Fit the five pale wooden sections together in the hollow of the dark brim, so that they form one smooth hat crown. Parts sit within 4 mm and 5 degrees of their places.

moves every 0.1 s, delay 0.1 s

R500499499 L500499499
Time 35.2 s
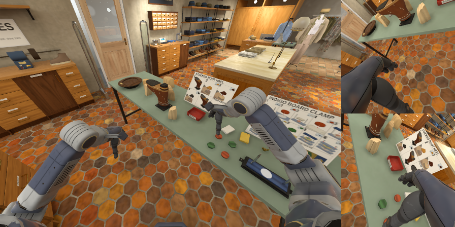C540 R553599349500600500499500600096t515488623i521606624m504606625r487607622l472604602e606592284 L439615330500600500501500400096t515512623i521394624m504394625r487393622l472396602e393609261

R500497499 L500497499
R500490499e500491500 L500490499e500491501
R500482499e500482500 L500482499e500482500
R500476498e500477501 L500476499e500477501
R500474498e499476502 L500474498e499476504
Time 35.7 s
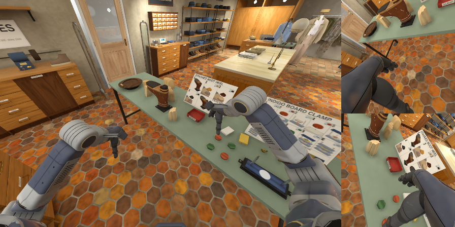C540 R553598349500600500499500600096t515488623i521606624m504606625r487607622l472604602e606593284 L439614330500600500501500400096t515512623i521394624m504394625r487393622l472396602e392610262

R500476499e499478502 L500477499e500478503
R500479499e500480500 L500480499e500480501
R500482499e500482499 L500482499e501481499
R501488499e500486497 L500487499e502485496
hold
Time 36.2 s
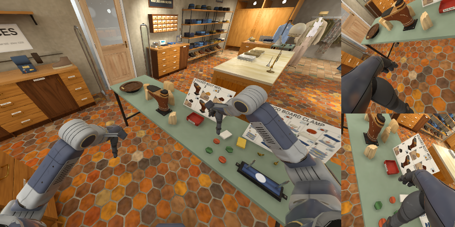C540 R553598349500600500499500600096t515488623i521606624m504606625r487607622l472604602e606592285 L439614330500600500501500400096t515512623i521394624m504394625r487393622l472396602e392610262

hold
hold
hold
hold
hold
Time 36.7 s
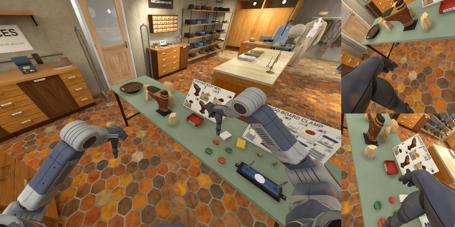C540 R553599349500600500499500600096t515488623i521606624m504606625r487607622l472604602e606592284 L439615330500600500501500400096t515512623i521394624m504394625r487393622l472396602e393609261

B502502499
B506505499
R499499500 B510508498
B513511497
B516514496
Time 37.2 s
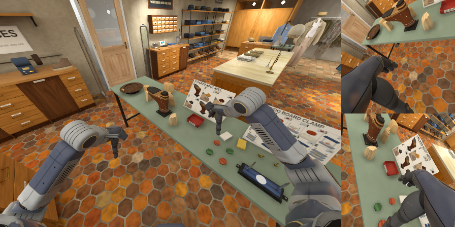C540 R553599350500600500499500600096t515488623i521606624m504606625r487607622l472604602e606592284 L439615331500600500501500400096t515512623i521394624m504394625r487393622l472396602e393609261

B519517495
R499499498 B523519495
B526521494
B529524493
B531527493
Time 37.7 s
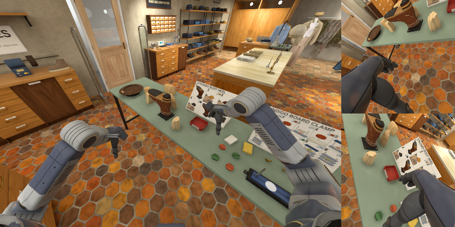C540 R553599350500600500499500600096t515488623i521606624m504606625r487607622l472604602e607592284 L439615330500600500501500400096t515512623i521394624m504394625r487393622l472396602e394609260

B534529492
B537531491
B540533491
B542535490
B544537489
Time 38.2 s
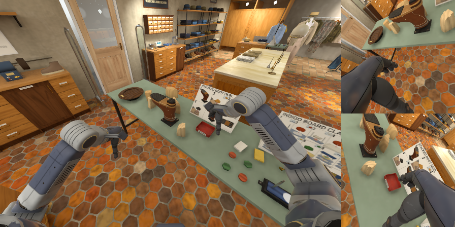C540 R553599349500600500499500600096t515488623i521606624m504606625r487607622l472604602e606592285 L439615330500600500501500400096t515512623i521394624m504394625r487393622l472396602e392609262

B547539489
B549541489
B550542489
B551543488
B553544487
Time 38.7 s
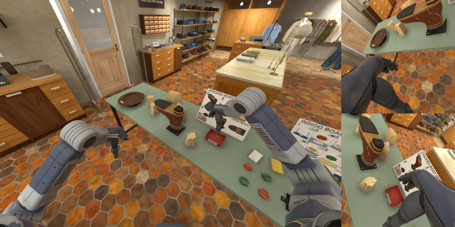C540 R553599349500600500499500600096t515488623i521606624m504606625r487607622l472604602e608592282 L439615330500600500501500400096t515512623i521394624m504394625r487393622l472396602e395609258

B554545487
B555546487
B556546487
B557547487
B557547487
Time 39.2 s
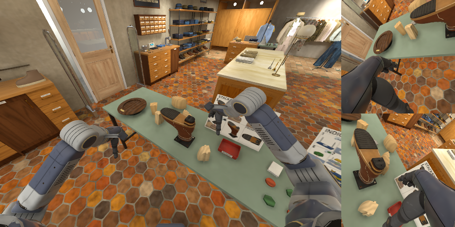C540 R553599349500600500499500600096t515488623i521606624m504606625r487607622l472604602e608592282 L439615330500600500501500400096t515512623i521394624m504394625r487393622l472396602e395609258

B556547487
B556547487
B556547487
B556547487
B555546487
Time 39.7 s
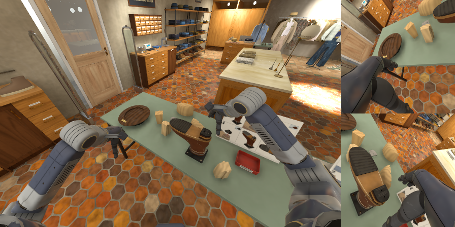C540 R553599349500600500499500600096t515488623i521606624m504606625r487607622l472604602e608592282 L439615330500600500501500400096t515512623i521394624m504394625r487393622l472396602e395609258

B555545487
B553544487
B552543488
B550542488
B548541489
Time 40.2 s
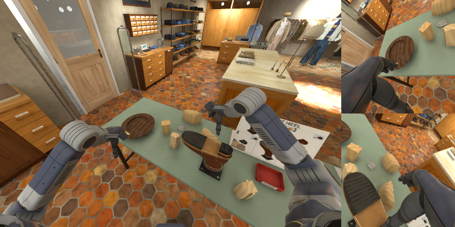C540 R553599349500600500499500600096t515488623i521606624m504606625r487607622l472604602e606592284 L439615330500600500501500400096t515512623i521394624m504394625r487393622l472396602e393609261

B546539489
B545537490
B543535490
B540533491
B537531491
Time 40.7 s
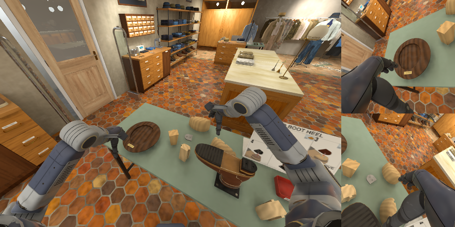C540 R553599349500600500499500600096t515488623i521606624m504606625r487607622l472604602e608592282 L439615330500600500501500400096t515512623i521394624m504394625r487393622l472396602e395609258

B534529492
B532527492
B529525493
B526522494
B522519495
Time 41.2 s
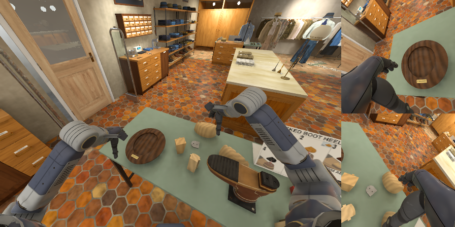C540 R553599349500600500499500600096t515488623i521606624m504606625r487607622l472604602e607592283 L439615330500600500501500400096t515512623i521394624m504394625r487393622l472396602e394609259

B519516495
B516514496
B513511497
B510508498
B506505499
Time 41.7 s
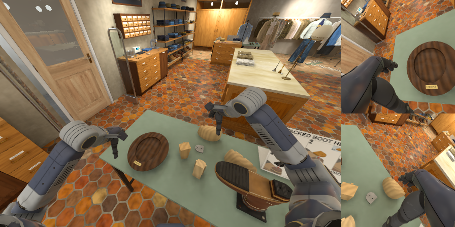C540 R553599349500600500499500600096t515488623i521606624m504606625r487607622l472604602e607592283 L439615330500600500501500400096t515512623i521394624m504394625r487393622l472396602e393609260

hold
hold
hold
hold
L500500500
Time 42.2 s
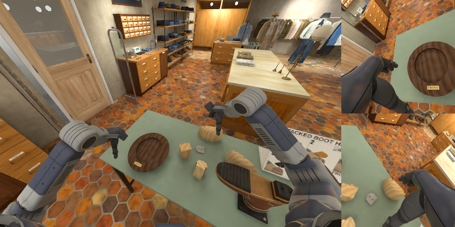C540 R553599349500600500499500600096t515488623i521606624m504606625r487607622l472604602e606592284 L439614330500600500501500400096t515512623i521394624m504394625r487393622l472396602e392609261

hold
hold
hold
hold
R502508502500501500500t500506501i500494501m500493500r500493500l500495503
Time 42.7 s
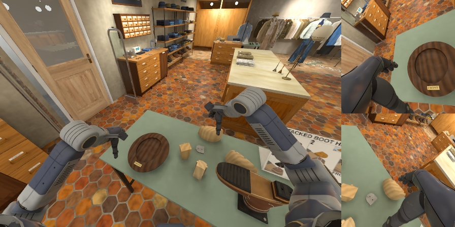C540 R553599349500600500499500600096t515488623i521606624m504606625r487607622l472604602e606592284 L439615330500600500501500400096t515512623i521394624m504394625r487393622l472396602e393609261

R505518508500502500500t500512501i500488501m500488500r500488500l500491505
R510525516500504500500t500512501i500487501m500488500r500488500l500491504
R514529524500505500500t500504501i500499500m500499500r500494500l501496502
R518534533501507500500t500514501i500494501m500497500r500495500l501496502
R522537539501509500500t500501500i500500499m500499500e493507502
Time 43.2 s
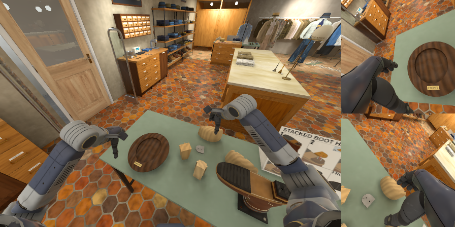C540 R558611358500600499506501600081t515499625i521595626m504596625r488594622l472595607e604597282 L439615330500600500501500400096t515512623i521394624m504394625r487393622l472396602e393609261

R525537544501511500500t500512500i500493500m500495500e492503507
R526537546501511500500t501521498i500489500m500492500e488502512
R524537544501510500500t500499500i500498500m500499500e485502515
R522537540501509499500t500490499i500503500m500499500e484500516
R518535532501508499500e485499515
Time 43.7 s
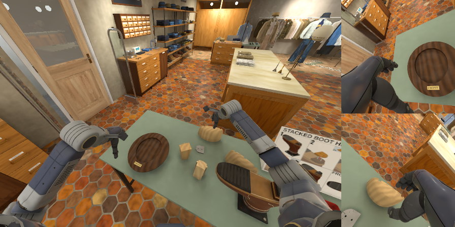C540 R572633382499600499525501597059t515514625i521586626m504590625r488591622l473592608e599599286 L439615330500600500501500400096t515512623i521394624m504394625r487393622l472396602e393609261

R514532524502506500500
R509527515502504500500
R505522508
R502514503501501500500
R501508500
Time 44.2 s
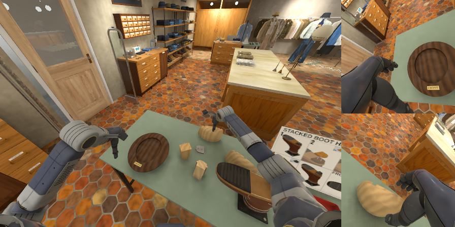C540 R577649393500600499532501595072t515503624i521590626m504590625r488591622l473592608e592600292 L439615330500600500501500400096t515512623i521394624m504394625r487393622l472396602e393609261

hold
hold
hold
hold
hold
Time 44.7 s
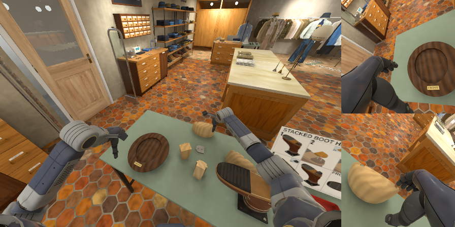C540 R577650393500600500532500595072t515503624i521590626m504590625r488591622l473592608e591601291 L439615330500600500501500400096t515512623i521394624m504394625r487393622l472396602e393609261

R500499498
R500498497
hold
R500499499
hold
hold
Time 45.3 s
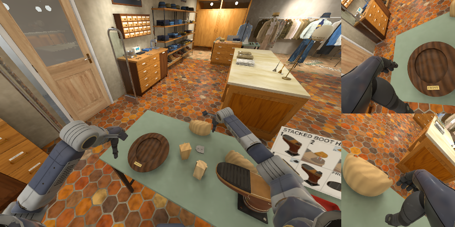C540 R577650392500600500533500595072t515503624i521590626m504590625r488591622l473592608e592601291 L439615330500600500501500400096t515512623i521394624m504394625r487393622l472396602e393609261

R500495499
R500491499
R500490499
R500491498
R500494498
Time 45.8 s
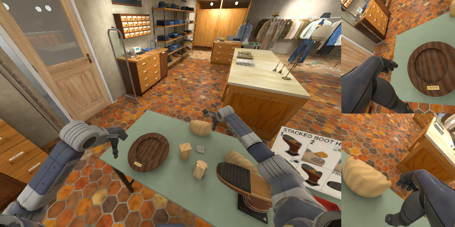C540 R577647393500600500532500595072t515503624i521590626m504590625r488591622l473592608e592600291 L439615330500600500501500400096t515512623i521394624m504394625r487393622l472396602e393609261

hold
hold
hold
B503503501
B510513506
B519524510
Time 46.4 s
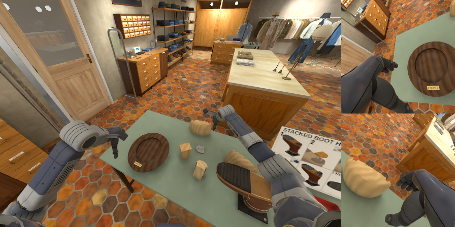C540 R577646393500600500533500595072t515503624i521590626m504590625r488591622l473592608e592600292 L439614330500600500501500400096t515512623i521394624m504394625r487393622l472396602e392609262

B524529512
B522526511
B514517508
hold
hold
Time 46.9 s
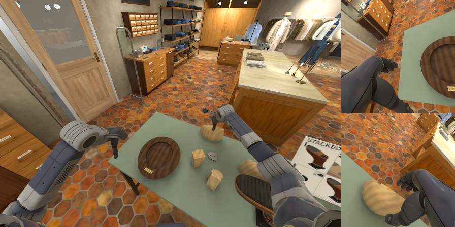C540 R578646392500600499532500595072t515503624i521590626m504590625r488591622l473592608e594600290 L440616330501600499501499400096t515512623i521394624m504394625r487393622l472396602e394609259

hold
hold
hold
hold
hold
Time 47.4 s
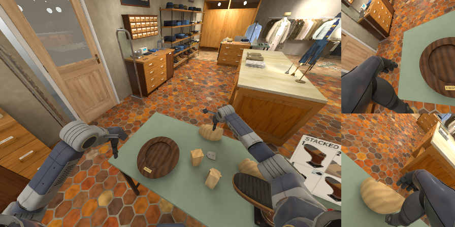C540 R577646393499600500532500595072t515503624i521590626m504590625r488591622l473592608e591600292 L439614330500600500501500400096t515512623i521394624m504394625r487393622l472396602e392609262

hold
hold
hold
R503500502500502500500
R504501505500505500500
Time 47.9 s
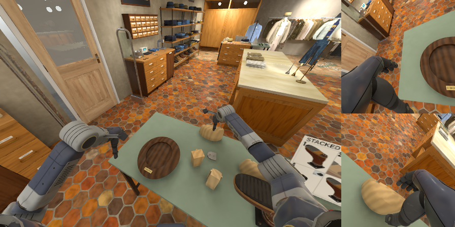C540 R577646392500600500533500595072t515503624i521590626m504590625r488591622l473592608e592600292 L439614330500600500501500400096t515512623i521394624m504394625r487393622l472396602e392609261

R505504505500505500500
R505507503500504500500
R504508501
R501507499
R500504499
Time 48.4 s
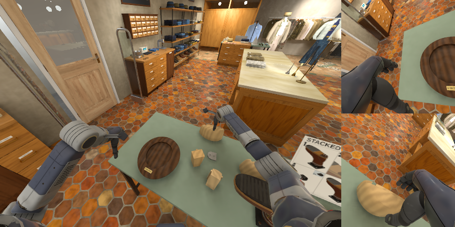C540 R580649395499600500539501592072t515503624i521590626m504590625r488591622l473592608e590600293 L439615330500600500501500400096t515512623i521394624m504394625r487393622l472396602e393609261

hold
hold
hold
R500502498
R500505498
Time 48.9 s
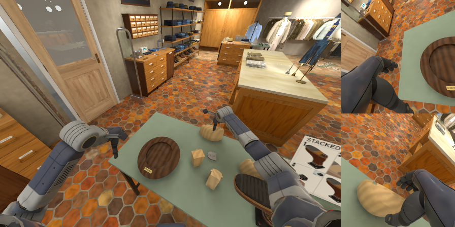C540 R580650395500600500539500592072t515503624i521590626m504590625r488591622l473592608e590600293 L439615330500600500501500400096t515512623i521394624m504394625r487393622l472396602e393609261

R500511499
R499516499
R499522499
R499525499501500499500
R499523499
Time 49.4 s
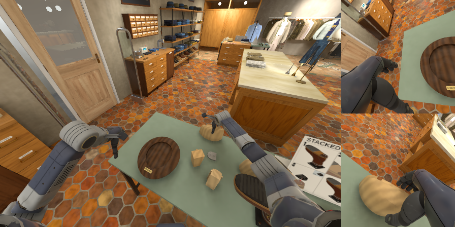C540 R580659395500600500539500592072t515503624i521590626m504590625r488591622l473592608e588602293 L439615330500600500501500400096t515512623i521394624m504394625r487393622l472396602e393609261

R499518499t500505500i500498500m500496500r500496500l500496501
R500512499i500497500
R500507499t500504500
R500503499i500501500
Rt500506500i500499500m500498500r500499500
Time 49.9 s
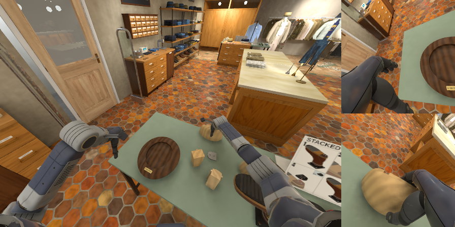C540 R579667395500600500539500592064t515508624i521587626m504586625r488587622l473588609e585605293 L439615330500600500501500400096t515512623i521394624m504394625r487393622l472396602e393609261

Rt499500500m500499500
Rt500503500m500496500r500496500l500496500
Rt500504500i500497500m500495500r500495500l500495500
Rm500495500r500495500l500495500
Rt500504500i500497500m500495500r500495500l500496500
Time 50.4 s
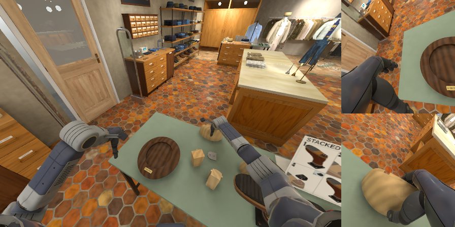C540 R579667395500600500539499592058t515511624i521586626m504582625r488584622l473584609e585605293 L439615330500600500501500400096t515512623i521394624m504394625r487393622l472396602e393609261

Rt500504500i500496500m500495500r500495500l500495500
Rt500504500m500495500r500495500
Ri500496500m500495500r500495500l500496500
Rt500504500i500495500m500500499r500495500l500496500
Rt500499500i500495500r500501500l500495500
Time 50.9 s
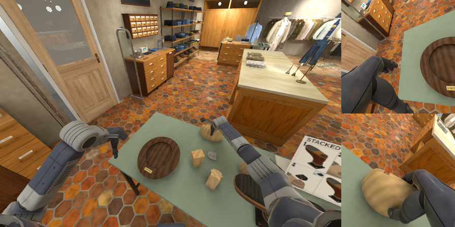C540 R579667395500600500539499592047t515516624i521580626m504576626r488576622l473577609e585605293 L439615330500600500501500400096t515512623i521394624m504394625r487393622l472396602e393609261

Ri500494500r500501500l500495500
Ri500494500l500501500
Rt500506499i500497499m500499500r500499500l500501500
Rt501519497i500492498m500496500r500497499l500499500
Rt502530493i500486497m500493499r500496499l500499500
Rt503532491i500483496m500493498r500496499l500499500
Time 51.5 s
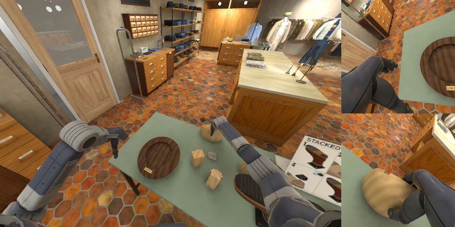C540 R579667395500600500539500592043t515517624i521575625m504576625r488576622l473575609e585605293 L439615330500600500501500400096t515512623i521394624m504394625r487393622l472396602e393609261

Rt503532491i499481496m500492498l500498500
hold
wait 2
R500497499
R499494498500500500500
R494485496500497500500e507497498
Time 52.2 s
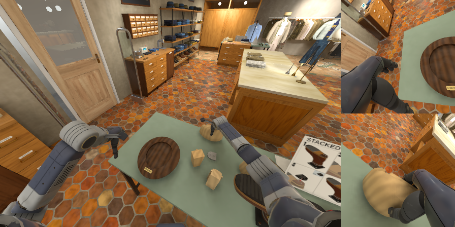C540 R579667395500600500539500592041t515519624i520575626m504575625r487575621l472574609e585605293 L439615330500600500501500400096t515512623i521394624m504394625r487393622l472396602e393609261

R487474492500494500500e511497494
R475461484500488500500e514498491
R463453478500482500500e515499489
R453456472500476500500e513499490
R445464468500472500500t500531491r500497500l500498500e509499492
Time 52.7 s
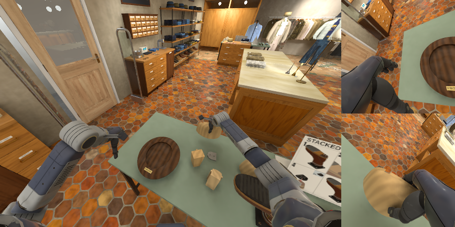C540 R569652389500600500522500597041t516519624i520575626m504575625r487574621l472573609e591605288 L439615330500600500501500400096t515512623i521394624m504394625r487393622l472396602e392609261

R442476466500471500500e504501495
R441486466499471500500e500503498
R441494466499470500500e497503501
R440497466499470501500e494502503
R441499466499470501500m501492498r501496499l501498500e492501506
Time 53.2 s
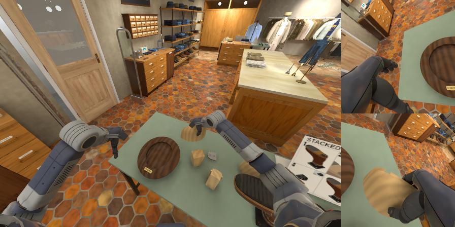C540 R541641373501600501474500597041t516519624i520575626m504575625r487574622l472573609e593606286 L439615330500600500501500400096t515512623i521394624m504394625r487393622l472396602e393609261

R441500466500470501500e489500509
R442502466500471500500e486499512
R444505467500472500500e483499514
R450509470500475501500e482500513
R459511475500479501500e482501510
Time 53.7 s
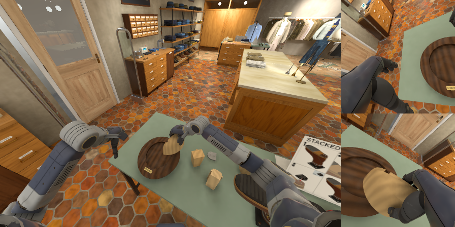C540 R506642353501600501423500564041t516519624i520575626m504575625r488574621l473572609e587606291 L439615330500600500501500400096t515512623i521394624m504394625r487393622l472396602e393609261

R472512483500486501500e486502507
R483510489500492501500
R493507494500496500500
R499503498
hold
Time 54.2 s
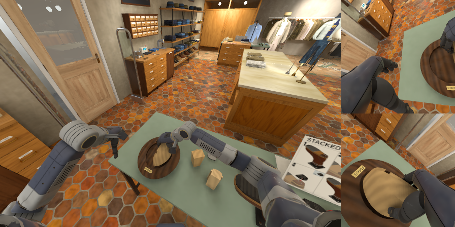C540 R492649345500600500410500543041t516519624i520575626m504575625r488574621l473572609e581607294 L440614330500600500501500400096t515512623i521394624m504394625r487393622l472396602e393609261

R501499499t499531491r500497500l500499500
hold
hold
R501501499499499500500
R500503499499498500500
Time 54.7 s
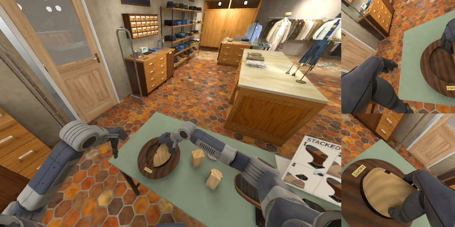C540 R492649345500600500410500543041t515519624i520575626m504575625r488574622l472573609e581607294 L439614330500600500501500400096t515512623i521394624m504394625r487393622l472396602e393609261

R500505499
R501506498499499500500
R502506498
R501505498
R502503498
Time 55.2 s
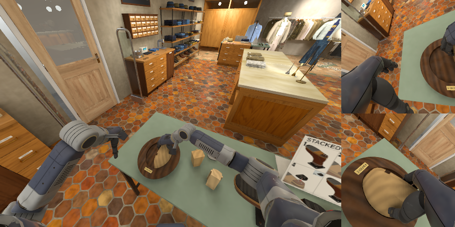C540 R492653345501600498409501541041t515519624i520575626m504575625r488574622l472573609e580608293 L439614330500600500501500400096t515512623i521394624m504394625r487393622l472396602e393609261

R502502498
hold
R501500499
R501499499
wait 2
R501500499t499516497i500490498m500496499r500498500l500499500
Rt500501500i500500501m500499500r500500501l499500500
Rt500499500i500502500m500502500r500502500l500502500
Rt500498500i500503500m500503500r500503500l500503500
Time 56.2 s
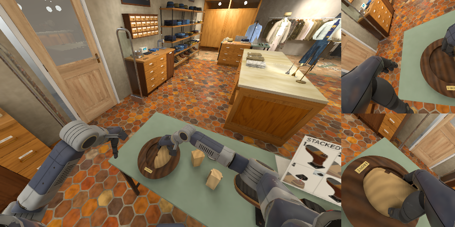C540 R492655345500600499409501541042t515518624i520575626m504575625r487574622l472573609e580609293 L440615330500600500501500400096t515512623i521394624m504394625r487393622l472396602e393609261

Rt500497500i500503500m500504500r500504499l500504500
Rt500492499i500507499m500507500r500507500l500509500
Rt500490499i500508499m500508500r500509500l500512500
Rt500493500r500507500
Ri500502500
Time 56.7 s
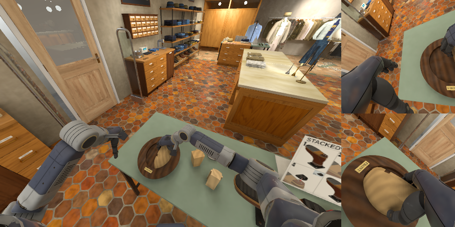C540 R492655345501600499409501541058t515510624i520584625m504583625r487583622l472584610e580609293 L439615330500600500501500400096t515512623i521394624m504394625r487393622l472396602e393609261

hold
R500497499t500501500
R500492499
R501483499i501500500
R501473499
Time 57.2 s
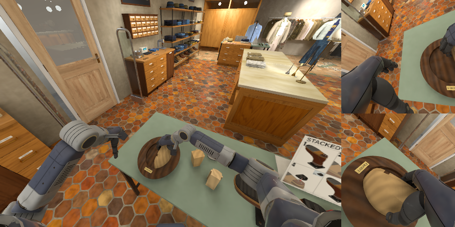C540 R492653345500600499409501541063t515507624i520586625m504586625r487586622l472588609e580609293 L439614330500600500501500400096t515512623i521394624m504394625r487393622l472396602e393609261

R503466498t500496500i500505500m500504500r500505500l500504499e505485509
R507463497500498500500e508483508
R517467496500496500500l500503499e513487502
R529476493500493500500i500501500e520493494
R541486490500490500500e526498485
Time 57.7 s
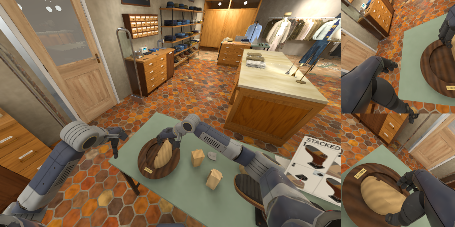C540 R496637344500600499408501538071t515504624i521590625m504590625r487591622l472592608e584602296 L440615330500600500501500400096t515512623i521394624m504394625r487393622l472396602e393609261

R552494488500488500500e529502477
R559499487500486500500e529503472
R562500486500485500500e527502471
R562500486499485500500e524500472
R562500486499485500500e521498475
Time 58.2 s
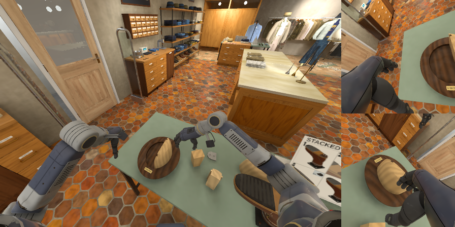C540 R524633338500600500401500516071t515504624i521590625m504590625r487591622l472591608e599603283 L439615330500600500501500400096t515512623i521394624m504394625r487393622l472396602e393609261

R562500486499485500500e519496477
R562500486499485500500e517493480
R562500486500485500500e516491483
R562501486500485499500e515489486
R562501486499485499500e515484489
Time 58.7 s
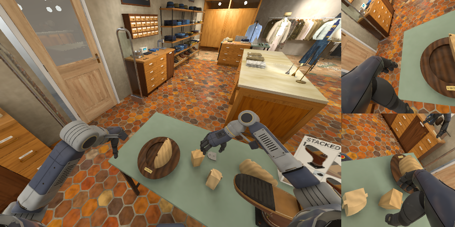C540 R557633331499600500401499487071t515504624i521590625m504590625r487591622l472591608e610600269 L439615330500600500501500400096t515512623i521394624m504394625r487393622l472396602e393609261

R562500486499485500500e520469490
R562501486500485500500e523457491
R562502486500485499500e519457495
R561506486500485499500e512465499
R560511487500486500500e507470504
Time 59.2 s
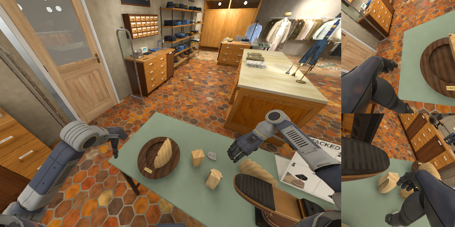C540 R591634323500600500409500459071t515504624i521590625m504590625r487591622l472591608e620584263 L439615330500600500501500400096t515512623i521394624m504394625r487393622l472396602e392609261

R554518488500487500500e501485506
R545524490500489499500e497499510
R532526491500491499500e496505512
R520524494500494499500
R510519497500497499500
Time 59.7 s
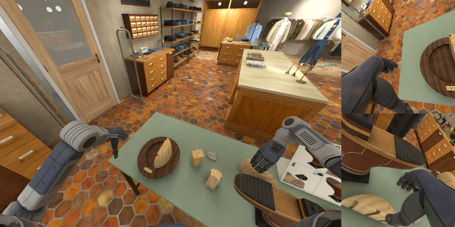C540 R619644318499600500420499440071t515504624i521590625m504590625r487591622l472591608e621577266 L439615330500600500501500400096t515512623i521394624m504394625r487393622l472396602e392609261

R502512498
R499506499
hold
hold
hold
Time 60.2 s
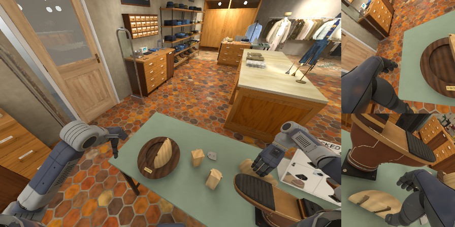C540 R621650317500600500421500438071t515504624i521590625m504590625r487591622l472591608e620580268 L439615330500600500501500400096t515512623i521394624m504394625r487393622l472396602e392609261

hold
hold
R498499499
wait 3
R499502499
R499505499
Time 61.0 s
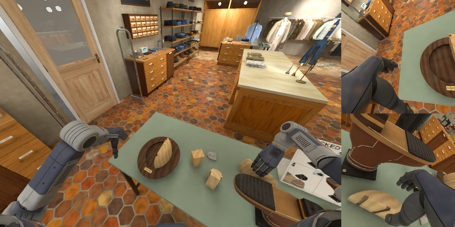C540 R621650317500600500421500438071t515504624i521590625m504590625r487591622l472591608e620580267 L439615330500600500501500400096t515512623i521394624m504394625r487393622l472396602e392609261

R499511499
R499516499
R499521499
R499524499
R499523499
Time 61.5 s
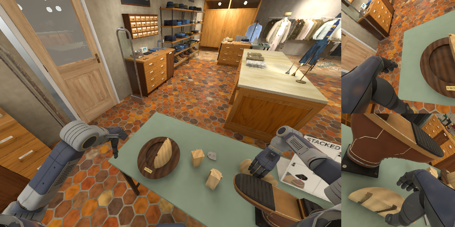C540 R621659317500600499421500438071t515504624i521590625m504590625r487591622l472591608e618584269 L439615330500600500501500400096t515512623i521394624m504394625r487393622l472396602e392609261

R499519499t500504500i500495500m500496500r500496500l500497501
R500512499t500507500i500497500m500498500r500495500
R499506499t500504500i500497500m500497500r500498500
R499503499t500507500i500496500m500498500r500498500
Rt500499500i500499500m500499500r500499500l499503499e500497503
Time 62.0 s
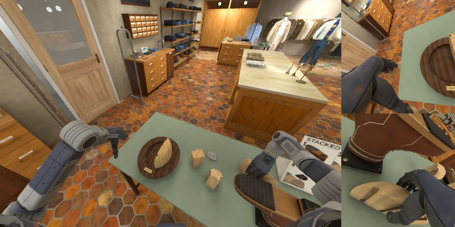C540 R621667317500600500421500438063t515509624i521587625m504587625r487587622l473587610e615589272 L439615330500600500501500400096t515512623i521394624m504394625r487393622l472396602e392609261

hold
Rt499503500i500496500m500496500r500496500l500499499
Ri500495500m500495500r500495500l500498500
Rt500505500i500495500m500495500r500495500
Rt500504500i500495500m500495500r500495500l499501499
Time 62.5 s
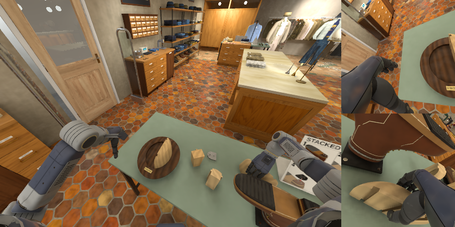C540 R621667317500600500421500438054t515513624i521581625m504582625r487582622l473584611e615588272 L439614330500600500501500400096t515512623i521394624m504394625r487393622l472396602e392609261

Rt500504500i500495500m500495500r500495500l499503498
Rt500504500i500495500m500495500r500495500l499503498
Rt500504500i500495500m500495500r500495500l499508498
Rt500504500i501500500m500495500r500495500
Rt500499500i500501500m500495500r500495500
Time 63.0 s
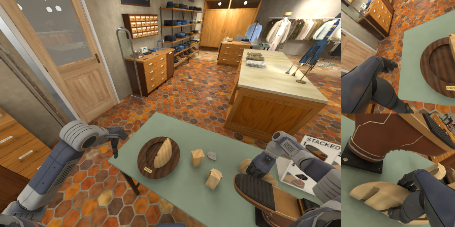C540 R621667317500600500421500438043t515517624i521576626m504575625r488575622l473586610e615588272 L439614330500600500501500400096t515512623i521394624m504394625r487393622l472396602e392609261

Rt500505500i500496500m500499500r500496500
Rt501517497i500489499m500497499
Rt502529493i500484497m500494498l500499500
Rt502530491i499483496m500492498
Rt501522494i499485497m500492498r500498500
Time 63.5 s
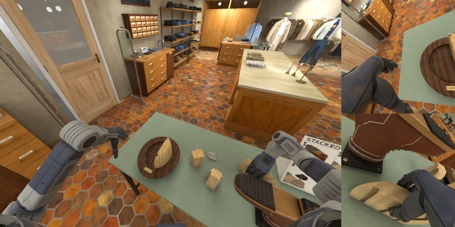C540 R621667317500600500421500438036t516523624i521575626m504574625r488571622l473589609e615588272 L439614330500600500501500400096t515512623i521394624m504394625r487393622l472396602e392609261

Rt501519495r500496499l500498500
hold
Rr500496499
Rt501520495r500497499l500499500
R499498499
R499496499t502523493i500484496l500498500
R500488499t501522494i500486497
R500479499t501524493i499485496
R499468499t501527492i499483496m500492498l500498500
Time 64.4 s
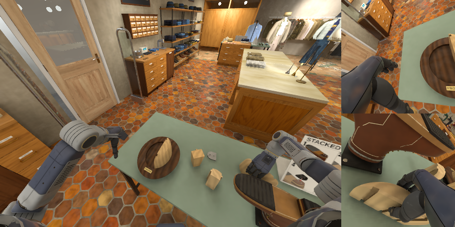C540 R621666317500600500421500438036t516522624i521574626m504573625r487569621l473585609e616587271 L439614330500600500501500400096t515512623i521394624m504394625r487393622l472396602e392609261

R498459499t502530491i499482496m500491498r501497499
R496451499l500498500e510478491
R492448500500502501500t502530490i500481495m501490497l500498500e509477491
R482447504500504501500i500480495e507476493
R471448507500506500500e506474495
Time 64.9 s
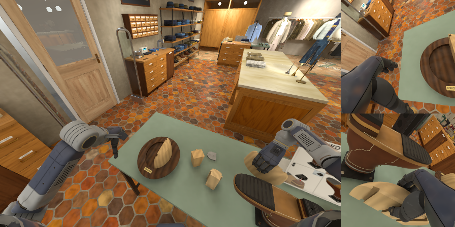C540 R619644317500600500421500439036t516523624i521574626m504572625r488569621l473582609e621577265 L439615330500600500501500400096t515512623i521394624m504394625r487393622l472396602e392609261

R459449509500509500500l500498500e504479497
R449451512500511500500e502484499
R444459514500512500500e499489506
R441469514500513501500l500498500e497495510
R440479515500513501500e496496512
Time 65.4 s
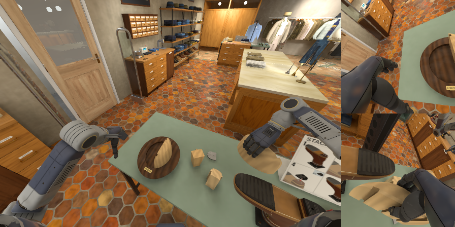C540 R597618324501600500411500454035t516523624i522574626m504572625r488569621l473580609e623567264 L439615330500600500501500400096t515512623i521394624m504394625r487393622l472396602e392609261

R440489514500513501500e495500514
R440494515501513501500r500498500l500498500e493500518
R440497515501513500500e491502520
R441499514500513500500e489501523
R441500515501514501500r500497499l500498500e487499525
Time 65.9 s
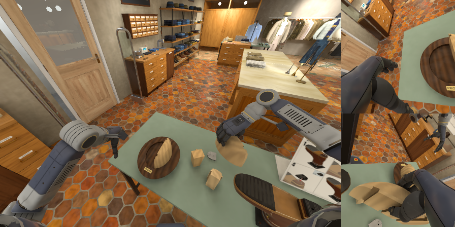C540 R564612332500600500403500476035t516523624i522574626m504572625r488569622l473577609e620566273 L439615330500600500501500400096t515512623i521394624m504394625r487393622l472396602e392609261

R440500515501514501500e484497528
R440499515501513501500e480495531
R441499515501513501500l500498500e477494532
R441499516501513500500e474492532
R441499515501513500500e470490533
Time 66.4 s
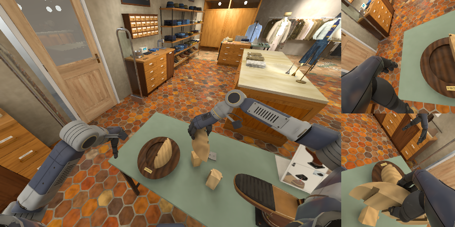C540 R532612340500600499400500501035t516523624i522574626m504572625r488569621l473575609e611563288 L439614330500600500501500400096t515512623i521394624m504394625r487393622l472396602e392609261

R440499516501514501500l500498500e466487532
R441500516501514501500e462488531
R441501516502513500500e457491530
R441506516502513500500e452490528
R442514515501513500500l500498500e450493524
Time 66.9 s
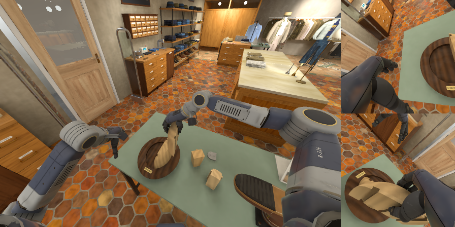C540 R499612349500600499403500526035t516523624i522574626m504572625r488569621l473572609e592557305 L439615330500600500501500400096t515512623i521394624m504394625r487393622l472396602e393609261

R448522514501512500500e451503520
R455529513502510501500e456511515
R467536510502507501500e464514510
R479541506502505500500t501530490l500498500
R490541503
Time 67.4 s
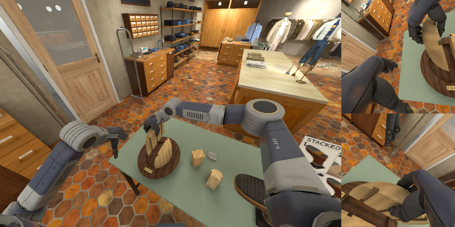C540 R473626355500600499410500544035t516523624i522574626m504572625r488569621l472571609e568559315 L440615330500600500501500400096t515512623i521394624m504394625r487393622l472396602e393609261

R498540501501501500500
R501534501e494521499
R502527500r500498500l500498500e495515499
R501517499e496511499
R501510498e496507500
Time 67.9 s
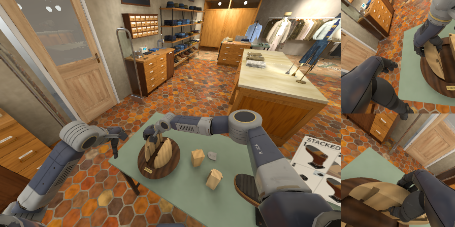C540 R470646357500600500411500547035t516523624i522574626m504572625r488569621l472568609e561570315 L440615330500600500501500400096t515512623i521394624m504394625r487393622l472396602e393609261

R501503499
hold
hold
hold
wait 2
R503498498
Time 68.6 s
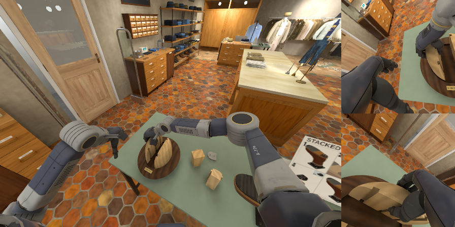C540 R470650357500600500411500546035t516523624i522574626m504572625r488569622l472567609e561572315 L440615330500600500501500400096t515512623i521394624m504394625r487393622l472396602e393609261

hold
hold
hold
R501499499
R501501499501501501500
R501504499
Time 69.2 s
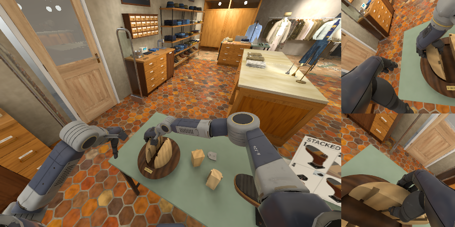C540 R471650357500600500412500547035t516523624i522574626m504572625r488569622l472567609e561572315 L440615330500600500501500400096t515512623i521394624m504394625r487393622l472396602e393609261

R501507499
R500506499
R500504499
R500502499
R500502499
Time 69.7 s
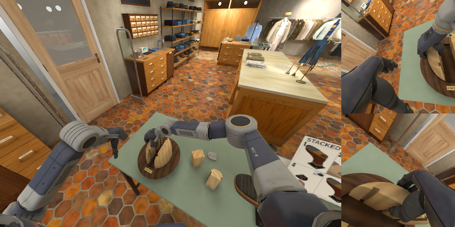C540 R470654357499600501412499547035t516523624i522574626m504572625r488569622l472567609e561574315 L440615330500600500501500400096t515512623i521394624m504394625r487393622l472396602e393609261

hold
R501499499
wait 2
R501499498t501523494i499485497m500492498
Rt500508498i500495499m500497499r500499500
Rt500499500i500501500m500501500r500501500l500501500
Rt500498500i500502500m500502500r500502500l500503500
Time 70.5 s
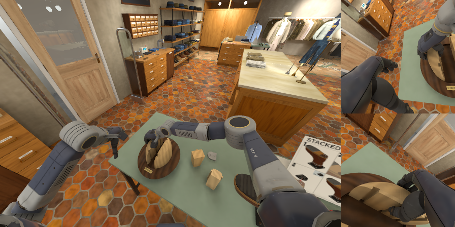C540 R470655357499600501412499547036t516522624i521574626m504573626r488569622l472567609e560575315 L440615330500600500501500400096t515512623i521394624m504394625r487393622l472396602e393609261

Rt500497500i500503500m500503500r500504500l500504500
Rt500496500i500504500m500504500r500505500l500505500
R501499499t500486500i500511500m500511500r500512500l500517500
Rt499484500i500509500r500512500l500517500
Rt499484499i500505500r500510500
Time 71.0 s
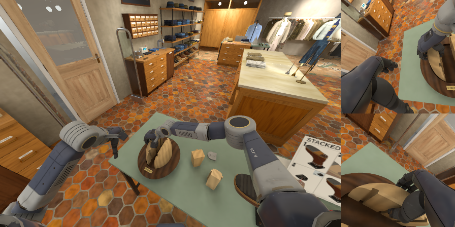C540 R470655357499600501412499547048t516517625i522581626m504579626r488576622l472576610e560575315 L440615330500600500501500400096t515512623i521394624m504394625r487393622l472396602e393609261

hold
R501498499t500501500i499500500
R501494499t500505501
R501489498
R501480498t500503500e502486502
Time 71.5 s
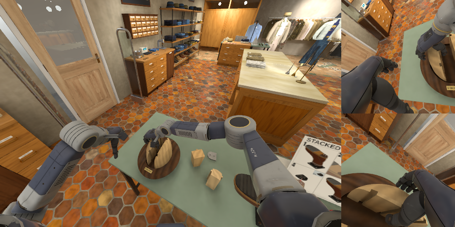C540 R470654357499600501412499547066t515505624i521586626m504585626r487586622l472588609e560575315 L440615330500600500501500400096t515512623i521394624m504394625r487393622l472396602e393609261

R501470499
R501460499
R501455499
R501457499e505477501
R501465498e501478500
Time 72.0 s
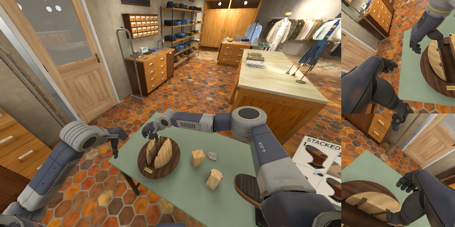C540 R470639357499600501412499547063t515508624i521586626m504585626r487586622l472588609e563565315 L440615330500600500501500400096t515512623i521394624m504394625r487393622l472396602e393609261

R501476498e500487500
R501486499e500496500
R501493499
hold
R501499499
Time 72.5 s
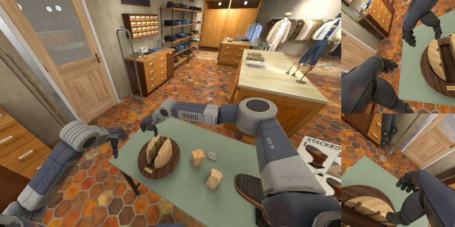C540 R470625357499600501412499547063t515508624i521586626m504585626r487586622l472588609e564557315 L440615330500600500501500400096t515512623i521394624m504394625r487393622l472396602e393609261

hold
hold
B498495495
B493485485
B488475475
B484466466
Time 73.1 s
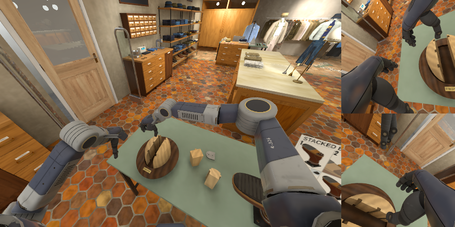C540 R471625357500600501412500547063t515508624i521586626m504585626r487586622l472588609e567557314 L440615330501600499501499400096t515512623i521394624m504394625r487393622l472396602e396609260

B480457457
B476451450
B473446446
B471444443
B471443441
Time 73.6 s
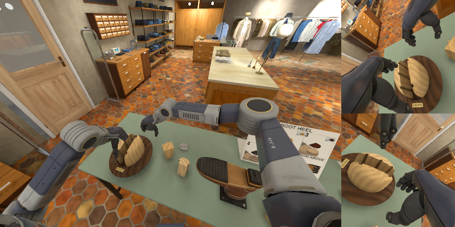C540 R470625357499600501412499547063t515508624i521586626m504585626r487586622l472588609e565557314 L440615329500600500501500400096t515512623i521394624m504394625r487393622l472396602e393609261

B471444442
B473446445
B475450449
B479456455
B483464463
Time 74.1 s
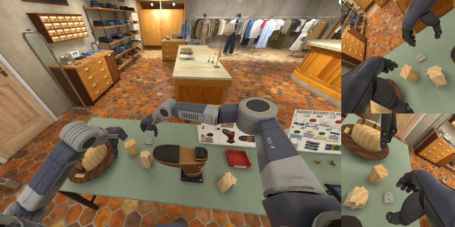C540 R470625357499600501412499547063t515508624i521586626m504585626r487586622l472588609e563557315 L439615330500600500501500400096t515512623i521394624m504394625r487393622l472396602e392609261

B487472472
B491482482
B496493493
hold
hold
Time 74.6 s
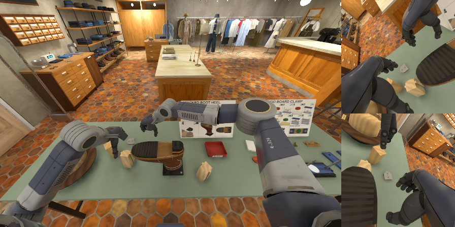C540 R469624358499600501412498547063t515508624i521586626m504585626r487586622l472588609e562558316 L439614330499600500501500400096t515512623i521394624m504394625r487393622l472396602e391609261

hold
hold
hold
hold
hold
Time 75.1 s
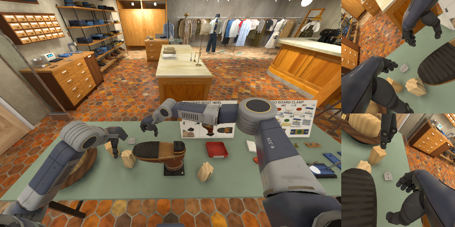C540 R470625357499600501412499547063t515508624i521586626m504585626r487586622l472588609e564557315 L440615330500600500501500400096t515512623i521394624m504394625r487393622l472396602e393609261

R499500499
hold
R501499499
Lr500501500
Li501500500m501500500r500518501l500505503
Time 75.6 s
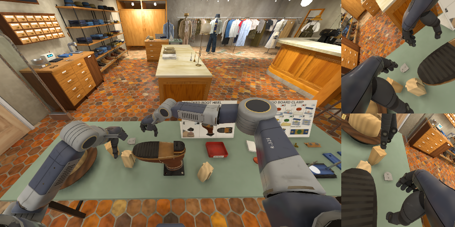C540 R470625357499600501412499547063t515508624i521586626m504585626r487586622l472588609e564557315 L440615330500600500501500400096t515512623i521394624m504394625r487393622l472396602e393609261

Li502500500r501548490l503533506
Li502500500m502500500r502562461l507560489
Lr502544450l507557460
Lr501517458l502529455
hold
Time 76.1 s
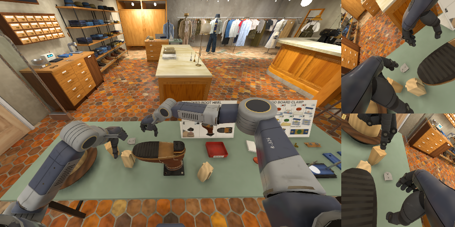C540 R470625357499600501412499547063t515508624i521586626m504585626r487586622l472588609e564557315 L440615330500600500501500400096t515512623i523394624m506394625r489458587l478456591e393609261

Lr501500494l500499489
L502499499t500497501i501506501m500503500r501500497l501500495
R506495499 L506496498500501500500t500490501i501508501m500510500l501500497
R513489499 L511492498500503500500i500507501m500505500r500500499
R525481500 L522493497500505500500t500495500i500504500m500505500
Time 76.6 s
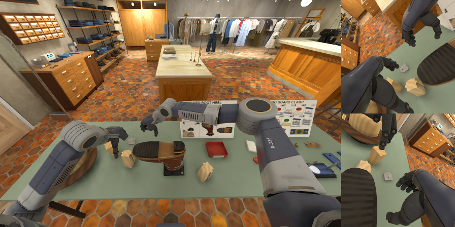C540 R471624357499600501412499547063t515508624i521586626m504585626r487586622l472588609e565557315 L440614330500600500500500400095t515508624i524400625m506398625r490460566l479461560e393609262

R537475501e531489491 L533495496500508500500t500498500
R549477502e539492487 L545497496500511500500t500493501i500505500m500506500r500500498l500500499
R558484502e543497483 L554499495500513500500t500499500i500501500m500502500r499500500l501500500
R562492502499500500500e543503480 L558500495500514500500i500499500
R563497503e542509477 L559500495500515500500r500500501l500500501
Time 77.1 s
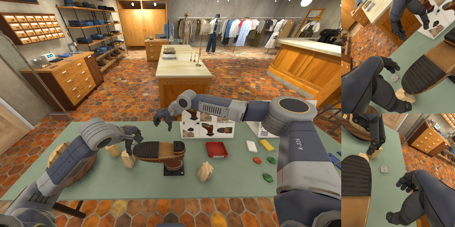C540 R493614359499600501412499547063t515508624i521586626m504585626r487586622l472588609e584553309 L460612328500600500483500401078t515499625i524406625m506405625r490460565l479461559e398606276

R563499503e538511476 L559499495501515500500
R562500502e534511475 L559499495501515500500t500501500
R561500502499500499500e529510475 L559501494500515499500
R559500502e525510475 L558504494500515499500
R552499502e519509480 L558511494500514499500e535497521
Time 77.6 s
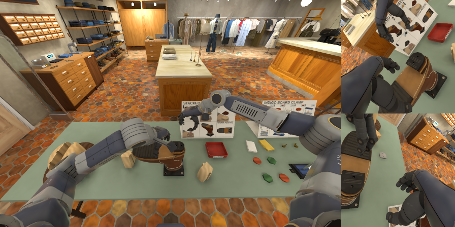C540 R527613360499600501412499547063t515508624i521586626m504585626r487586622l472588609e605558294 L492613326499600500456499410083t515502624i524404625m506404625r490460566l478461560e414601295

R542499502e513506485 L558517495500514499500e534498514
R529500501e507504491 L557526495501515499500e534503508
R517500499e504503495 L557534494501515499500e534507504
R507499499 L555538495500514499500e534508502
L552541495500514499500e533508500
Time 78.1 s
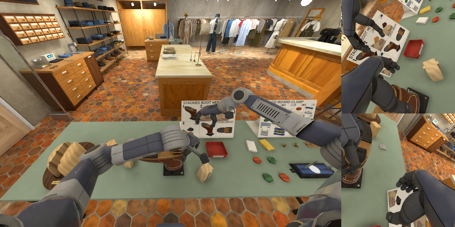C540 R547613361499600500412499547063t515508624i521586626m504585626r487586622l472588609e612561285 L525624324499600500433499426083t515502624i524404625m506404625r490460566l478461560e434600303

L544541496501512499500e528508497
L535539497501509499500e522508495
L522534498501506499500
L511528498500503499500
L504519499
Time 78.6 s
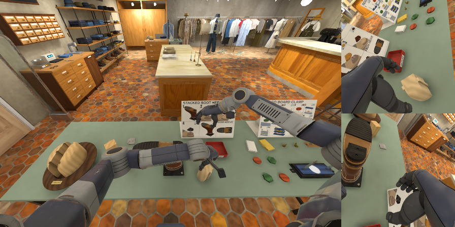C540 R548613361500600500412500547063t515508624i521586626m504585626r487586622l472588609e612561285 L547644322499600500420499440083t515502624i524404625m506404625r490460566l478461560e449604302

L500511500
R499499499 L498505500501500499500
L498501499
hold
hold
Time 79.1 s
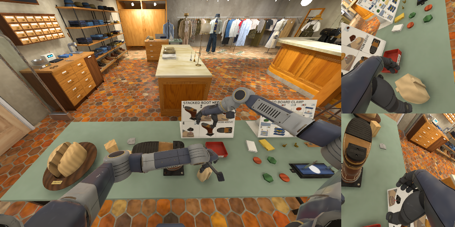C540 R548613362500600500412500547063t515508624i521586626m504585626r487586622l472588609e612561285 L549651322500600500419500442083t515502624i524404625m506404625r490460566l478461560e449607300

hold
hold
R498499499
R497499499 L498499498
hold
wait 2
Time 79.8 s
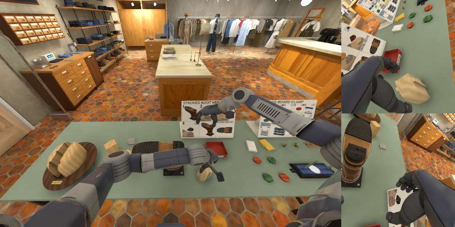C540 R547613362500600500412500547063t515508624i521586626m504585626r487586622l472588609e612561286 L549651322500600500419500442083t515502624i524404625m506404625r490460566l478461560e449607300

L500503500
L500507500
L499514500500501500500
L499521501
L499524500e500506495
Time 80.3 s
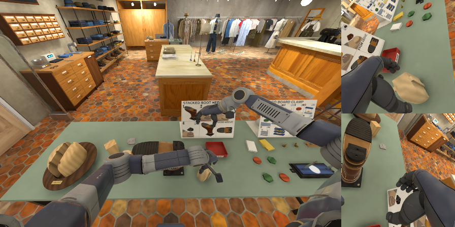C540 R547613362500600500412500547063t515508624i521586626m504585626r487586622l472588609e612561286 L549656322500600500418500442083t515502624i524404625m506404625r490460566l478461560e449608299

L499523499500500499500t500496500i500504500m500504500e500505496
L499517499t500495501i500502500m500502500l500500499
L499510499t500486501i500506501m500507500r500500498l501500498
L499504499t500497500i500501500m500502500r499500500l501500500
Lt500491500i500505500m500505500r500500498l500500499
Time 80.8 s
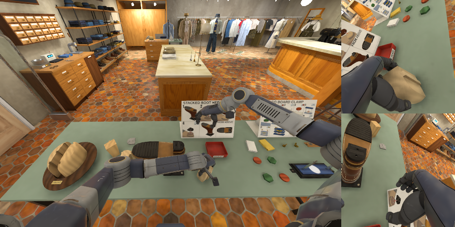C540 R547613362500600500412500547063t515508624i521586626m504585626r487586622l472588609e612561286 L549666323500600500418500442070t515493625i524409626m506409625r490460565l479461559e449611297

Lt500505499i500499499m500499500r500500501l500500501
Lt500498500i500503500m500505500
Lt500499500i500504500m500505500
Lt500497500i500505500
Lt500497500i500504500m500505500
Li500505500m500505500
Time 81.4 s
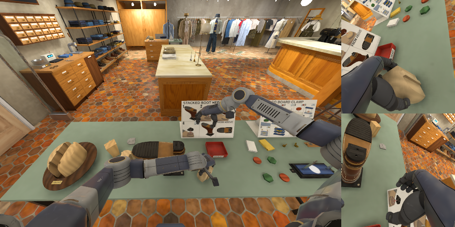C540 R547613362500600500412500547063t515508624i521586626m504585626r487586622l472588609e612561286 L549666322500600500418500442061t515491625i524415625m506415625r490460566l479461560e449611297

Lt500497500i500505500m501500500
Lt500502500i500505500m500499500
Lt500496500i500502500m500503500
Lt501484498i499507499m500509498r500500498l500500498
Lt502472496i499512499m500514497r500500497l501500497
Lt502471495i499513499m500514497
Lt502470494i499516498m499516497r500500497l501499497
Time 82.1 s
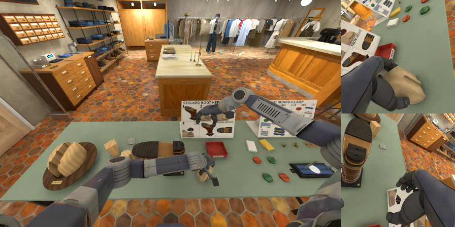C540 R547613362500600500412500547063t515508624i521586626m504585626r487586622l472588609e612561286 L549666322500600500418500442055t515489625i524419625m506418625r490460564l479461558e449611297

Lr500500497
Ll500500498
Lr500500497l500500498
hold
L499498499r500499497l500499498
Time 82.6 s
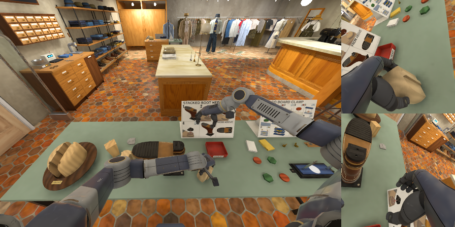C540 R547613362500600500412500547063t515508624i521586626m504585626r487586622l472588609e612561286 L549666322500600500418500443055t515488625i524419625m506419625r490460560l479460554e449611297

L499491499
L499481499
L500470499m500515496r500499498l500499498
L499459499
L499450499e502480515
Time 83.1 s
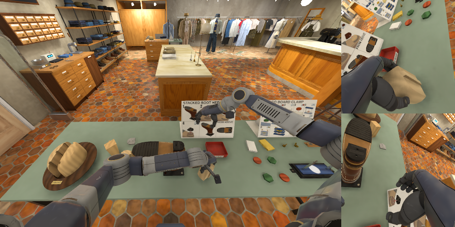C540 R547613362500600500412500547063t515508624i521586626m504585626r487586622l472588609e612561286 L549656322500600500418500442054t516488625i524419625m506419625r490459557l478459551e449609298

L499446499t501470494r499498499e503476517
L499444499e505475516
L497444499e505475514
L490444499499499500500e501475513
L480444498499498500500e494477511
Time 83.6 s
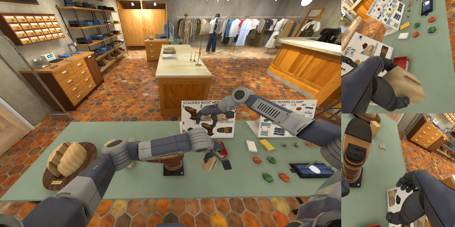C540 R547613362500600500412500547063t515508624i521586626m504585626r487586622l472588609e612561286 L548627322501600500418500442054t515488625i524419625m506419625r490457556l478458551e450597306

L466447499500496500500e483480509
L453454499500493500500e472485506
L442465499500492500500e463493500
L436476499500492501500e456499494
L434486500499491501500e453504488
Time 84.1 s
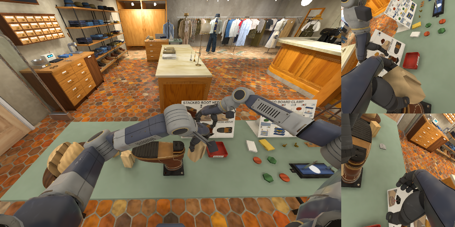C540 R547613362500600500412500547063t515508624i521586626m504585626r487586622l472588609e612561286 L525602322501600500425501434054t515488625i524419625m506419625r490457556l478458551e438588310

L434494499499491500500e451510481
L434499499500491500500e451513475
L434500499500491501500e453514470
L433500499499491501500e456515464
L433500499499490500500e459515459
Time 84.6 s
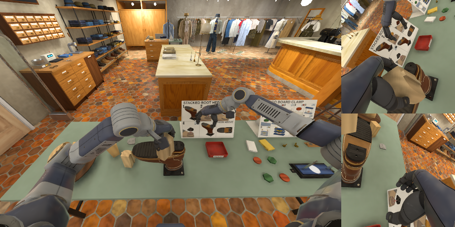C540 R548613362500600500412500547063t515508624i521586626m504585626r487586622l472588609e612561285 L489600322501600500437501422054t515488625i524419625m506419625r490457556l478458551e412594298

L434500499500490500500e464515455
L434500500500491501500e470514454
L434499500500491500500e475513453
L435500499499491500500e479511453
L435500499499491501500e477501452
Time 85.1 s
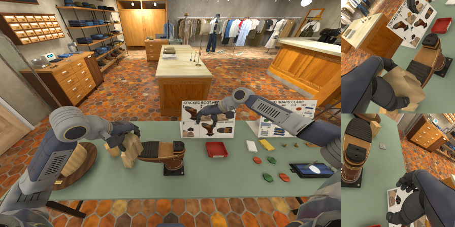C540 R548613362500600500412500547063t515508624i521586626m504585626r487586622l472588609e612561286 L457600322501600500451501413054t515488625i524419625m506419625r490457556l478458551e393602273

L435499499500491501500e481498455
L435499499500491500500e490501462
L435499499500491500500e495502469
L435499499500491501500e496500475
L436499499500491501500e496498480
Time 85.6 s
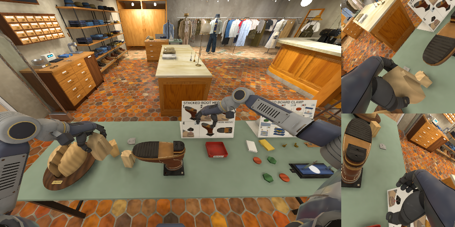C540 R548613362500600500412500547063t515508624i521586626m504585626r487586622l472588609e612561286 L417600322501600500468500405054t515488625i524419625m506419625r490457556l478458551e386604250

L436499500500491500500e495495484
L436499499500491500500e495493488
L436499498500491501500e494491491
L436500499500491501500e493489494
L436505499500491501500e494491497
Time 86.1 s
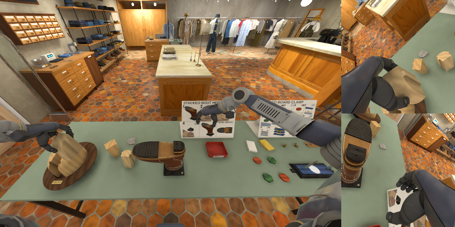C540 R548613362500600500412500547063t515508624i521586626m504585626r487586622l472588609e613561286 L381601322501600500484500401054t515488625i524419625m506419625r490457556l478458551e383601241

L437512499500490501500e498496502
L442521499501491501500
L452531500500493501500
L464534499500495501500
L478531499500497501500
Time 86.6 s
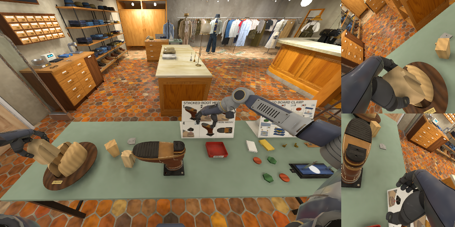C540 R548613362500600500412500547063t515508624i521586626m504585626r487586622l472588609e613561286 L350613322501600500500500400054t515488625i524419625m506419625r490457556l478458551e382600241

L489524500500498501500
L498515500
L501507499
hold
hold
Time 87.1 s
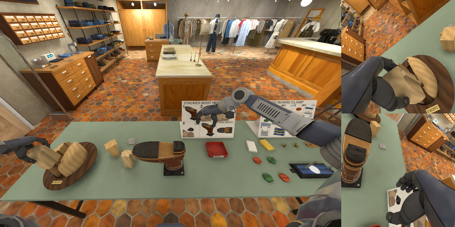C540 R548613362500600500412500547063t515508624i521586626m504585626r487586622l472588609e613561286 L345623322501600500502500400054t515488625i524419625m506419625r490457556l478458551e385603241

hold
hold
L502498499
L503498499
L503498499
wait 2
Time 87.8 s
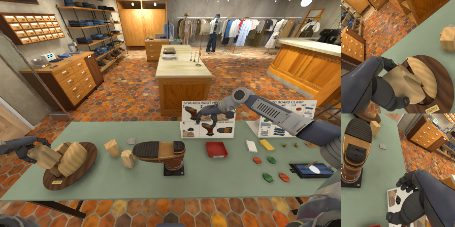C540 R548613362500600500412500547063t515508624i521586626m504585626r487586622l472588609e613561286 L345623322501600500502500400054t515488625i524419625m506419625r490457556l478458551e385604241

hold
L501500499501500500500
L501502499
L501503499501500500500
L501504499
L501504499
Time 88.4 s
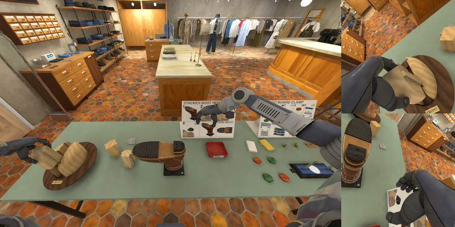C540 R548613362500600500412500547063t515508624i521586626m504585626r487586622l472588609e613561286 L345624322501600501502501400054t515488625i524419625m506419625r490457556l478458551e386605241

L501504499
L501504499
L501506499e501502497
L501508499e501502497
L500499500500500500500e500500502
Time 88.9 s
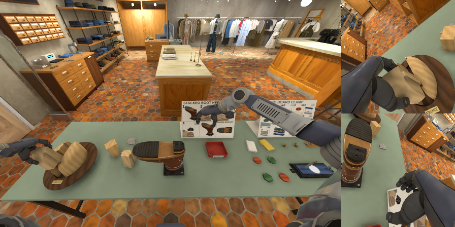C540 R548613362500600500412500547063t515508624i521586626m504585626r487586622l472588609e612561286 L345626323500600502502502400054t515489625i524420625m506420625r490457556l478458551e386605241

hold
L501494499500500500500
hold
hold
hold
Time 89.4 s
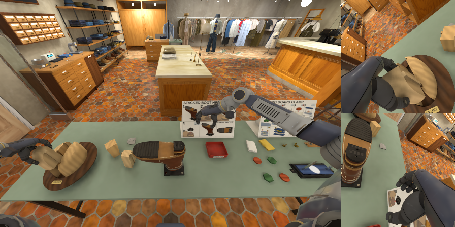C540 R548613362500600500412500547063t515508624i521586626m504585626r487586622l472588609e613561286 L345626323501600501502501400054t515489625i524420625m506419625r490457556l478458551e386606241

L501495499
L501492499
L501490499
L501491499
L502494499
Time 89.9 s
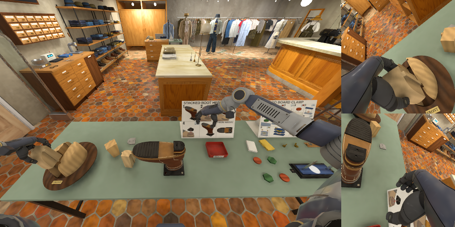C540 R548613362500600500412500547063t515508624i521586626m504585626r487586622l472588609e613561286 L345623322501600501502501400054t515489625i524420625m506419625r490457556l478458551e386605241

hold
hold
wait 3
L500498498
hold
hold
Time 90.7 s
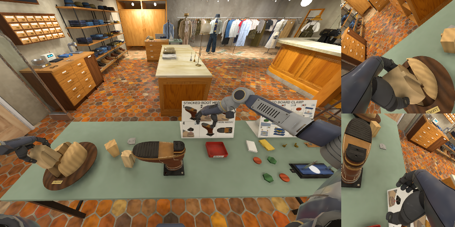C540 R548613362500600500412500547063t515508624i521586626m504585626r487586622l472588609e613561286 L345622322501600501502501400054t515489625i524420625m506419625r490457556l478458551e385604241

hold
L500500499
L500502499499500500500
L500504498499500499500
L500504499
L500504499
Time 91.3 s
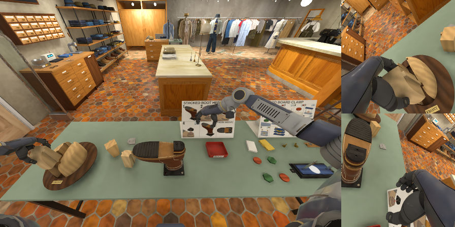C540 R548613362500600500412500547063t515508624i521586626m504585626r487586622l472588609e613561286 L345624322502600500502500400054t515489625i524420625m506419625r490457556l478458551e385604241

L501504499
L501504499
L501504499
L501504499
L501504499
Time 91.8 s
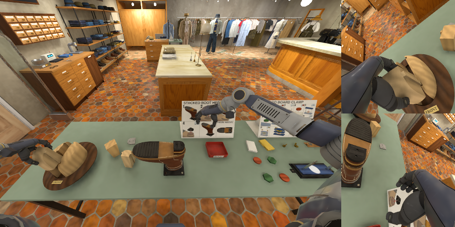C540 R548613362500600500412500547063t515508624i521586626m504585626r487586622l472588609e613561286 L344627322502600500502500400054t515489625i524420625m506419625r490457556l478458551e386605241

L501504498t503469494m500514498
L501503498
hold
L501499499
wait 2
L501500499499500500500
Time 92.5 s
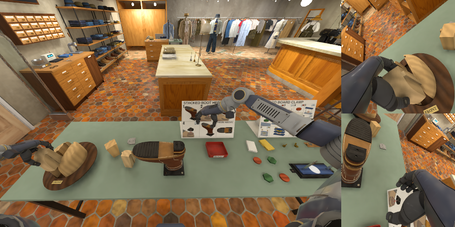C540 R548613362500600500412500547063t515508624i521586626m504585626r487586622l472588609e613561286 L345629322502600501502500400055t516489625i524420625m507419626r490457556l478458551e387607241

L501503499
L502508499
L502514499
L501520499
L501524499
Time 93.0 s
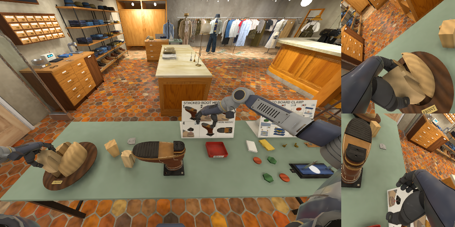C540 R548613362500600500412500547063t515508624i521586626m504585626r487586622l472588609e613561286 L345634322502600500502500400055t516489625i524419625m507419626r490457556l478458551e388608241

L501527499
L501527499
L501524499e505505499
L501520499
L501514498
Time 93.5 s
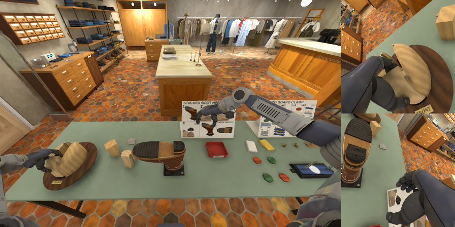C540 R548613362500600500412500547063t515508624i521586626m504585626r487586622l472588609e613561286 L345648322502600500502499400055t516489625i524420625m507419626r490457556l478458551e392613241

L501509499
L501505499
L501502499
hold
hold
L500499499500500500500
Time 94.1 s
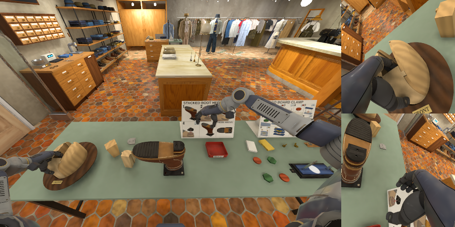C540 R548613362500600500412500547063t515508624i521586626m504585626r487586622l472588609e612561286 L344653323501600500502500400055t516489625i524419625m507419626r490457555l478458551e393614241

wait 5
Lt501469494i498515498m499515496
hold
Lt501472495i498513498m500513497
Lt500487499i500506500m500506499
Lt500501500i501500500m500499500
Lt500502500i500498500m500498500
Lt500503500i500497500m500497500
Lt500503500i500496500m500496500
Lt500508500i500491500m500492500r500501502l500501501
Li500493500m500493500r500502508l501502505
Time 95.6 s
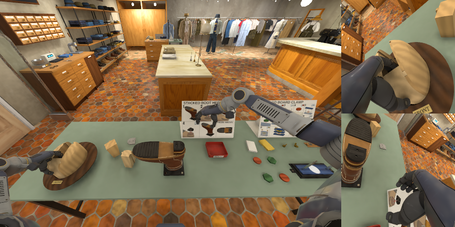C540 R548613362500600500412500547063t515508624i521586626m504585626r487586622l472588609e613561286 L344653323501600500502500400060t516492625i524417626m507416626r490457555l478458551e393614241

Lt499504500r500502507l500501504
Lr501503508l500500504
Lr500501507l500501504
L501498499r500500507l501501504
L502493499r500498506
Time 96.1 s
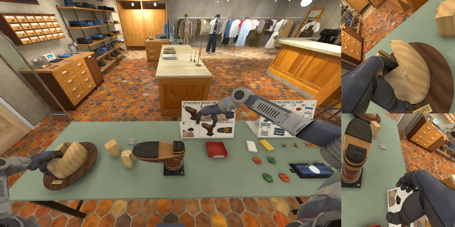C540 R548613362500600500412500547063t515508624i521586626m504585626r487586622l472588609e612561286 L344653323501600500503500400075t515498625i524409626m507409626r490461565l478460556e393614241

L503482499r500499504
L503470500500500499500t500502500i500497500m500497500r500499499l500500501
L511465501500501499500t500503500i500496500m500496500r500499497
L522467504
L536476508500501500500r500500498
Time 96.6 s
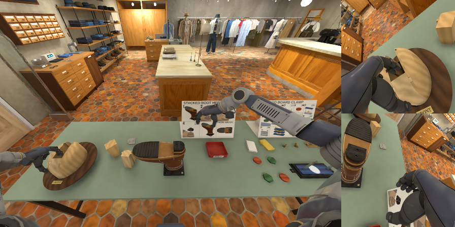C540 R548613362500600500412500547063t515508624i521586626m504585626r487586622l472588609e613561286 L346643323502600500502500400077t515499625i524407626m507407626r490459570l479461559e391612241

L549486511500502500500e509509499
L557494513499503500500r500501499e512512500
L561498514500503500500r500501499e515515503
L564499515500503500500e516515506
L564499515500503500500e515512508
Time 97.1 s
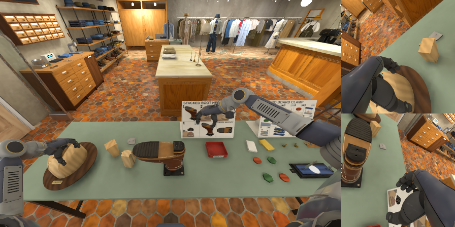C540 R548613362500600500412500547063t515508624i521586626m504585626r487586622l472588609e612561286 L373634330501600500498500400081t515501625i524405626m507405626r490460567l479461560e397618241

L563500514500503500500e514510510
L563500514500503500500e512508513
L564503515500503500500e512508515
L563509514500503500500e514508515
L556516513500503500500e515508512
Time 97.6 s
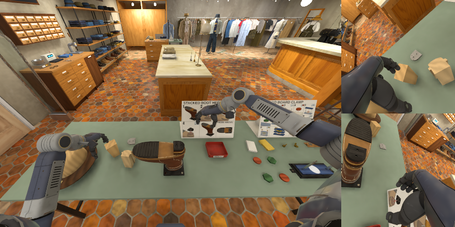C540 R548613362500600500412500547063t515508624i521586626m504585626r487586622l472588609e612561286 L409635338500600499493499400081t515501625i524405626m507405626r490460566l479461560e405624247

L547522511e517509507
L534525507501501499500e517509501
L521525503501501499500
L510519501500501500500
L503512500
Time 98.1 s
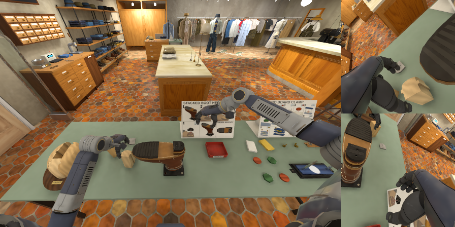C540 R548613362500600500412500547063t515508624i521586626m504585626r487586622l472588609e612561286 L431647344501600500489500401081t515501625i524405626m507405626r490460566l479461560e413628249

L500506499
hold
hold
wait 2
L499499499
L498499499
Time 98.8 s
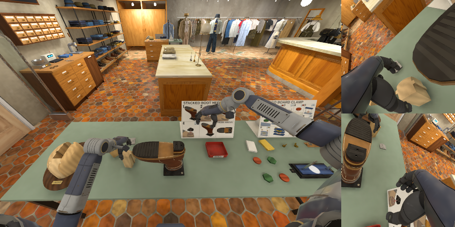C540 R548613362500600500412500547063t515508624i521586626m504585626r487586622l472588609e612561286 L432651344500600499489499401081t515501625i524405626m507405626r490460566l479461560e415629248

hold
hold
hold
L500503499
L500507499
L500514499
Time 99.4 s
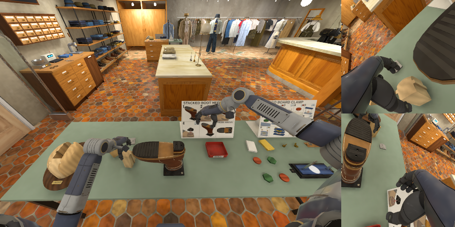C540 R548613362500600500412500547063t515508624i521586626m504585626r487586622l472588609e612561286 L432652344500600499489499401081t515501625i524405626m507405626r490460566l479461560e415630248

L500520500
L500522500501499500500
L500521499t500498500i499503500m500504500
L500516499t500497500i499504500
L500509499t500497500
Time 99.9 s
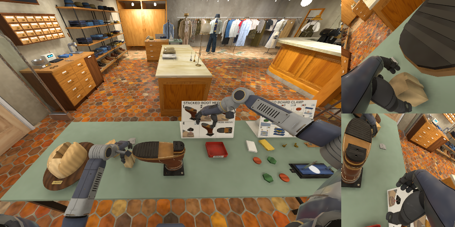C540 R548613362500600500412500547063t515508624i521586626m504585626r487586622l472588609e612561286 L432661344501600500490500401080t515501625i524406626m507406626r490460566l479461560e421632244

L499504499t500499500i500501500
Lt500492500i500503500m500504499r500500498l500500498
Lt500499500i501500500m500501500r500500499l501500500
Lt500493500i500504500m500504499r500500498l500500499
Lt500498500i500504500m500505500r500500501l500500501
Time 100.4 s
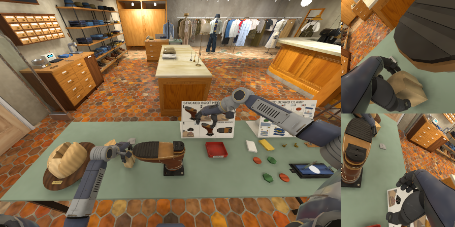C540 R548613362500600500412500547063t515508624i521586626m504585626r487586622l472588609e612561286 L432664344500600500490500401069t515494625i524410626m507411625r490460565l479461559e422633244

hold
Lt500498500i500504500m500505501
Li500504500m500505501
Lt500498500i500504500m500505500
Lt500497500i500504500m500506500
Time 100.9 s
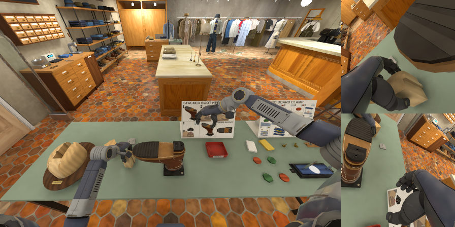C540 R548613362500600500412500547063t515508624i521586626m504585626r487586622l472588609e612561286 L432664344500600500490500401058t515491625i524417626m507419626r490460566l478461560e422633244

Li500505500m500506500
Lt500502500i500505500m500501500
Li500505500
Lt500493499i500503499m500505498r500500499
Lt501480498i499507499m499510497r500500497l500500498
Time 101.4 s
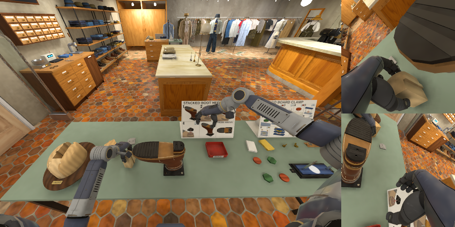C540 R548613362500600500412500547063t515508624i521586626m504585626r487586622l472588609e612561286 L432664345500600500490500401056t515493625i524422626m507422626r490460566l478461560e422633244

Lt502471495i499513498m499514496l501500497
Lt502471495i499514498m499515496r500500497
Lt502470495i499516497m500517496r500500497l501499497
Lr500500497
Lt501470494r500500497l500500498
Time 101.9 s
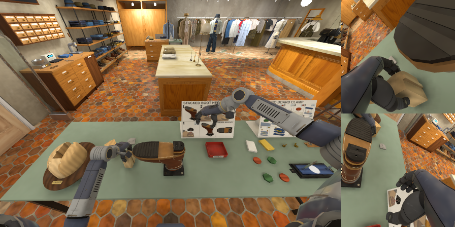C540 R548613362500600500412500547063t515508624i521586626m504585626r487586622l472588609e612561286 L432664345501600500490500401051t515490625i524423625m506424625r490460562l479460556e422633244

Lt501469494r500500497l500500498
hold
Lr500499498l500499498
L500499499
L500497499
L500491499r499499499l500499499
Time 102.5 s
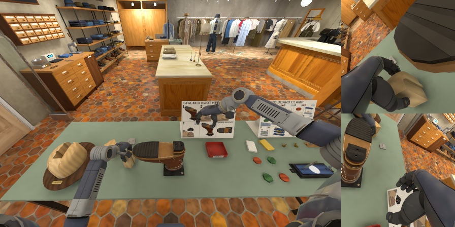C540 R548613362500600500412500547063t515508624i521586626m504585626r487586622l472588609e612561286 L432664344500600500490500401051t515490625i524424625m507424625r491459558l479459552e422633244

L499483499e488496506
L498473499e483493509
L494465499r500499499e480490512
L485457500e474486516
L476453501500499500500e469482518
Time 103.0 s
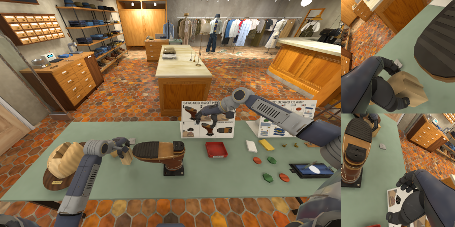C540 R548613362500600500412500547063t515508624i521586626m504585626r487586622l472588609e612561286 L430651345500600500490500401051t515490625i524424625m507424626r490458557l478458552e416630247

L465451503e466477518
L455451503500498500500e465473517
L448452504500498500500e466470516
L445454504500498500500e468468514
L444459504500498500500e472468512
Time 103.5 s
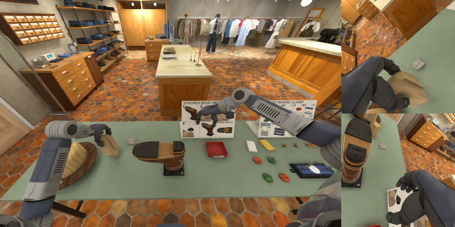C540 R548613362500600500412500547063t515508624i521586626m504585626r487586622l472588609e612561286 L407624347500600500493500400051t515490625i524424625m507424626r490458556l478458551e399617255

L443466504500498500500e477470509
L443476505500498500500e481473507
L444484505500498500500e485477506
L444492504500498501500e488479506
L445499504501498501500e491481506
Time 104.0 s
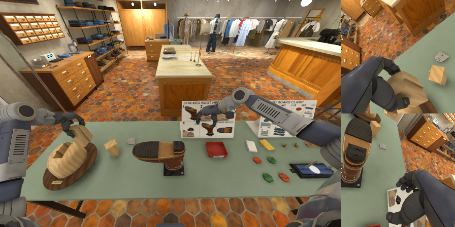C540 R548613362500600500412500547063t515508624i521586626m504585626r487586622l472588609e613561286 L375611350501600500496500400051t515490625i524424625m507424626r490458556l478458551e387601260

L447504504501497501500e493483507
L451507503e494483510
L460511502500498501500e496486510
L470513502
L481512501
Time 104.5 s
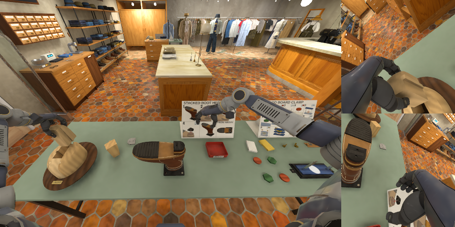C540 R548613362500600500412500547063t515508624i521586626m504585626r487586622l472588609e613561286 L349615352501600500500500400051t515490625i524424625m507424626r490458556l478458551e383592264

L490510500
L497506499
L501503499
hold
hold
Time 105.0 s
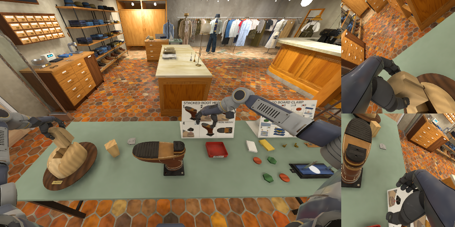C540 R548613362500600500412500547063t515508624i521586626m504585626r487586622l472588609e613561286 L344619353500600500500500400051t515490625i524424625m507424626r490458556l478458551e383591266

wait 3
L503498498t503469494m499516495r500499499l500500499
hold
hold
L501498499
hold
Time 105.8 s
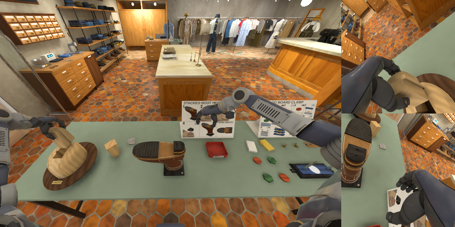C540 R548613362500600500412500547063t515508624i521586626m504585626r487586622l472588609e613561286 L345620353500600500500500400051t516490625i524423625m507424626r490457556l478458551e383592265

hold
L501499499
L500501500501499501500
L501503500
L501503498
L501503498
L501503499
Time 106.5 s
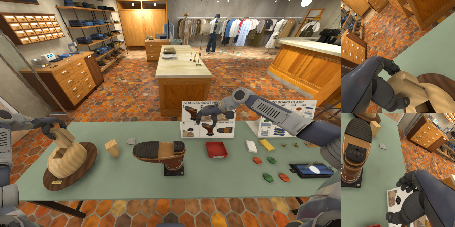C540 R548613362500600500412500547063t515508624i521586626m504585626r487586622l472588609e613561286 L345621353499600501501501400051t516490625i524423625m506424626r490457556l478458551e383593265

L501504499
L501505498
L501507498
L500499499
hold
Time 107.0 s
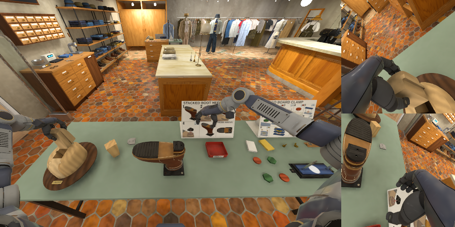C540 R548613362500600500412500547063t515508624i521586626m504585626r487586622l472588609e612561286 L344622353499600501501501400051t515489624i524423625m506424626r490457556l478458551e383593266

hold
hold
hold
hold
L502497498
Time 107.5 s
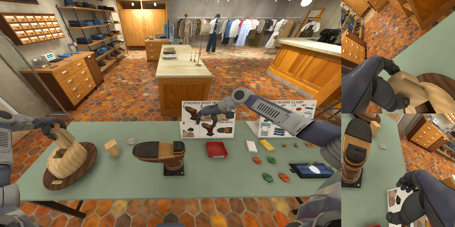C540 R548613362500600500412500547063t515508624i521586626m504585626r487586622l472588609e613561286 L344622353499600501501501400051t516489624i524423625m506424626r490457556l478458551e383593266

L502494498t501470494
L501492499
L501492499
hold
L501496499
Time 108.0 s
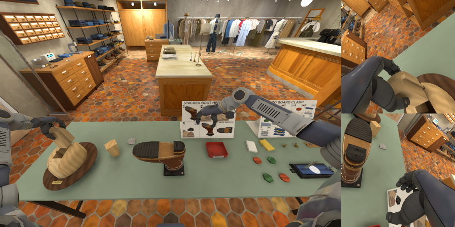C540 R548613362500600500412500547063t515508624i521586626m504585626r487586622l472588609e613561286 L345620353499600501501501400051t515490624i524423625m506424626r490457556l478458551e383592265

hold
L501498499
hold
L501499498
L501500498
L501502499
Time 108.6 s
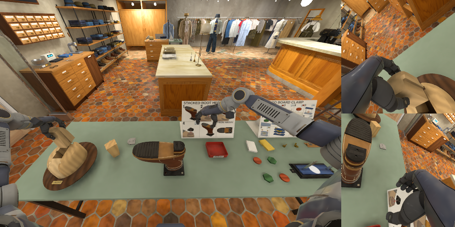C540 R548613362500600500412500547063t515508624i521586626m504585626r487586622l472588609e613561286 L345620353499600501501501400051t515490624i524423625m506424626r490457556l478458551e383592265

L501503499
L501504499
L501503498
L501503499
L501504498
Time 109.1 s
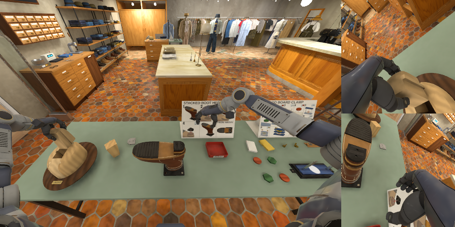C540 R548613362500600500412500547063t515508624i521586626m504585626r487586622l472588609e613561286 L345622353499600501501501400051t515490624i524423625m506424626r490457556l478458551e384593265

L501506498
L500499499
L500497499
hold
hold
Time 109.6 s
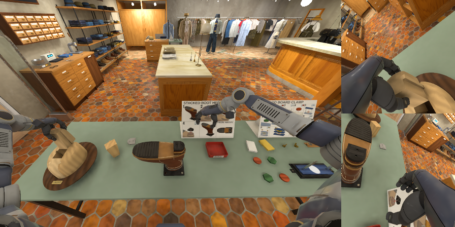C540 R548613362500600500412500547063t515508624i521586626m504585626r487586622l472588609e613561286 L345622353499600501501501400051t515490624i524424625m506424626r490457555l478458551e384593265

hold
hold
hold
L501495499
L502491499
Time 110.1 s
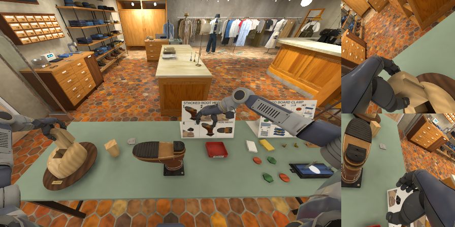C540 R548613362500600500412500547063t515508624i521586626m504585626r487586622l472588609e613561286 L345622353499600501501501400051t515490624i524424625m506424626r490457555l478458551e384593265

L502490499
L501492498
L501494498
hold
L501498499
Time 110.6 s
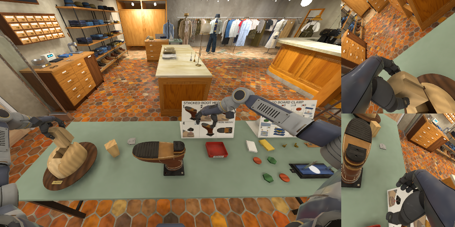C540 R548613362500600500412500547063t515508624i521586626m504585626r487586622l472588609e613561286 L345619353499600501501501400051t515490624i524424625m506424626r490457555l478458551e383592266

hold
L501499499
L501501499501500500500
L501503499
L501503499501500501500
L502503499
L502504498
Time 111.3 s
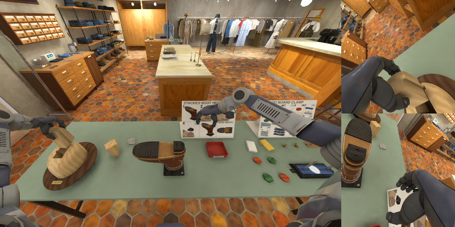C540 R548613362500600500412500547063t515508624i521586626m504585626r487586622l472588609e613561286 L345621353499600502501502400051t515490624i524424625m506424626r490457555l478458551e384593265

L501503498
L501503499
L501503499
L501504499
L501504499
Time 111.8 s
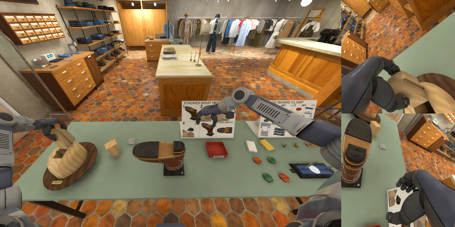C540 R548613362500600500412500547063t515508624i521586626m504585626r487586622l472588609e613561286 L345623353498600502501502400051t515490624i524423625m506424626r490457555l478458551e384595265

L501502499
L501500499500501500500
hold
hold
L502500499
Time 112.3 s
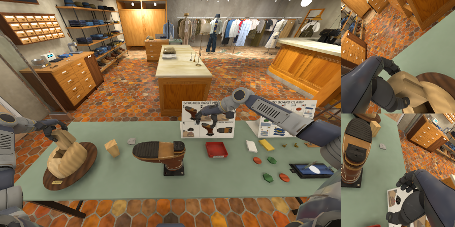C540 R548613362500600500412500547063t515508624i521586626m504585626r487586622l472588609e613561286 L345625353499600502501502400051t515490624i524423625m506424626r490457555l478458551e385595265

L503504499
L502511499
L501517499
L501524499
L501528499
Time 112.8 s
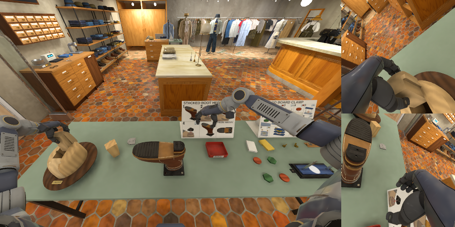C540 R548613362500600500412500547063t515508624i521586626m504585626r487586622l472588609e613561286 L345630353499600502501502400051t515490624i524424625m506424626r490457555l478458551e386597265

L501529499
L502528499
L502525499
L502520499
L502513499500500500500
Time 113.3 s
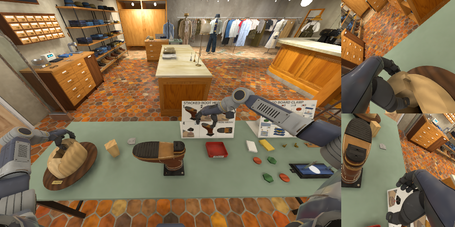C540 R548613362500600500412500547063t515508624i521586626m504585626r487586622l472588609e613561286 L345646353499600502501502400051t515490624i524424625m506424626r490457556l478458551e390603265

L502508499
L502504499
hold
hold
Lt501469494m500517494
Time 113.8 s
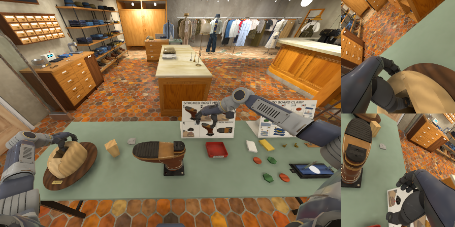C540 R548613362500600500412500547063t515508624i521586626m504585626r487586622l472588609e613561286 L345651353499600502501502400051t515490624i524424625m506424626r490457555l478458551e391604266

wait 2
Lt500484499i499507499m500508498
Lt500499500i500499500m499500500
Lt500501500i500498500m500498500
Lt500502500i500497500m500497500
Lt501503500i500496500m500496500
Lt501506500i500492500m500491500r500501502l500501501
Lt500508500i500489500m500488500r500502506l501502505
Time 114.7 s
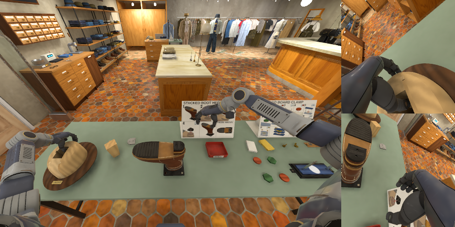C540 R548613362500600500412500547063t515508624i521586626m504585626r487586622l472588609e613561286 L345651353499600502500502400059t515494624i523419625m506420625r490457556l478458551e390604266

Lt500503500r500501504l500501504
Lr500503504l501502504
Lt500498500r500501505l501501504
L500497499e497496499
L500492499t500499500r500499503l500499503
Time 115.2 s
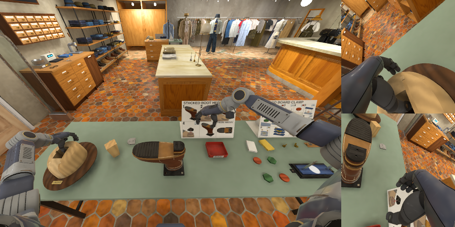C540 R548613362500600500412500547063t515508624i521586626m504585626r487586622l472588609e613561286 L345651353499600502500502400074t515498624i523410625m507409625r490460563l479461557e390604266

L501483498r500500502l500500501
L503473499l500500501
L509468500501503500500t500507500i500492500m500492500
L518469501501508499500
L530476502501514499500
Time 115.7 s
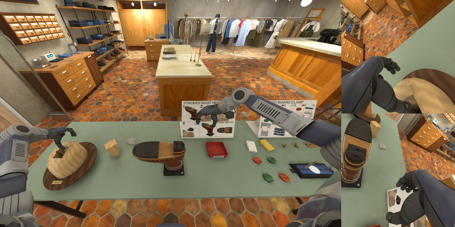C540 R548613362500600500412500547063t515508624i521586626m504585626r487586622l472588609e613561286 L347641353499600502499502400077t515499624i523408625m507407626r490460566l479461559e388602264

L543485504501520500500
L553494504501524499500
L559497505502527498500e507506505
L562501506502528498500e507505508
L562505506501528498500e510505512
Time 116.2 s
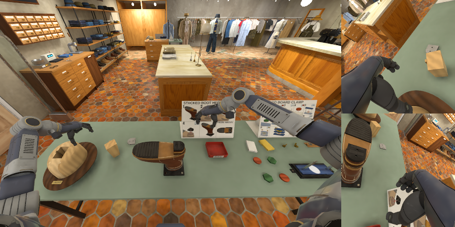C540 R548613362500600500412500547063t515508624i521586626m504585626r487586622l472588609e613561286 L374634356502600505456505410088t515505624i523402625m507401625r490460566l479461559e390604265

L556512505501526498500e512506514
L547520504501522498500e512506512
L535525503501516498500
L522527501501510499500
L511523500500505500500
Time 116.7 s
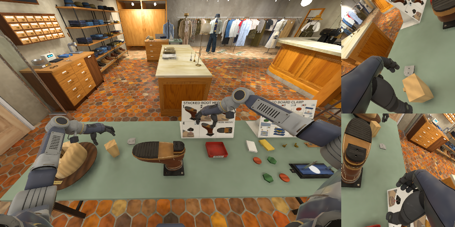C540 R548613362500600500412500547063t515508624i521586626m504585626r487586622l472588609e612561286 L399643359507600505424509435088t515505624i523402625m507401625r490460566l479461559e396608270

L504516499
L501508499
hold
hold
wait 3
L499499499
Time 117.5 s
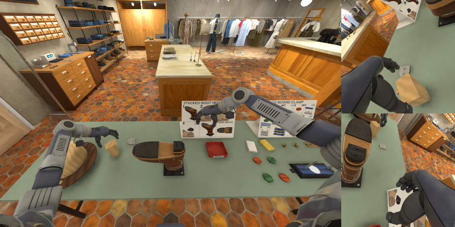C540 R548613362500600500412500547063t515508624i521586626m504585626r487586622l472588609e612561286 L401650359507600505423508437088t515505624i523402625m507401625r490460566l479461559e398610271

hold
hold
hold
L500503499
L500507499
L501512499
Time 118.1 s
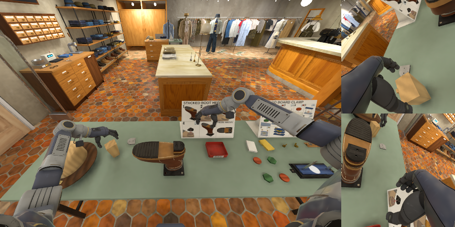C540 R548613362500600500412500547063t515508624i521586626m504585626r487586622l472588609e612561286 L401651360507600505423508437088t515505624i523402625m507401625r490460566l479461559e398610271

L501515499t500496500i500504500m500504500
L500513499t500496501i500502501m500502500
L500508499501500500500t500488501i500505501m500506500r500499498l500499498
Lt500498500i500501500m500501500r499500500l501500500
L501500499t500492500i500505500m500504500r500500499l500500499
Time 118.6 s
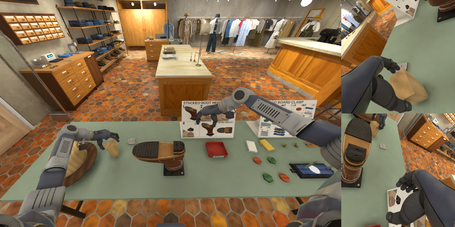C540 R548613362500600500412500547063t515508624i521586626m504585626r487586622l472588609e612561286 L401657360507600505423509437076t515497625i523406626m506406625r490460565l479461558e400612271

Lt500502499i500499499m500503500r500500501l500500501
Lt500499499i500502499m500505500l500500501
Lt500499500i500502500m500505500
Lt500496500i500505500m500505500
Lt500495500i500505500m500505500
Lt500497500m500505500
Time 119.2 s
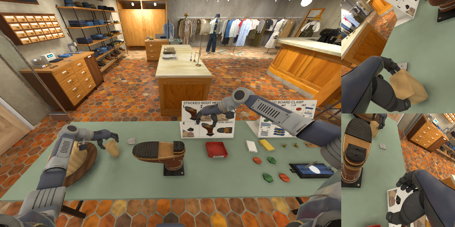C540 R548613362500600500412500547063t515508624i521586626m504585626r487586622l472588609e612561286 L401657360507600506423509437067t515494625i523411626m506413625r490460566l479461560e400612271

Lt500502500i500505500m500501500
Li500505500
Li500505500
Lt500496500i500501500m500502500
Lt500486500i500505500m500506499r500500498l500500498
Lt501477498i500509499m500510498r500500497
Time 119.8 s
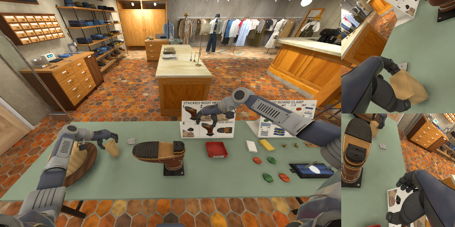C540 R548613362500600500412500547063t515508624i521586626m504585626r487586622l472588609e612561286 L401657360507600506423509437065t515495625i523417625m506415626r490460566l479461560e400612271

Lt501477498i499512499m500511498l501500497
Lt501476497i499513499m499513498r500500497
Li499513499r500500497l501499497
hold
Lr500500497l500500498
Ll500500498
L500498498r500499497l500500498
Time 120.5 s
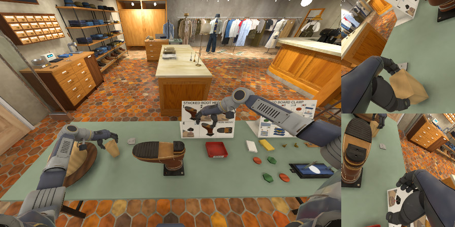C540 R548613362500600500412500547063t515508624i521586626m504585626r487586622l472588609e612561286 L401657360507600506423509437060t515492625i523417625m506417625r490460560l479460554e400612271

L500496499
L500488499l500499498
L501478499m500512498r499499498
L500467499
L499458498e489487503
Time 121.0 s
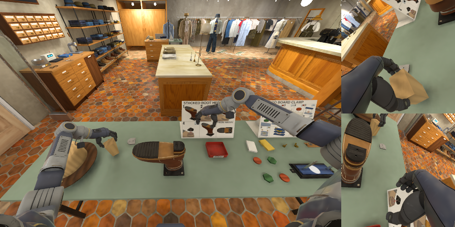C540 R548613362500600500412500547063t515508624i521586626m504585626r487586622l472588609e613561285 L401651359507600506423509437060t515492625i523417625m506417625r490458557l478459551e399611271

L497451497500498499500e487484503
L492447495500496499500e487483502
L482446492500492500500e485483499
L471448487500487500500e484484494
L459453482500481500500e483485488
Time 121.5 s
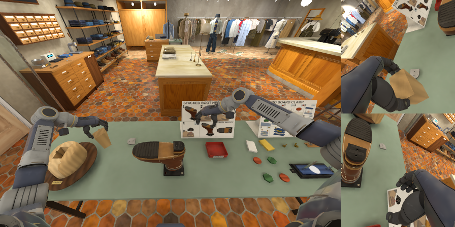C540 R548613362500600500412500547063t515508624i521586626m504585626r487586622l472588609e613561285 L397626358507600506427509432060t515492625i523417625m506417625r490458556l478459551e392604270

L450460479500477500500e483486484
L445470477500475500500e486489482
L444480477500474500500e489492481
L445490477500474500500e491495482
L447497478500475500500e494498483
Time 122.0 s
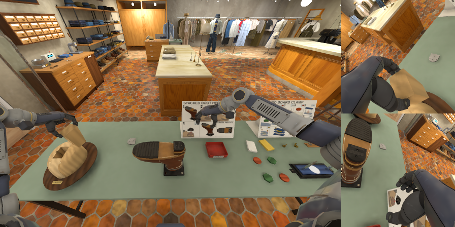C540 R548613362500600500412500547063t515508624i521586626m504585626r487586622l472588609e613561286 L366607346503600509468509406060t515492625i523417625m506417625r490458556l478459551e385598261

L455502481500478500500e496499487
L464506484500483501500
L476509489500489501500
L487510494500493500500
L495507497
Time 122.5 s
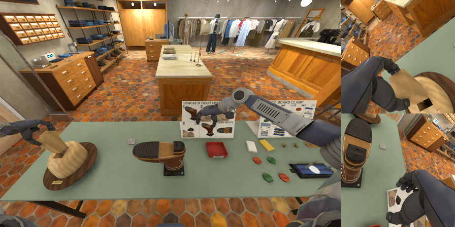C540 R548613362500600500412500547063t515508624i521586626m504585626r487586622l472588609e613561286 L346611338501600509500509400060t515492625i523417625m506417625r490458556l478459551e383598254

L500504498500499501500
hold
L502499499
hold
hold
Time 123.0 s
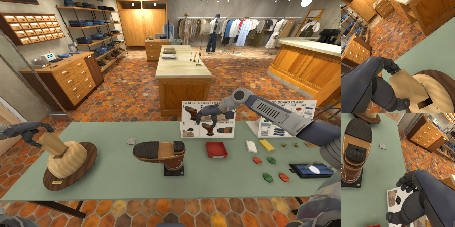C540 R548613362500600500412500547063t515508624i521586626m504585626r487586622l472588609e613561286 L345613338500600509502509400060t515492625i523417625m506417625r490458556l478459551e384600253

hold
hold
L502498499
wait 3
L501499498
L501501498500501500500
L501502499
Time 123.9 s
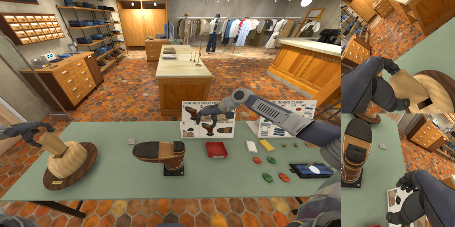C540 R548613362500600500412500547063t515508624i521586626m504585626r487586622l472588609e613561286 L345613338500600509502509400060t515492625i523417625m506417625r490458556l478459551e384600253

L501503499
L501503499
L501503498
L501503499
L501503499
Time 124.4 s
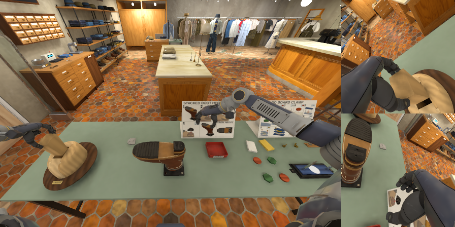C540 R548613362500600500412500547063t515508624i521586626m504585626r487586622l472588609e613561286 L345615338500600509501509400060t515492625i523417625m506417625r490458556l478459551e384601253

L501503499
L501502499
L501501499
hold
L501499498
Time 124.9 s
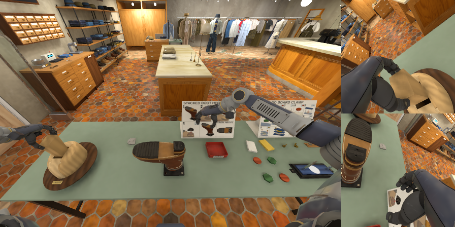C540 R548613362500600500412500547063t515508624i521586626m504585626r487586622l472588609e613561286 L345618338500600509501509400060t515492625i523417625m506417625r490458556l478459551e385602253

hold
hold
L502502499
L502506500499500501500
L502514500
L502521499
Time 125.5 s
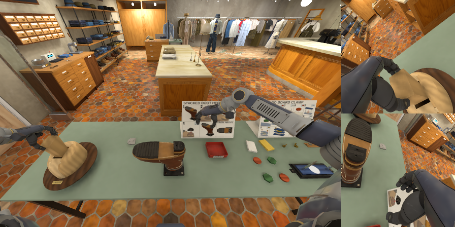C540 R548613362500600500412500547063t515508624i521586626m504585626r487586622l472588609e613561286 L345619338500600508501508400060t515492625i523417625m506417625r490458556l478459551e385603253

L501529499
L501532499
L501530499e507510496
L501525498
L501517498
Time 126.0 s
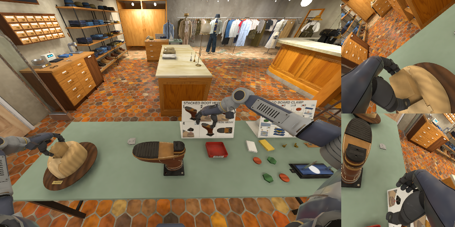C540 R548613362500600500412500547063t515508624i521586626m504585626r487586622l472588609e613561286 L345633338500600508501508400060t515492625i523417625m506417625r490458556l478459551e390609251

L502510499
L502503499t502476497i499513499r500499500l500499500
L502500499
hold
hold
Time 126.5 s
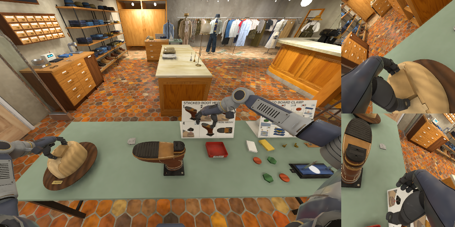C540 R548613362500600500412500547063t515508624i521586626m504585626r487586622l472588609e613561286 L345641338499600508501508400060t515492624i523417625m506417625r490458556l478459551e391611251

L501499499t501488500i499506500m500506499
Lt500499500i500499500m500500501
Lt500501500i500499500m500498500
Lt500502500i500497500m500497500
Lt500503500i500496500m500496499
Lt500505500i500493500m500493500r500501502l500501501
Lt500503500r500501504l501502505
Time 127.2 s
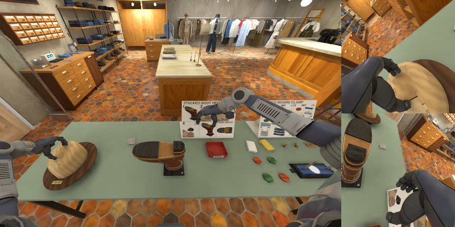C540 R548613362500600500412500547063t515508624i521586626m504585626r487586622l472588609e613561286 L345641338499600508501508400068t515496625i523413626m506413625r490457556l478458551e391610251

Ll500501503
L501496499i501499500r500501506l501502503
L501491499l501502503
L497482498r500501505
L491471497r500500502
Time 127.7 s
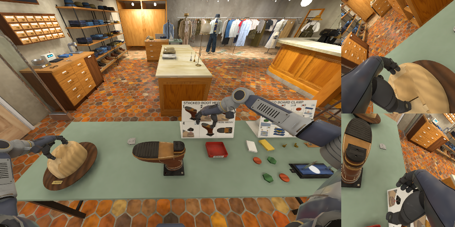C540 R548613362500600500412500547063t515508624i521586626m504585626r487586622l472588609e613561286 L345638338499600508501508400075t515499624i524408626m506408626r490460564l479462557e391610251

L481462495r500500502l500500501
L469458492
L461462490l500499501
L459471490
L465482492l500499501
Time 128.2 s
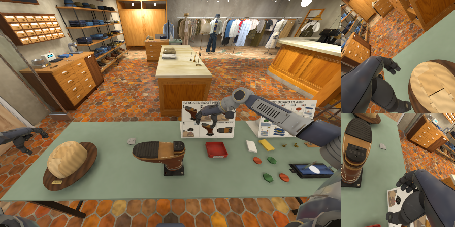C540 R548613362500600500412500547063t515508624i521586626m504585626r487586622l472588609e613561286 L332620335499600508501508400075t515499624i524408626m506408626r490460566l479462558e382596255

L477492495
L488497496
hold
hold
hold
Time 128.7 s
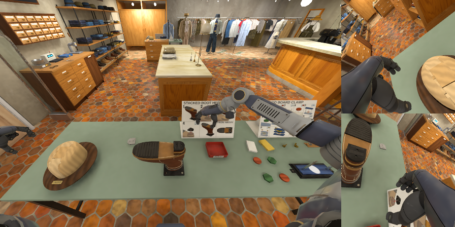C540 R548613362500600500412500547063t515508624i521586626m504585626r487586622l472588609e613561286 L320616333500600508500508400075t515499624i524408626m506408626r490460566l478461559e378584259

hold
hold
hold
L501499499
hold
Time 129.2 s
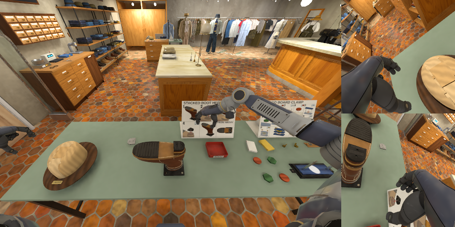C540 R548613362500600500412500547063t515508624i521586626m504585626r487586622l472588609e613561286 L320616333499600508501508400075t515499624i524408626m506408626r490460566l478461559e378585259

hold
hold
hold
hold
hold
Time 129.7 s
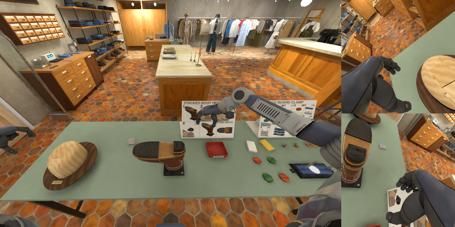C540 R548613362500600500412500547063t515508624i521586626m504585626r487586622l472588609e613561286 L320616333499600508501508400075t515499624i524408626m506408626r490460566l478461559e378584259

done
